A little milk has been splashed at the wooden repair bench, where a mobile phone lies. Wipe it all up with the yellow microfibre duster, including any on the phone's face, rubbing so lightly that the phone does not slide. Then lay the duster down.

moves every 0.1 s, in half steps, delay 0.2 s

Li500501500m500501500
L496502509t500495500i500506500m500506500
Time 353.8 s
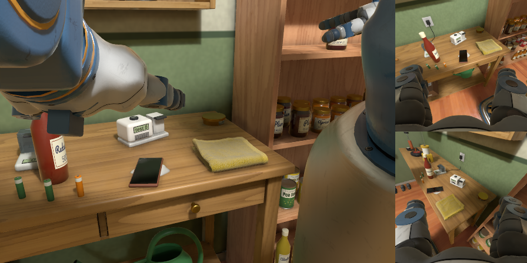C520 R572504419412535532533496594115t500428616i515570617m485570617e641414380 L474515322494542590600505504115t500572616i515429617m485429617e486416276

L492506527t500488500i500512500m500512500
L485512550t500488500i500511500m500511500
L477520568t500490499i500511499m500511499
L478524584496498500500t500490499i500511499m500511499
L485526593490494498500t500489500i500511500m500511500
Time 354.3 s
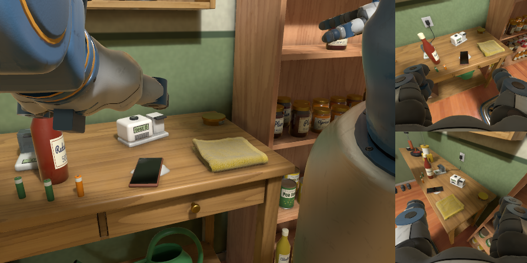C520 R572504419412535532533496594115t500428616i515570617m485570617e641414380 L470518333494542591600505504095t500560616i515442618m485442618e482418279

L496526597482492497500t500497500i500501500m500501500
L506526599478490496500t500492500i500507500m500507500
L517528597476488495500t500498500i500503500m500503500
L530528594476488495500t500495500i500505500m500505500
L544528590476490495500t500492500i500506500m500506500
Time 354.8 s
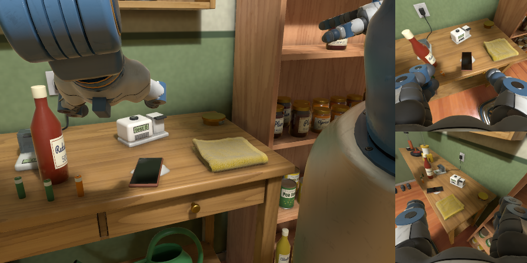C520 R572504419412535532533496594115t500428616i515570617m485570617e641414380 L469525357490554584599503510077t500551616i515451617m485451617e478421289

L555526584476490495500t500482497i500514498m500514498
L551522566480490496500t500497500i500503500m500503500
L539516541486492497500t500504500i500497500m500497500e527492579
L529510529490494498500e549482584
L526508526490496498500e567476591
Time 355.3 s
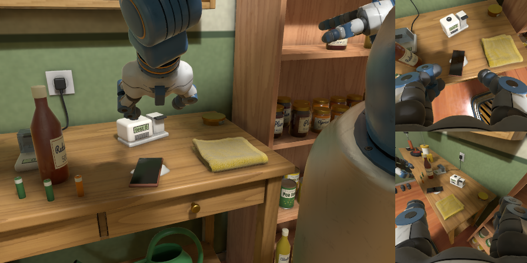C520 R572504419412535532533496594115t500428616i515570617m485570617e641414380 L482532378486570570598501518057t500540615i515460617m485460617e478422311

L528508528490496498500e576478590
L532508532490496498500e589484591
L540510535488494497500e609488593
L545512539488494497500e621496587
L548512543486494499500e621502574
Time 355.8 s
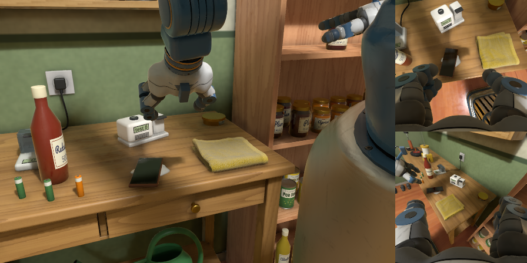C520 R572504419412535533533496594115t500428616i515570617m485570617e641414380 L490535386485577562597501522069t500546616i515455617m485455617e495417335

L558516553482492497500e629510564
L569520564480490496500e627518555
L577524567478490496500e608524543
L579524568476490495500e580526532
L572522563478490496500e551528524
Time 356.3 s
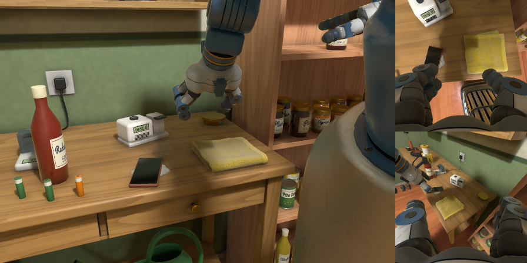C520 R572504419412535532533496594115t500428616i515570617m485570617e641414380 L505540400483587547596502529069t500546616i515455617m485455617e529419355

L562518555480492496500
L548514541486494497500
L532510528491496496500e492514514
L516504515e486506507
Le493502502
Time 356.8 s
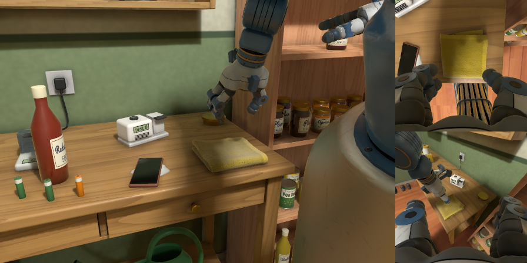C520 R572504419412535532533496594115t500428616i515570617m485570617e641414380 L522545415483594530593505536069t500546616i515455617m485455617e542426361

L501500498500500500500
hold
L498502499
L493516506
L490532513
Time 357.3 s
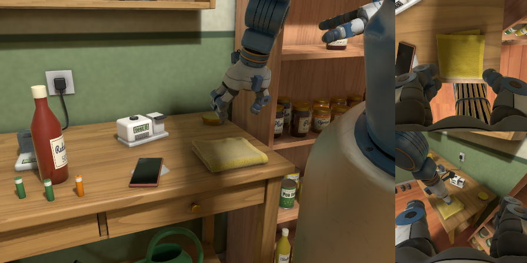C520 R572504419412535532533496594115t500428616i515570617m485570617e641414380 L523546416484594528593505536069t500546616i515455617m485455617e541427362

L485554522500502500500e481546531
L481566527e476560538
L482564523500502500500e482558534
L488554519e492552527
L494546510e499542519
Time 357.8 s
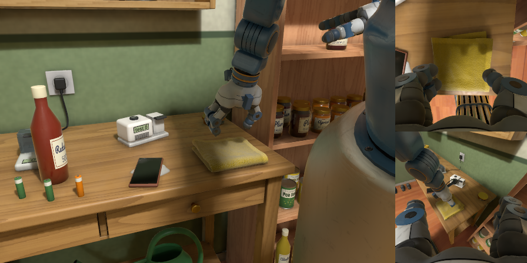C520 R572504419412535532533496594115t500428616i515570617m485570617e641414380 L519559421484595528593505536069t500546616i515455617m485455617e537437369

L496538505
L497534503
L499530502
L500518500
hold
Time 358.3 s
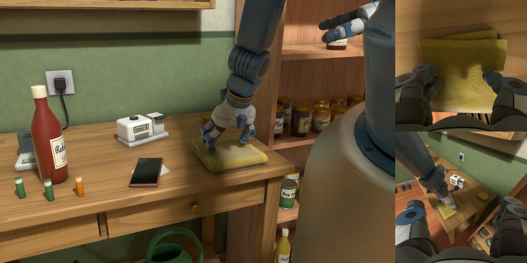C520 R572504419412535532533496594115t500428616i515570617m485570617e641414380 L518570424484595528594505535069t500546616i515455617m485455617e536449375

hold
Lt500497500i500503500m500503500
Lt500495500i500505500m500505500
hold
Lt500495500i500505500m500505500
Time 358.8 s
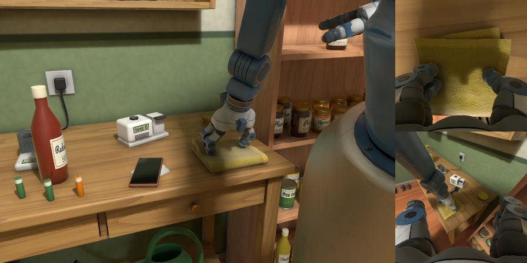C520 R572504419412535532533496594115t500428616i515570617m485570617e641414380 L518572424484595529594505535068t500546616i515455617m485455617e537451375

Lt500495500i500505500m500505500
L500502500t500495500i500505500m500505500
Lt500495500i500505500m500505500
Lt500495500i500505500m500505500
Lt500495500i500505500m500505500
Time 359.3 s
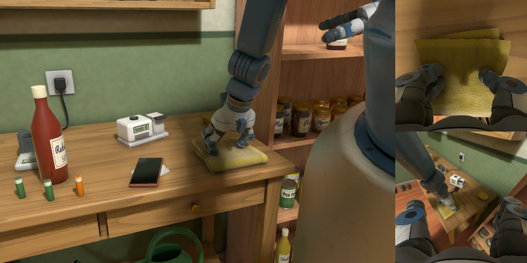C520 R572504419412535532533496594115t500428616i515570617m485570617e641414380 L518572424484595529594505535056t500539616i515462617m485461617e537451375

Lt500495500i500505500m500505500
Lt500495500i500505500m500505500
Lt500495500i500505500m500505500
Lt500495500i500505500m500505500
Lt500495500i500505500m500505500
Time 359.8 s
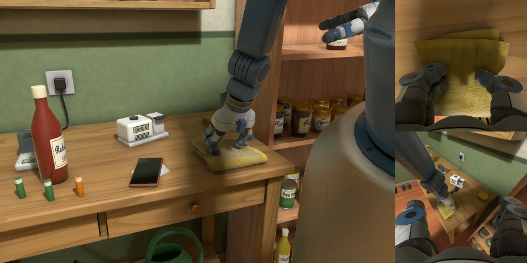C520 R572504419412535532533496594115t500428616i515570617m485570617e641414380 L518572424484595529594505535044t500533616i515469617m485466618e537451375

Lt500494500i500505500m500506500
L500498500t500494500i500505500m500506500
Lt500494500i500505500m499506500
L501500498t500494500i500505500m499506500
Lt500494499i500505500m500507499
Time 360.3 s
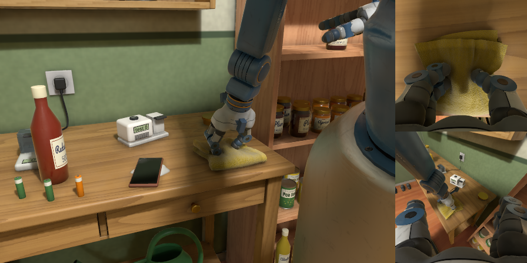C520 R572504419412535532533496594115t500428616i515570617m485570617e641414380 L518572424484595529593505535031t500526616i515475617m485471618e537451375

Lt500494499i500505500m500507499
L500500500t500494499i500506499m500507499
Lt500495500i500506500m499506500
Lt500495500i500506500m499506500
Lt500495500i500505500m499507499
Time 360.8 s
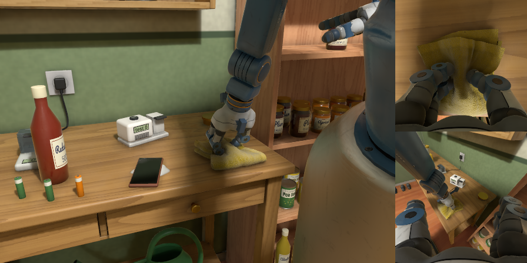C520 R572504419412535532533496594115t500428616i515570617m485570617e641414380 L518572424484595528593505535017t500519616i515481617m485478618e537451375

Lt500494500i500507503m500508499
L500498500t500494500i500507502m500509501
Lt500493499i500508499m500509501
Lt500493499i500508497m500511499
Lt500496499
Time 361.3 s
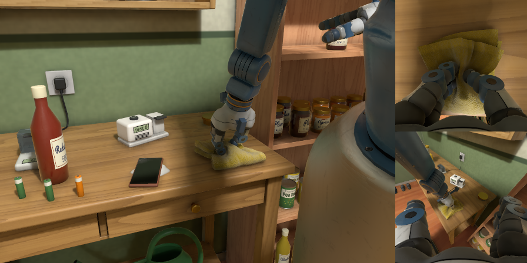C520 R572504419412535532533496594115t500428616i515570617m485570617e641414380 L518571424484594529593505535005t500513617i515488621m485484621e537451375

Lt500498498m500504498
hold
L500500500i500505498
hold
L502500501t500496498i500501500m500504498
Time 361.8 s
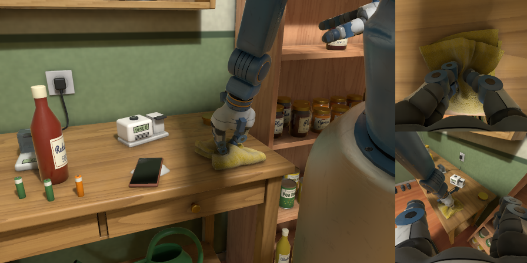C520 R572504419412535532533496594115t500428616i515570617m485570617e641414380 L518571424484595528593505535004t500514618i515490620m485486621e537451375

Lt500487492i500508496m500512494
L500498500t500479485i500516490m500520489
Lt500474478i500522485m500525483
L500500500m500524485
Lt500475479m500525485
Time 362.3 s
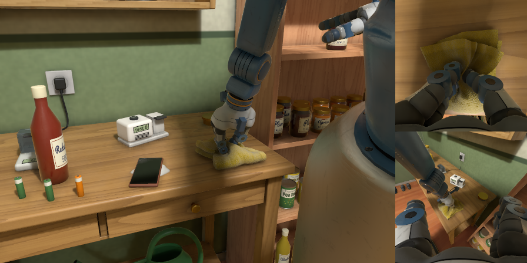C520 R572504419412535532533496594115t500428616i515570617m485570617e641414380 L518571424484594529593505535000t500513617i516494619m485488620e537450375

Lt500475479
hold
Lm500524484
hold
Lt500475479
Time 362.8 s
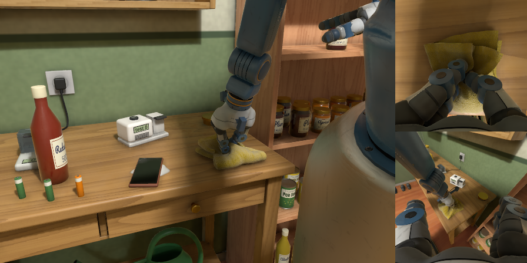C520 R572504419412535532533496594115t500428616i515570617m485570617e641414380 L518571424484595529594505535000t500511616i522501614m485490620e537450375

Li493509493
hold
hold
L500482500
L500466500
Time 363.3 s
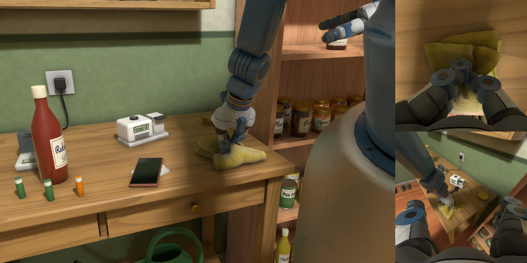C520 R572504419412535532533496594115t500428616i515570617m485570617e641414380 L518571424484595528594505535000t500510616i523506611m485490620e536450375

L501456498m500525483
L501452498
L500454500
L500462500
L500478500
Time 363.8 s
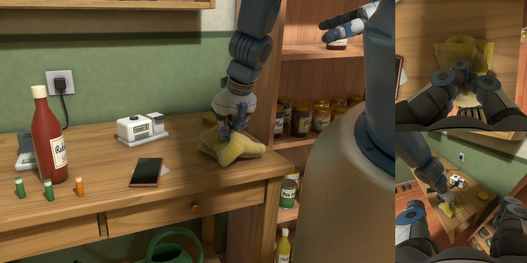C520 R572504419412535532533496594115t500428616i515570617m485570617e641414380 L518561424484594529594505535000t500510616i523506611m484490620e534443372

hold
hold
hold
hold
hold
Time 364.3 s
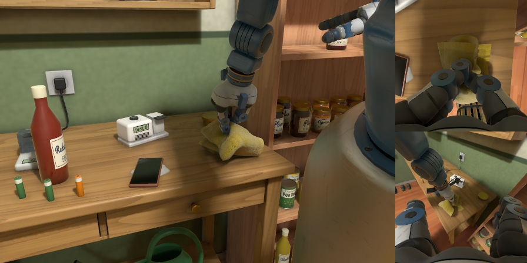C520 R572504419412535532533496594115t500428616i515570617m485570617e641414380 L518557424484595528594505535000t500510616i523506611m484490620e532439370

L495482496
L487464490500502500500
L470454477501510498500
L455454463503518499500
L443468449502524501500
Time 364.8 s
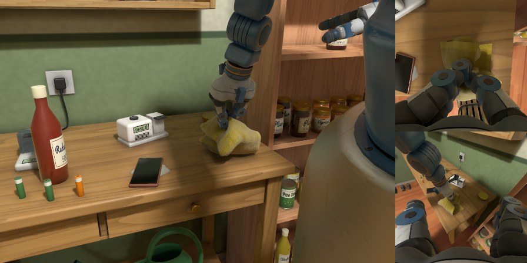C520 R572504419412535532533496594115t500428616i515570617m485570617e641414380 L516552422485595529594505533000t500510616i523506611m484490620e530436368

L437486443500526500500
L437496443500526500500
L440498444500524500500
L453500456500520500500
L467500470501514498500
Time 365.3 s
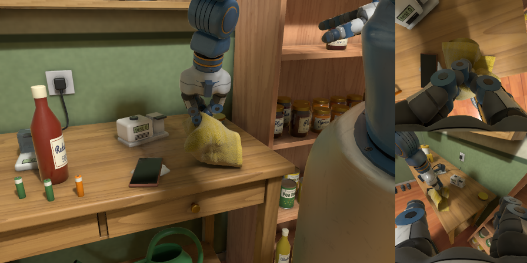C520 R572504419412535532533496594115t500428616i515570617m485570617e641414380 L499547408492594532599505511000t500510616i523506611m483490620e514427358

L483500484
L494500493500502500500
hold
hold
hold
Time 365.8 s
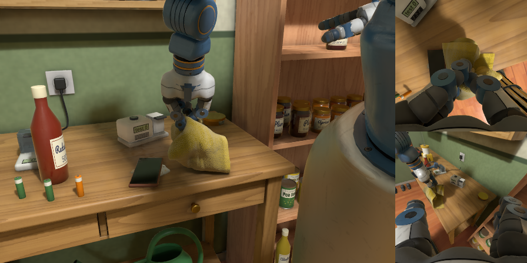C520 R572504419412535532533496594115t500428616i515570617m485570617e641414380 L493547403495594533600505502000t500510616i523506611m483491620e504426352

hold
hold
hold
hold
hold
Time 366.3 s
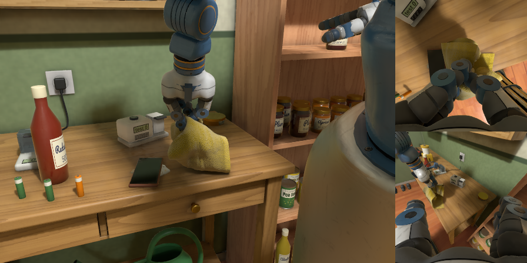C520 R572504419412535532533496594115t500428616i515570617m485570617e641414380 L493547403495594533600505502000t500510616i523506611m483491620e505426352

hold
L496512509
L493526519
L489536523
L488538525
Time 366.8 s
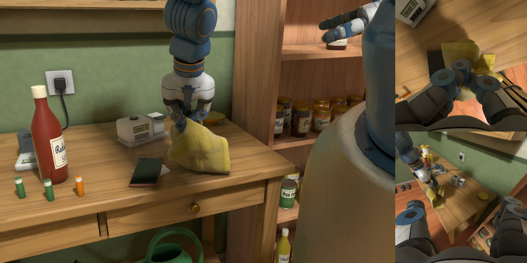C520 R572504419412535532533496594115t500428616i515570617m485570617e641414380 L493549404495594533600505502000t500510616i523506611m483491620e504427353

L487534512500500500500
L488526497
L490514483e507508509
L493506476e509498504
L492504471
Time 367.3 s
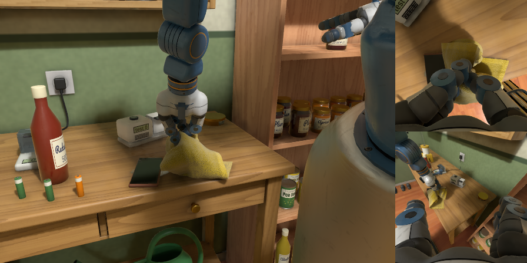C520 R572504419412535532533496594115t500428616i515570617m485570617e641414380 L490558407495594533600505502000t500510616i523506611m483491620e502435359

L491506473
L490504492
L489502513
L488500525
L489500528
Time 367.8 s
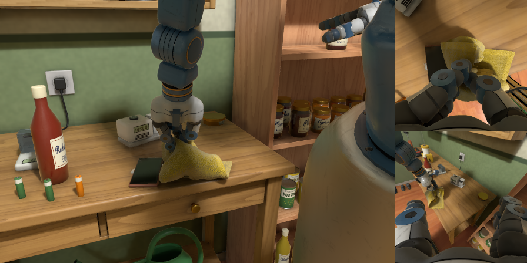C520 R572504419412535532533496594115t500428616i515570617m485570617e641414380 L487559403495594533600505502000t500510616i523506611m483491620e502436359

L492498527
L493498523
L494498515
hold
hold
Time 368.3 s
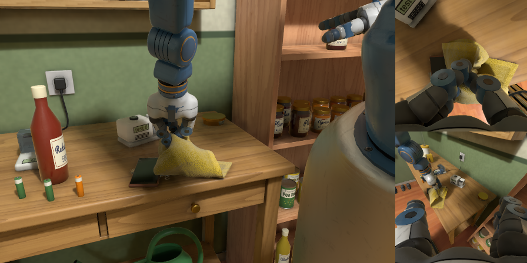C520 R572504419412535532533496594115t500428616i515570617m485570617e641414380 L484559409495594533600505502000t500510616i523506611m483491620e494439356

hold
hold
hold
L498502510
L496504522
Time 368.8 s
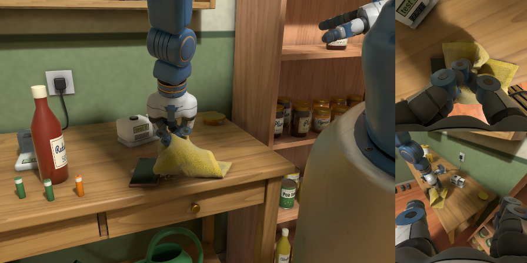C520 R572504419412535532533496594115t500428616i515570617m485570617e641414380 L484559410495594533600505502000t500510616i523506611m483491620e493440355

L495504528
L493504528
L493506523
L494506515
L495504496
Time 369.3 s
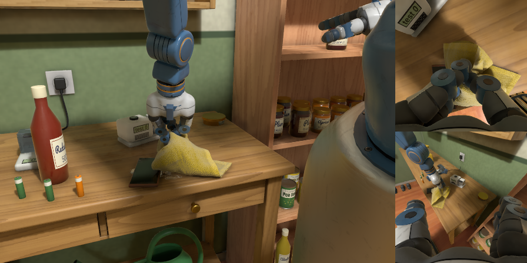C520 R572504419412535532533496594115t500428616i515570617m485570617e641414380 L483561416495594533600505502000t500510616i523506611m483491620e488444355

L496502477
L497500471
L497500469
L497500469
L497500469
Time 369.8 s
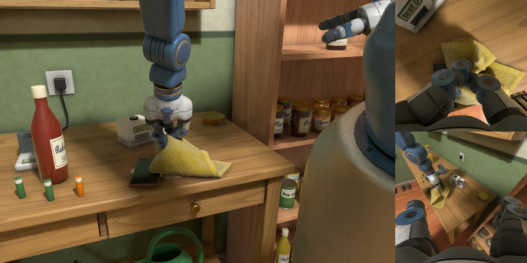C520 R572504419412535532533496594115t500428616i515570617m485570617e641414380 L482562412495594533600505502000t500510616i523506611m483491620e488445354

L497500469
L498500473
L498502495
L497502518
L495500528
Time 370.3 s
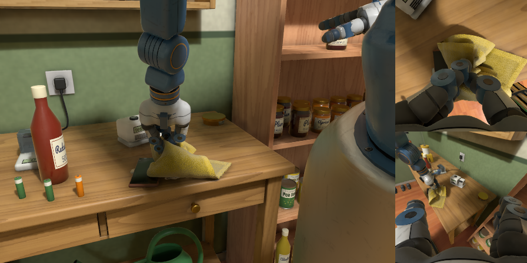C520 R572504419412535532533496594115t500428616i515570617m485570617e641414380 L481562405495594533600505502000t500510616i523506611m483491620e494440356

L495498530e468520487
L496498531
L497498529
L496500526
L496500520
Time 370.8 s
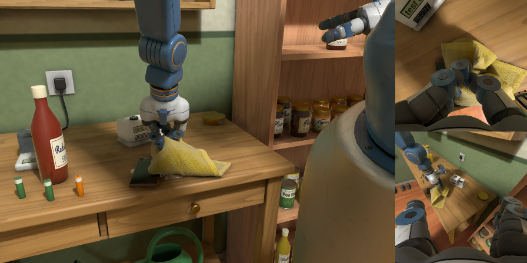C520 R572504419412535532533496594115t500428616i515570617m485570617e641414380 L480562413495594533600505502000t500510616i523506611m483491620e486445353

L498500499
L497498480
L499498470
L500498468
L499498470
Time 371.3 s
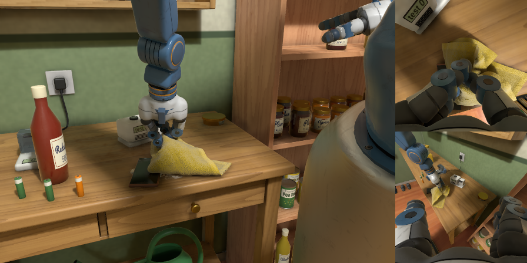C520 R572504419412535532533496594115t500428616i515570617m485570617e641414380 L479562412495594533600505502000t500510616i523506611m483491620e485446353

L499500470
L499500470
L500500474
L500500485
L500500494
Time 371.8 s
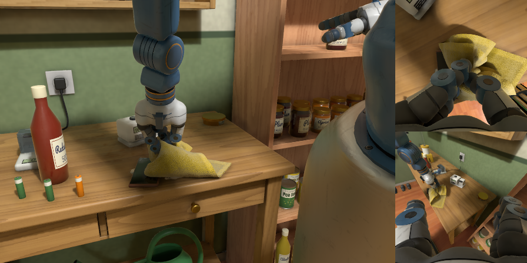C520 R572504419412535532533496594115t500428616i515570617m485570617e641414380 L479562405495594533600505502000t500510616i523506611m483491620e491441355

hold
hold
hold
L504482500
L506464500
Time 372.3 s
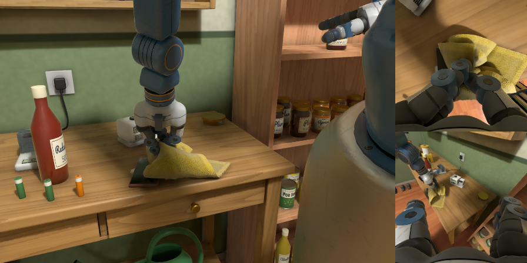C520 R572504419412535532533496594115t500428616i515570617m485570617e641414380 L479562404495594533600505502000t500510616i523506611m483491620e491440355

R501498498 L508448501
L507436503
L505430504
L504428506e486468449
L502420507
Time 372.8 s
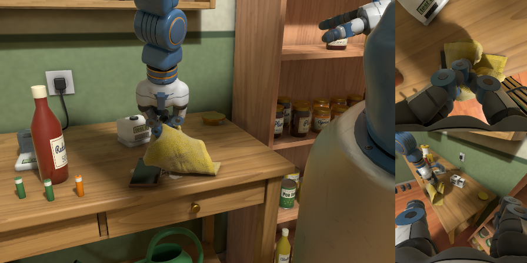C520 R572504419412535532533496594115t500428616i515570617m485570617e641414380 L480547405495594533600505502000t500510616i523506611m483491620e485433342

L497414507
L491418507
L491426507
L493442508
L496460505
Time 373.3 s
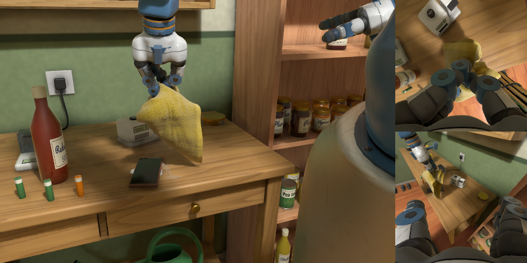C520 R572504419412535532533496594115t500428616i515570617m485570617e641414380 L479528406495594533600505502000t500510616i523506611m483491620e483426332

L497480501
hold
hold
hold
hold
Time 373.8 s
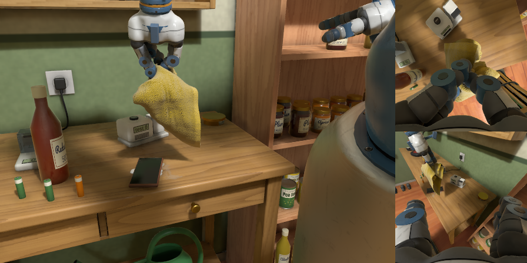C520 R572504419412535532533496594115t500428616i515570617m485570617e641414380 L478520407495594533600505502000t500510616i523506611m483491620e483423327

hold
hold
hold
hold
L500498500
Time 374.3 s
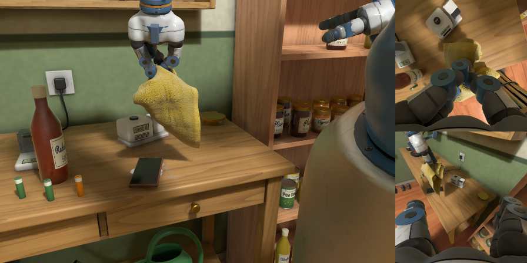C520 R572504419412535532533496594115t500428616i515570617m485570617e641414380 L478520407495594533600505502000t500510616i523506611m483491620e483423327

hold
hold
hold
hold
hold
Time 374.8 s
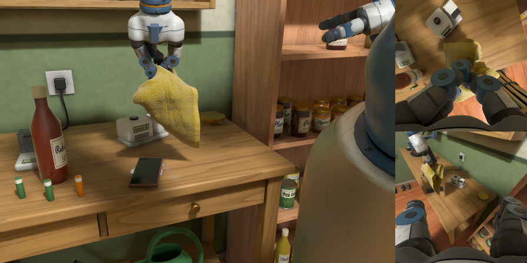C520 R572504419412535532533496594115t500428616i515570617m485570617e641414380 L478520408495594533600505502000t500510616i523506611m483491620e483423327

hold
hold
hold
hold
hold
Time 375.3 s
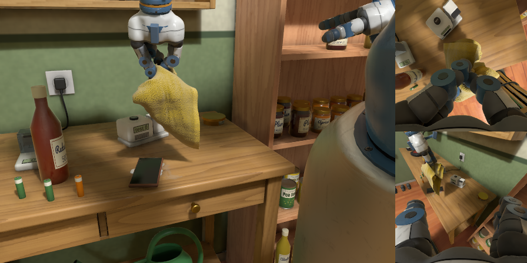C520 R572504419412535532533496594115t500428616i515570617m485570617e641414380 L478520408495594533600505502000t500510616i523506611m483491620e483423327

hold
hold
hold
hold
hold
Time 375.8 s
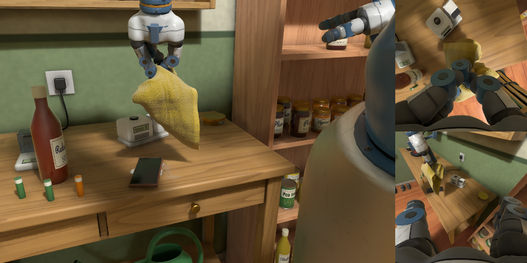C520 R572504419412535532533496594115t500428616i515570617m485570617e641414380 L478520408495594533600505502000t500510616i523506611m483491620e483423327

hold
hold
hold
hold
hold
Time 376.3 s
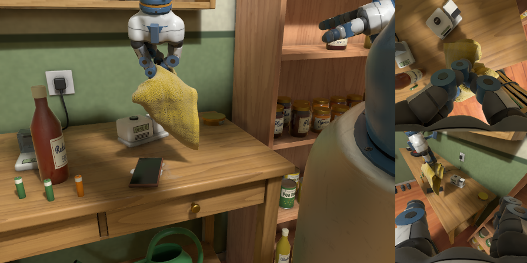C520 R572504419412535532533496594115t500428616i515570617m485570617e641414380 L478520408495594533600505502000t500510616i523506611m483491620e483423327

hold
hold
L483500500
L461500500
L442500499
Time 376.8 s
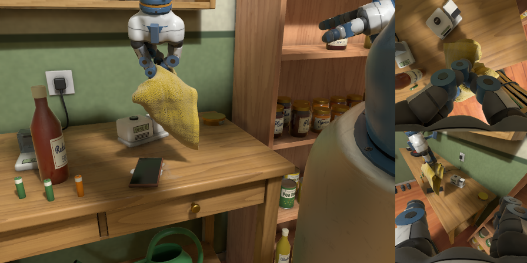C520 R572504419412535532533496594115t500428616i515570617m485570617e641414380 L478520408495594533600505502000t500510616i523506611m483491620e483423327

L429500500
L423500499
L423502498e476526495
L423500499
L423502499
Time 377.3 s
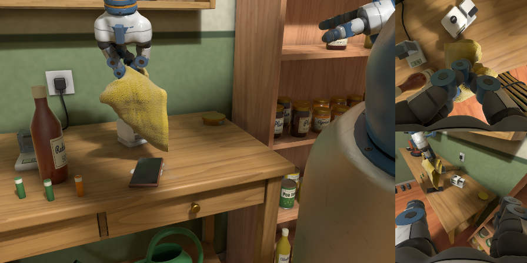C520 R572504419412535532533496594115t500428616i515570617m485570617e641414380 L460521408495594533600504502000t500510616i523506611m483491620e476429325

L427504499
L436508498
L451516500
L468524500
L478530500
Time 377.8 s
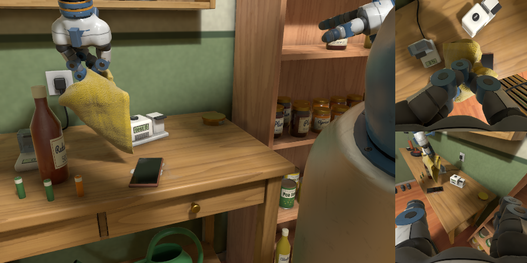C520 R572504419412535532533496594115t500428616i515570617m485570617e641414380 L441523408495594533600504502000t500510616i523506611m483491620e470438324

L487532499
L494534500
L498530499
L501518498
hold
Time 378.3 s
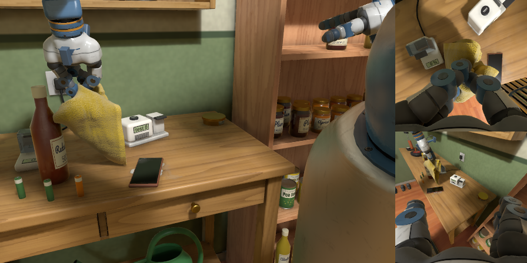C520 R572504419412535532533496594115t500428616i515570617m485570617e641414380 L436531408495594533600504502000t500510616i523506611m483491620e467445326

hold
hold
L500498500
hold
hold
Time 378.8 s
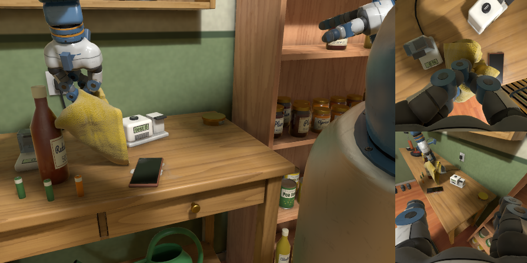C520 R572504419412535532533496594115t500428616i515570617m485570617e641414380 L436533408495594533600504502000t500510616i523506611m483491620e466447326

hold
hold
hold
hold
hold
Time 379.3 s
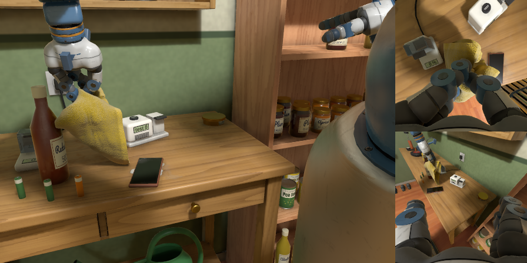C520 R572504419412535532533496594115t500428616i515570617m485570617e641414380 L436533408495594533600504502000t500510616i523506611m483491620e466447326

hold
hold
hold
hold
L503500488
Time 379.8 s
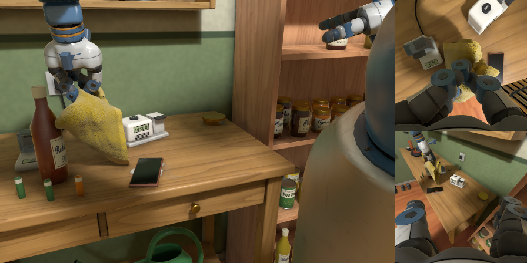C520 R572504419412535532533496594115t500428616i515570617m485570617e641414380 L436533408495594533600504502000t500510616i523506611m483491620e466447326

L504502478
L505502472
L505502472
L504502474
L503502475
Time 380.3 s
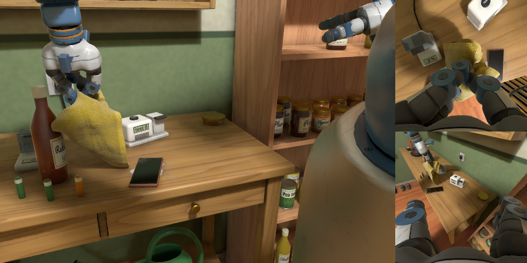C520 R572504419412535532533496594115t500428616i515570617m485570617e641414380 L437533403495594533600504502000t500510616i523506611m483491620e466445323

L504502478
L507502483
L507502503
L505500519
L505500526
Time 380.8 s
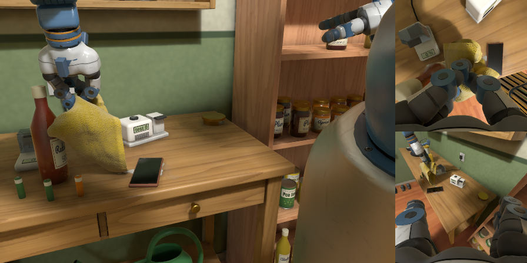C520 R572504419412535532533496594115t500428616i515570617m485570617e641414380 L438534398495594533600504502000t500510616i523506611m483491620e466442319

L506500524
L507500509e507496514
L507500492e507488503
L507498481e502486490
L505498476e500488483
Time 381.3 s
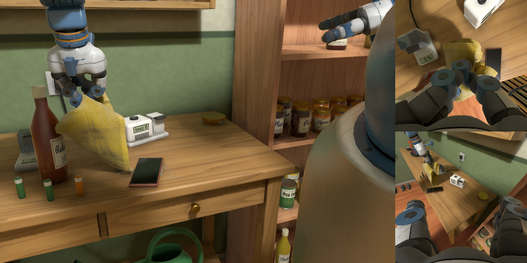C520 R572504419412535532533496594115t500428616i515570617m485570617e641414380 L440535403495594533600504502000t500510616i523506611m483491620e467443323

L505498476e500488483
L506500479
L505498498
L504500517
L502500527
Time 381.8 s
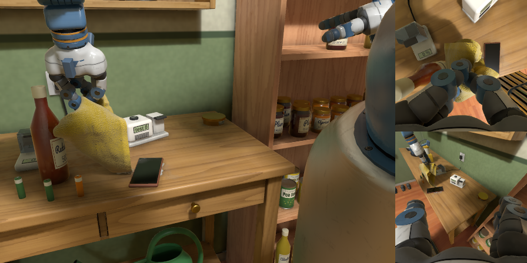C520 R572504419412535532533496594115t500428616i515570617m485570617e641414380 L442534398495594533600504502000t500510616i523506611m483491620e467440320

L502500527
L503498525
L502498522
L501498513
hold
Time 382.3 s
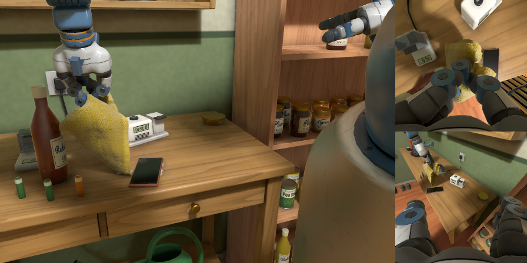C520 R572504419412535532533496594115t500428616i515570617m485570617e641414380 L442534404495594533600504502000t500510616i523506611m483491620e468442324

hold
hold
hold
hold
hold
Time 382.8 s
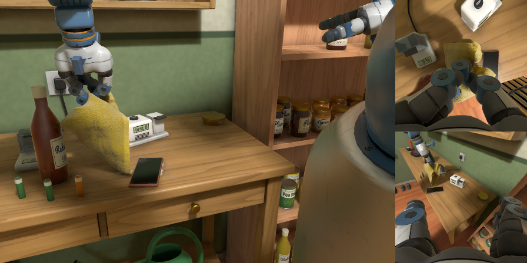C520 R572504419412535532533496594115t500428616i515570617m485570617e641414380 L442534405495594533600504502000t500510616i523506611m483491620e468443325

hold
L501500509
L501500520
L499500525
L499498525
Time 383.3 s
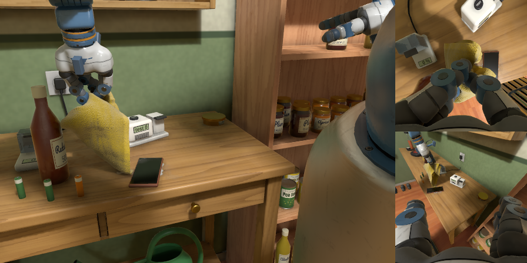C520 R572504419412535532533496594115t500428616i515570617m485570617e641414380 L442535407495594533600504502000t500510616i523506611m483491620e468443326

L499498525
L498498521
L500500506
L499498491
L500498478
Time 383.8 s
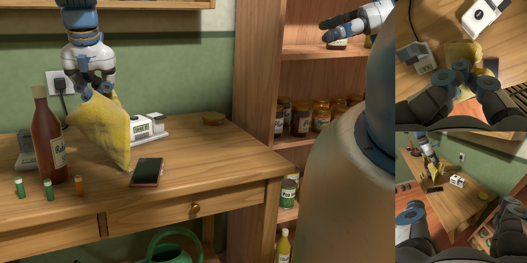C520 R572504419412535532533496594115t500428616i515570617m485570617e641414380 L442535413495594533600504502000t500510616i523506611m483491620e468447331

L500498474
L501500475
L501498475
L500498474
L501500475
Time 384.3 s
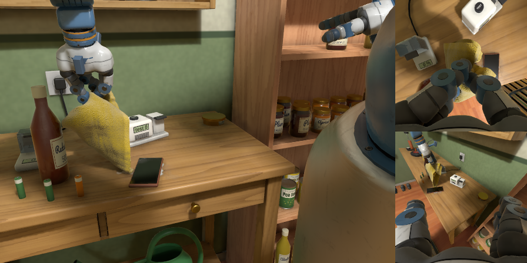C520 R572504419412535532533496594115t500428616i515570617m485570617e641414380 L442534407495594533600505502000t500510616i523506611m483491620e468445327

L501500475
L501498475
L501496475
L500494474
L498484478
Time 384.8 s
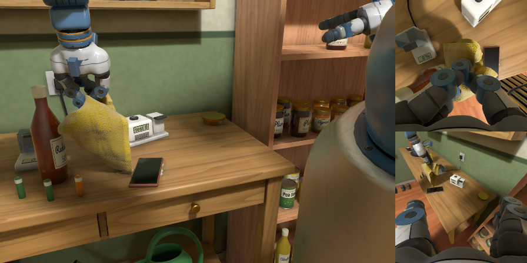C520 R572504419412535532533496594115t500428616i515570617m485570617e641414380 L442534401495594533600505502000t500510616i523506611m483491620e467441322

L498468484
L504458491e515470489
L513454494e520466493
L518458498e516472491
L515466500e512478492
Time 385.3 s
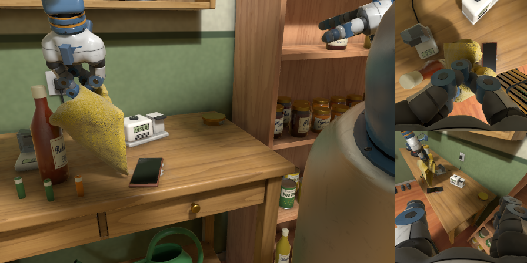C520 R572504419412535532533496594115t500428616i515570617m485570617e641414380 L442527396495594533600505502000t500510616i523506611m483491620e469436317

L509480499e506488496
Le503496499
hold
hold
hold
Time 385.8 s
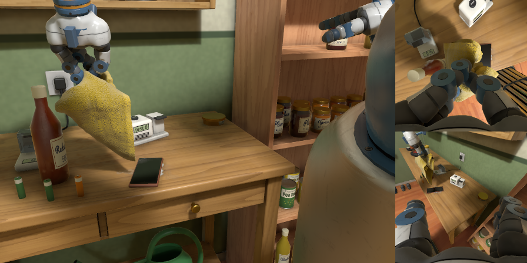C520 R572504419412535532533496594115t500428616i515570617m485570617e641414380 L445521396495594533600504502000t500510616i523506611m483491620e472431316

hold
hold
hold
hold
hold
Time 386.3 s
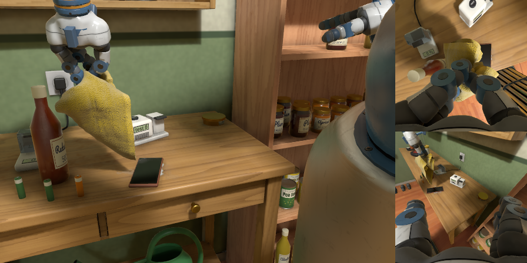C520 R572504419412535532533496594115t500428616i515570617m485570617e641414380 L445521396495594533600504502000t500510616i523506611m483491620e472431316

hold
hold
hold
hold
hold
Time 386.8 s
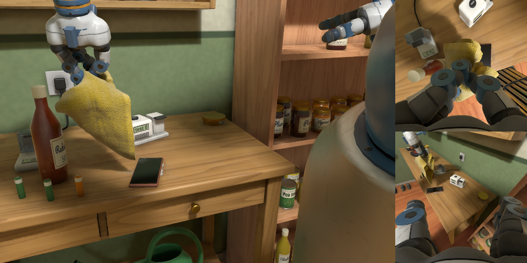C520 R572504419412535532533496594115t500428616i515570617m485570617e641414380 L445521396495594533600504502000t500510616i523506611m483491620e472431316

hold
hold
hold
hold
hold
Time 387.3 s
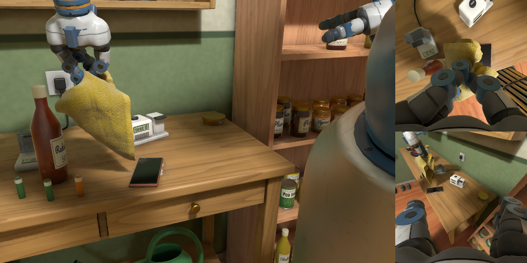C520 R572504419412535532533496594115t500428616i515570617m485570617e641414380 L445521396495594533600504502000t500510616i523506611m483491620e472431316

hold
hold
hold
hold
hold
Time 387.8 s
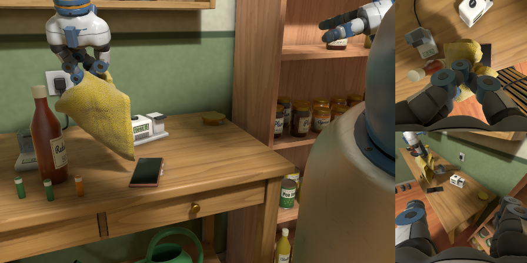C520 R572504419412535532533496594115t500428616i515570617m485570617e641414380 L445521396495594533600504502000t500510616i523506611m483491620e472431316

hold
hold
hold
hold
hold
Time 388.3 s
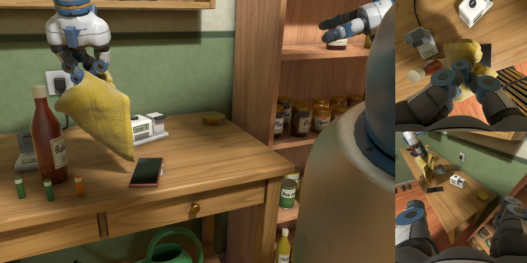C520 R572504419412535532533496594115t500428616i515570617m485570617e641414380 L445521396495594533600504502000t500510616i523506611m483491620e472431316

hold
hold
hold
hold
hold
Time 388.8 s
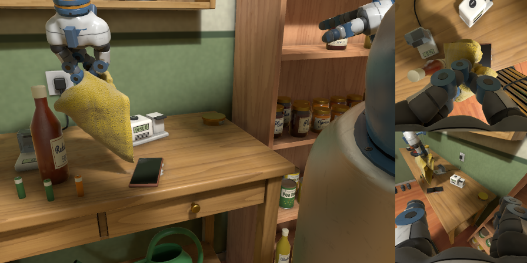C520 R572504419412535532533496594115t500428616i515570617m485570617e641414380 L445521396495594533600504502000t500510616i523506611m483491620e472431316

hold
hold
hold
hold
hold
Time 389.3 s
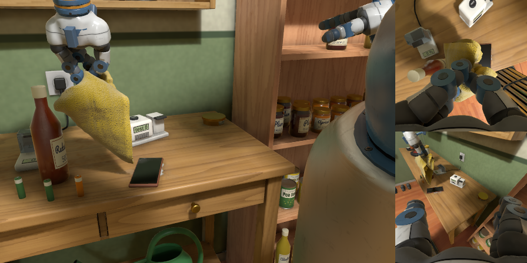C520 R572504419412535532533496594115t500428616i515570617m485570617e641414380 L445521396495594533600504502000t500510616i523506611m483491620e472431316

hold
L511498500500486500500
L521498502500472500500
L527498502500468500500
L529498503500466500500
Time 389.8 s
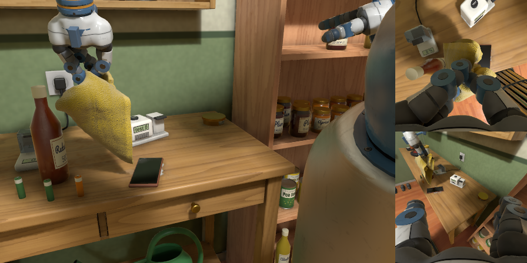C520 R572504419412535532533496594115t500428616i515570617m485570617e641414380 L447521396492594532599504512000t500510616i523506611m483490620e474428317

L529498503500464500500
L527498502500464500500
L530500501500464500500
L529500503500462500500
L527498502500462500500
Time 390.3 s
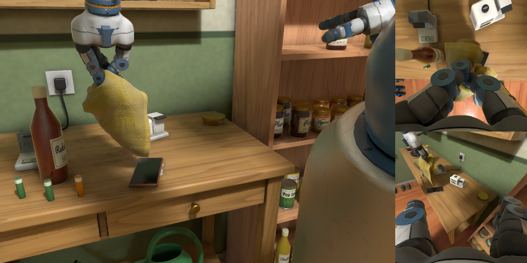C520 R572504419412535532533496594115t500428616i515570617m485570617e641414380 L454521397482594528591505541000t500510616i523506611m484490620e481423322

L527498502500464500500
L529500503500464500500
L530500501500464500500
L530500501500464500500
L529500503501462498500
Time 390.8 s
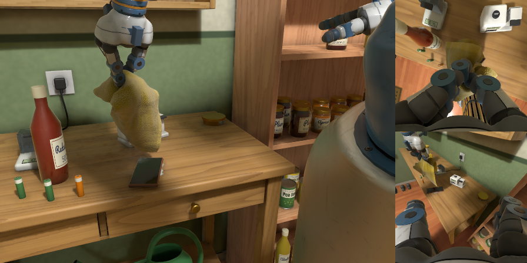C520 R572504419412535532533496594115t500428616i515570617m485570617e641414380 L462521398474594520572505569000t500509616i523506611m484490621e489419330

L527500502501462498500
L527498502500464500500
L529498503500464500500
L529498503500464500500
L527500502500464500500
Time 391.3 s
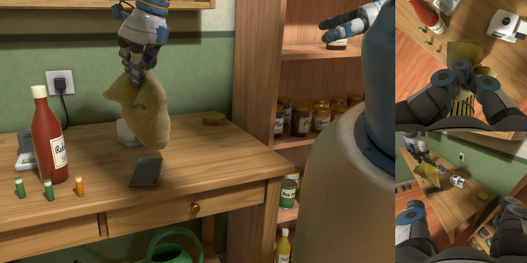C520 R572504419412535532533496594115t500428616i515570617m485570617e641414380 L469521398468594511544505590000t500509616i523506611m484489621e496418336

L527500502500464500500
L529500503500464500500
L529498503500464500500e525502523
L527498502500464500500
L529500503500464500500
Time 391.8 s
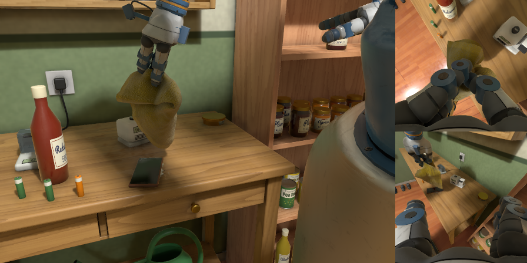C520 R572504419412535532533496594115t500428616i515570617m485570617e641414380 L477521399467594499511505599000t500509616i523507611m485489621e501418342

L527500502500464500500
L527500502500464500500
L527498502500464500500
L529498503500464500500
L527500502501464498500
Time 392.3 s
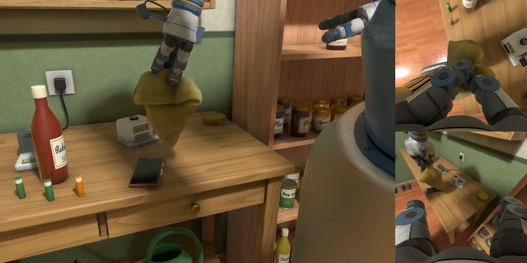C520 R572504419412535532533496594115t500428616i515570617m485570617e641414380 L485521400469594488477505597000t500508615i523507610m485489621e507420347

L527500502501464498500
L527504502500466500500
L527508502500468500500
L525516503500480500500
L523524503500492500500
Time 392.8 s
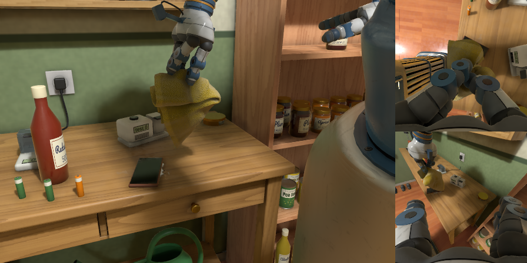C520 R572504419412535532533496594115t500428616i515570617m485570617e641414380 L492522401475594479446505584000t500508615i523507610m485488621e510422352

L515532500
L509536499
L503534499
L500530500
L500518500
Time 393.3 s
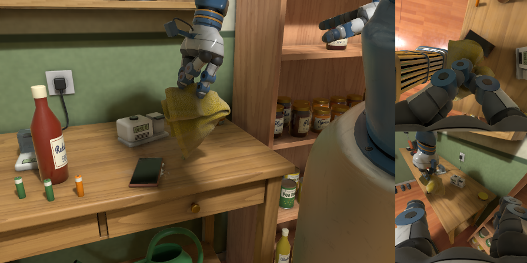C520 R572504419412535532533496594115t500428616i515570617m485570617e641414380 L497530401476594477441505580000t500508615i523507610m485488621e512426356

hold
hold
hold
hold
hold
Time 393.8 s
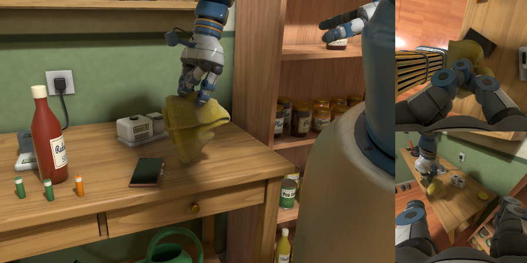C520 R572504419412535532533496594115t500428616i515570617m485570617e641414380 L497533401476594477441505580000t500508615i523507610m485488621e512428358

hold
hold
hold
hold
L488500497500492500500
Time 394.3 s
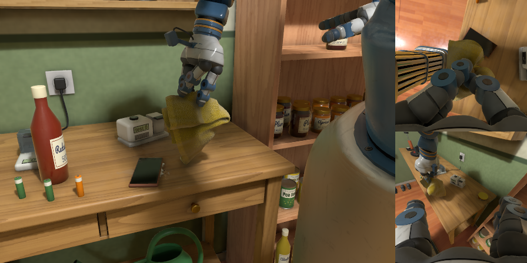C520 R572504419412535532533496594115t500428616i515570617m485570617e641414380 L497533401476594477441505581000t500508615i523507610m485488621e512428358

L476502495500482500500
L471502493500478500500e475510497
L471502493500480500500e474510496
L473502492502480501500
L479502487502480501500e479506494
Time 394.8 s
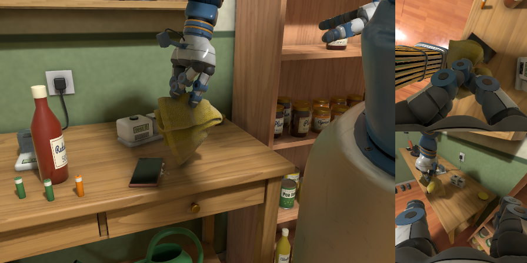C520 R572504419412535532533496594115t500428616i515570617m485570617e641414380 L492534400479594474431505573000t500508615i523507610m485488621e509430358

L486500481500484500500e477502489
L493500480500490500500t500478481e483498489
L497500480
L500500478
L500498478
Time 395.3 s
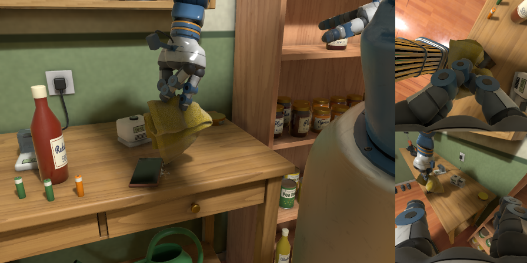C520 R572504419412535532533496594115t500428616i515570617m485570617e641414380 L487534396483594472422505563000t500507615i523507610m485488621e503430355

L500498478t500478480
L500500478
L500500478
L500498478
L502500479
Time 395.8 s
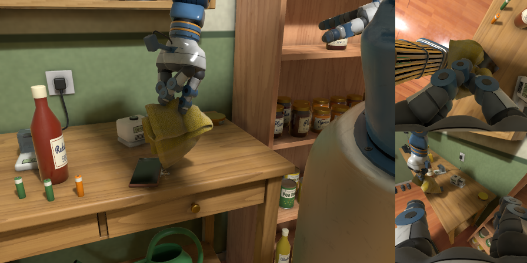C520 R572504419412535532533496594115t500428616i515570617m485570617e641414380 L487534391483594472422504563000t500507615i523507610m485488621e502428353

L502500479
L500498478
L500498478
L500500478
L500500478
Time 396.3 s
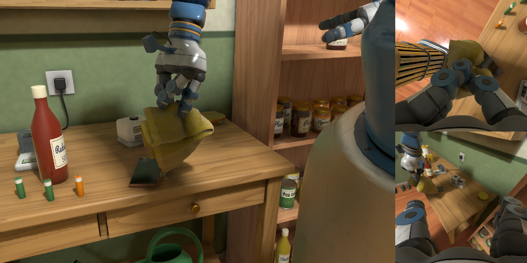C520 R572504419412535532533496594115t500428616i515570617m485570617e641414380 L487534385483594472422504563000t500507615i523507610m485488621e502425350

L500500478
L499498480
L498498482
L500498489
hold
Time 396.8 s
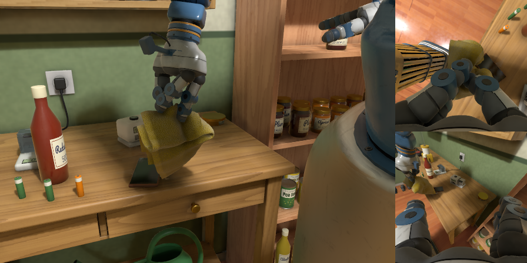C520 R572504419412535532533496594115t500428616i515570617m485570617e641414380 L487534379483594472422504563000t500507615i523507610m485488621e501422346

hold
hold
hold
L501500498
hold
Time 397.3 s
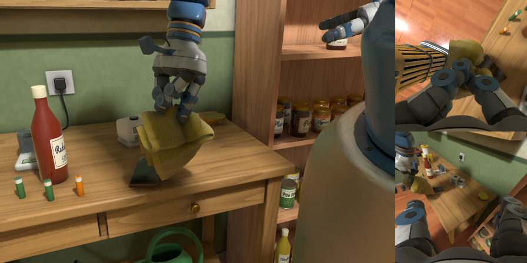C520 R572504419412535532533496594115t500428616i515570617m485570617e641414380 L487534378483594472422505563000t500507615i523507610m485488621e501422346

hold
hold
hold
hold
hold
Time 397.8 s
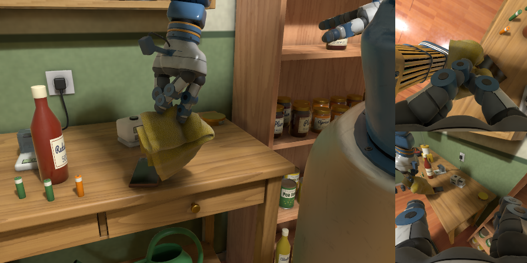C520 R572504419412535532533496594115t500428616i515570617m485570617e641414380 L487534378483594472422505563000t500507615i523507610m485488621e501422346

hold
hold
hold
hold
hold
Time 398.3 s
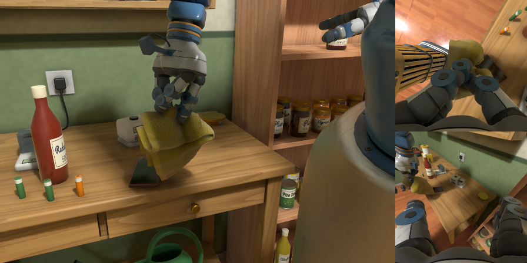C520 R572504419412535532533496594115t500428616i515570617m485570617e641414380 L487534378483594472422505563000t500507615i523507610m485488621e501422346

hold
hold
hold
L500500511
L499500523
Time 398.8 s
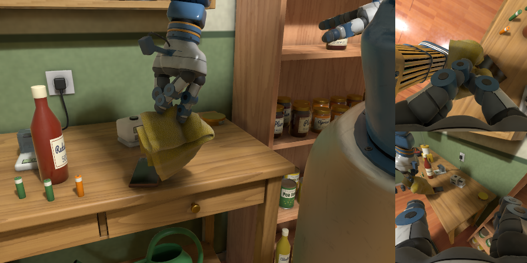C520 R572504419412535532533496594115t500428616i515570617m485570617e641414380 L487534378483594472422505563000t500507615i523507610m485488621e501422346

L498500527
L497498529
L498498527
L498500527
L500500528
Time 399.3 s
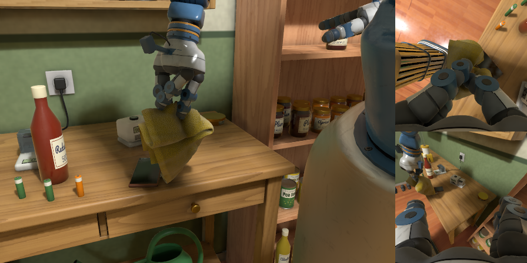C520 R572504419412535532533496594115t500428616i515570617m485570617e641414380 L487534385483594472422505563000t500507615i523507610m485488621e501425350

L500500528
L500498528
L498500527
L498500527
L499500525
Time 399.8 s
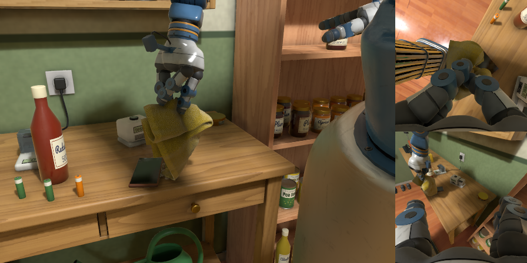C520 R572504419412535532533496594115t500428616i515570617m485570617e641414380 L486535393483594472422505563000t500507615i523507610m485488621e502428353

L498498510
L498498493
L501498481
L501500475
L501500475
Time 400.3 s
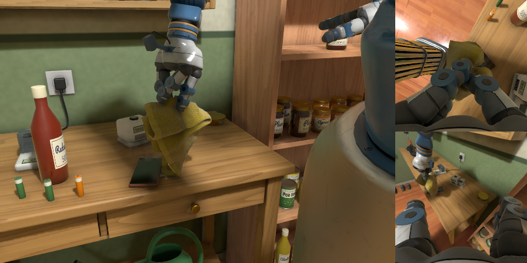C520 R572504419412535532533496594115t500428616i515570617m485570617e641414380 L486535395483594472422505563000t500507615i523507610m485488621e502431355

L501500475
L501498477
L501498475
L501498475
L501498475
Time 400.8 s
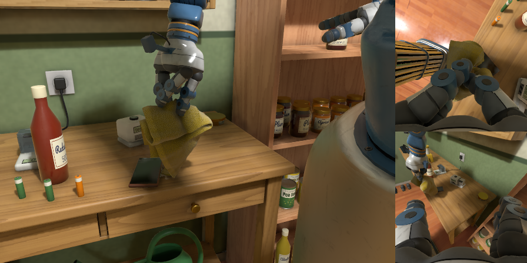C520 R572504419412535532533496594115t500428616i515570617m485570617e641414380 L486535389483594472422504563000t500507615i523507610m485488621e501427351

L501500475
L501500477
L501498477
L501498475
L501500475
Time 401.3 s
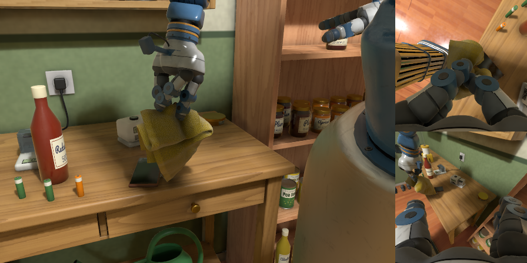C520 R572504419412535532533496594115t500428616i515570617m485570617e641414380 L487535382483594472422504563000t500507615i523507610m485488621e501424348

L501500477
L501496477
L503490477
L508476484
L514464493
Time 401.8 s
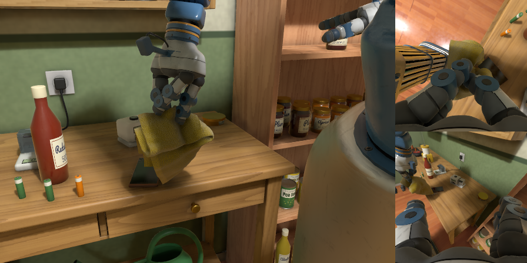C520 R572504419412535532533496594115t500428616i515570617m485570617e641414380 L487534375483594472422505563000t500507615i523507610m485488621e500421345

L514460497
L513466499
L507480498
hold
hold
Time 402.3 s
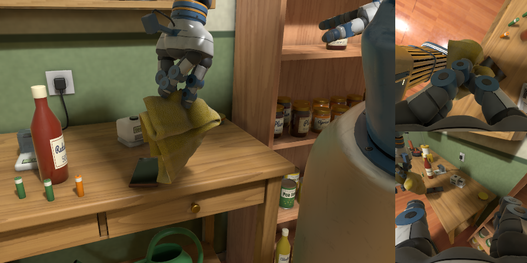C520 R572504419412535532533496594115t500428616i515570617m485570617e641414380 L490526374483594472422504563000t500507615i523507610m485488621e502416339

hold
hold
hold
hold
hold
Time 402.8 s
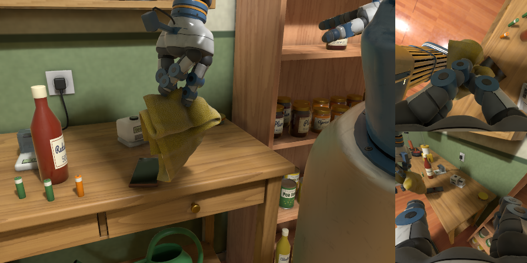C520 R572504419412535532533496594115t500428616i515570617m485570617e641414380 L490525374483594472422505563000t500507615i523507610m485488621e502416338

hold
hold
hold
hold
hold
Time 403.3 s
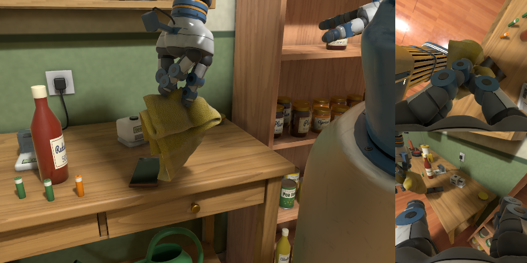C520 R572504419412535532533496594115t500428616i515570617m485570617e641414380 L490525374483594472422505563000t500507615i523507610m485488621e502416338

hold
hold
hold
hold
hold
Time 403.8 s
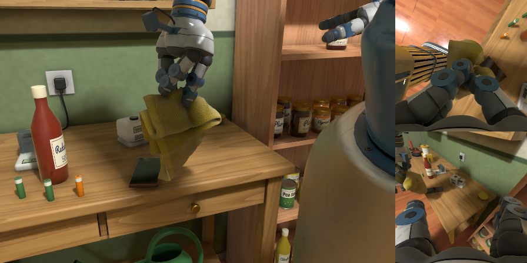C520 R572504419412535532533496594115t500428616i515570617m485570617e641414380 L490525374483594472422505563000t500507615i523507610m485488621e502416338

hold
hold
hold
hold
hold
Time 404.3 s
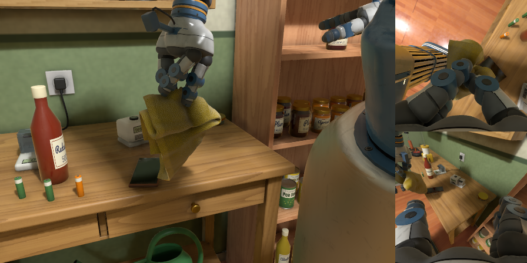C520 R572504419412535532533496594115t500428616i515570617m485570617e641414380 L490525374483594472422505563000t500507615i523507610m485488621e502416338

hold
L510498517500510500500e513502511
L518498535500520500500
L525498546500530500500
L529498552500534500500
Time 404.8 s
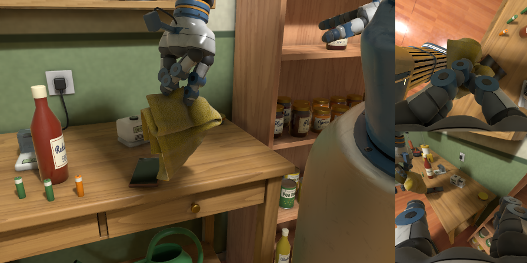C520 R572504419412535532533496594115t500428616i515570617m485570617e641414380 L491525376481594473426505567000t500507615i523507610m485488621e503416339

L530496555500536500500
L529496557500536500500
L531498557502536501500
L532498556502536501500
L529496557500538500500
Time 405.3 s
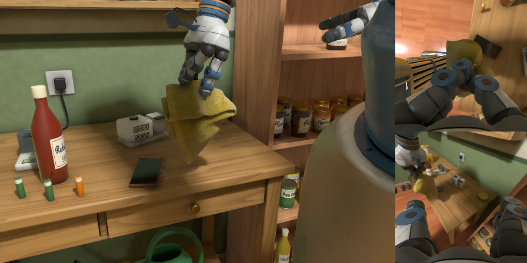C520 R572504419412535532533496594115t500428616i515570617m485570617e641414379 L499525391474594480451505587000t500507615i523507610m484488621e508419346

L529496557500538500500
L528498554502536501500
L530498555502536501500
L530498555500536500500
L530498555500536500500
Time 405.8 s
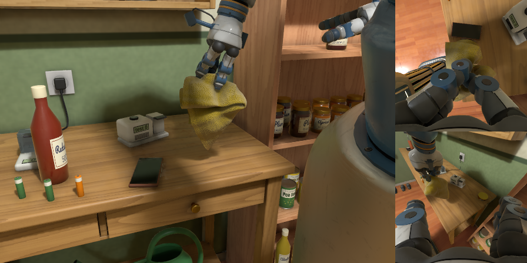C520 R572504419412535532533496594115t500428616i515570617m485570617e641414379 L507524407468594490484505599000t500507615i523507610m483489621e512423353

L529496557502536501500
L529498557502536501500
L530500555500536500500
L528504554500536500500
L524520548502530501500
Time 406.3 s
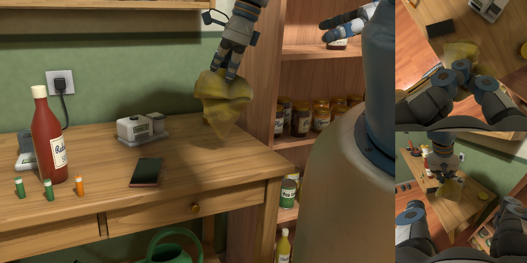C520 R572504419412535532533496594115t500428616i515570617m485570617e641414379 L515524422466594502519505598000t500507615i523507610m482490621e516428359

L520538536503522499500
L510554517
L498564499500502500500e509530521
L491568486
L489566478
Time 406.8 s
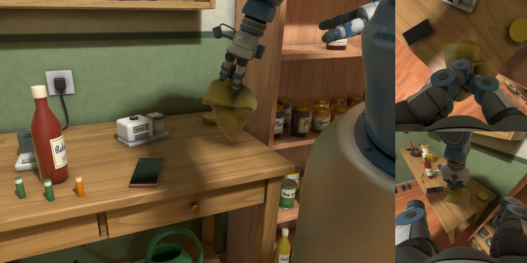C520 R572504419412535532533496594115t500428616i515570617m485570617e641414379 L520534432468594508538505592000t500507615i523507610m481490620e518437366

L488564476
L486564475
L486564475
L487560478
L491552484
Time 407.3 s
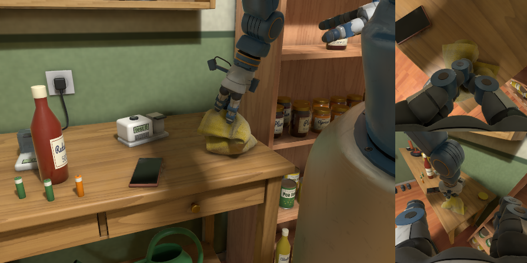C520 R572504419412535532533496594115t500428616i515570617m485570617e641414380 L517552426468594508538505592000t500507615i523507610m481490620e519444370

L494546487
L497540492
L497532497
L499518497
hold
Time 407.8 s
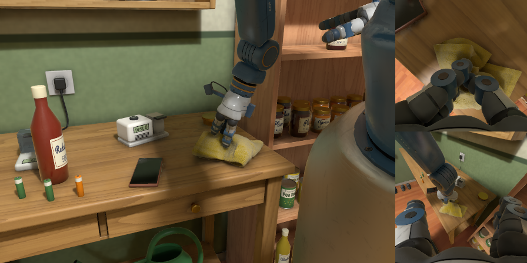C520 R572504419412535532533496594115t500428616i515570617m485570617e641414380 L515566423468594508538505592000t500507615i523507610m481490620e519452373

L501500498500502500500
hold
L500500500i494506495
Lt500486487i494499501m503518489
Lt500503497i494481508m503499497
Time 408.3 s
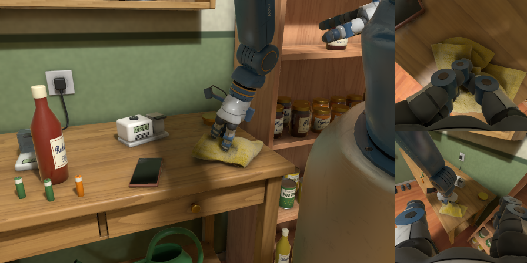C520 R572504419412535532533496594115t500428616i515570617m485570617e641414380 L515567422468594509539505592000t500507615i523507610m481490620e519453374

Lt500523501i494460509m503478499
Lt500535502i493455507m504470498
Lt500536500i493460501m504469496
Lt500531497i496479499m502480497
Lt500517496i498487498
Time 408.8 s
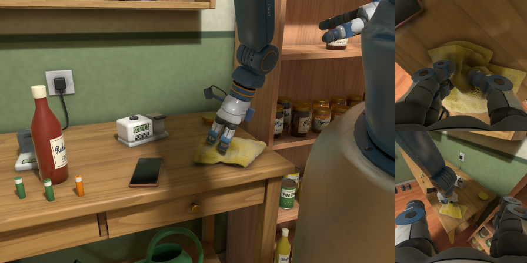C520 R572504419412535532533496594115t500428616i515570617m485570617e641414380 L515567422468594509539505592031t500528617i518477619m484473619e519454374

Lt500503500i499493500m500495500
Lt500496501i500496500
Lt500494502
hold
hold
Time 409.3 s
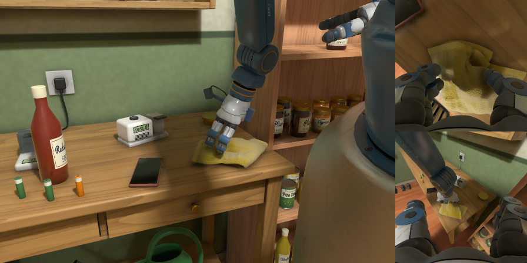C520 R572504419412535532533496594115t500428616i515570617m485570617e641414380 L515567422468594509539505592065t500546615i515459617m485458617e519454374

L500488500
L500474500
L501462498
L501458498
L503458499
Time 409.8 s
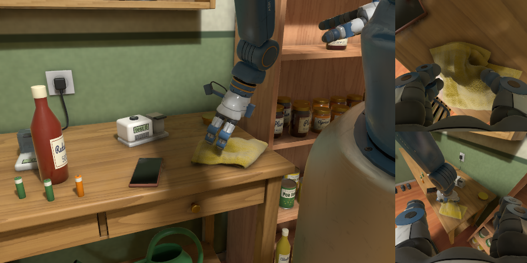C520 R572504419412535532533496594115t500428616i515570617m485570617e641414380 L515564422468594509539505592062t500543616i515459617m485458617e519452373

L503458499
L504448500e502462484
L510438497
L515430495
L515428495
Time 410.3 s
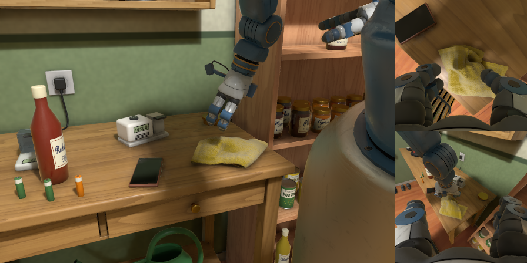C520 R572504419412535532533496594115t500428616i515570617m485570617e641414380 L516551422468594509539505592062t500543616i515459617m485458617e518443369

L512438496
L510454497
L507472498
hold
hold
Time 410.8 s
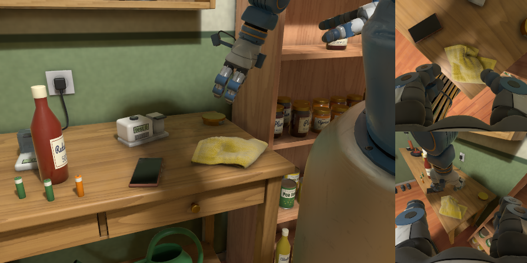C520 R572504419412535532533496594115t500428616i515570617m485570617e641414380 L519535421468594509539505592062t500543616i515459617m485458617e518432363

hold
hold
hold
hold
hold
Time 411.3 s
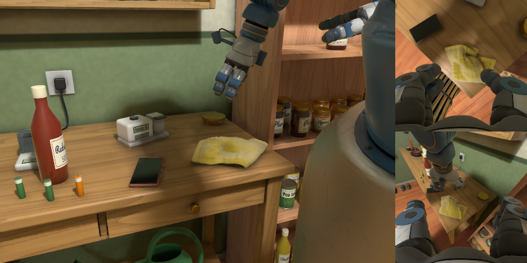C520 R572504419412535532533496594115t500428616i515570617m485570617e641414380 L519534421468594509539505592062t500543616i515459617m485458617e518431362

hold
hold
hold
hold
hold
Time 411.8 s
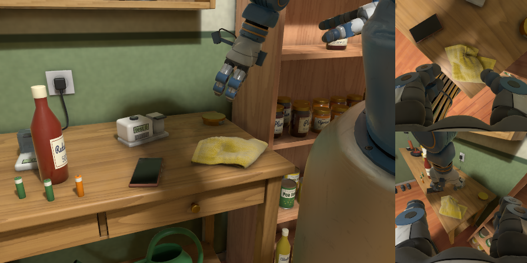C520 R572504419412535532533496594115t500428616i515570617m485570617e641414380 L519534421468594509539505592062t500543616i515459617m485458617e518431362

hold
hold
hold
hold
hold
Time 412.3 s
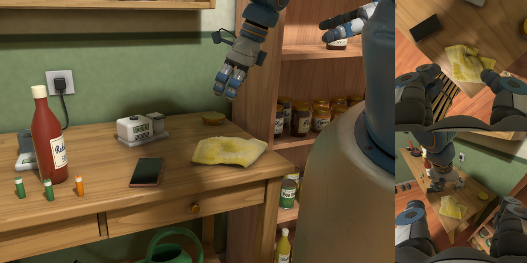C520 R572504419412535532533496594115t500428616i515570617m485570617e641414380 L519534421468594509539505592062t500543616i515459617m485458617e518431362

done
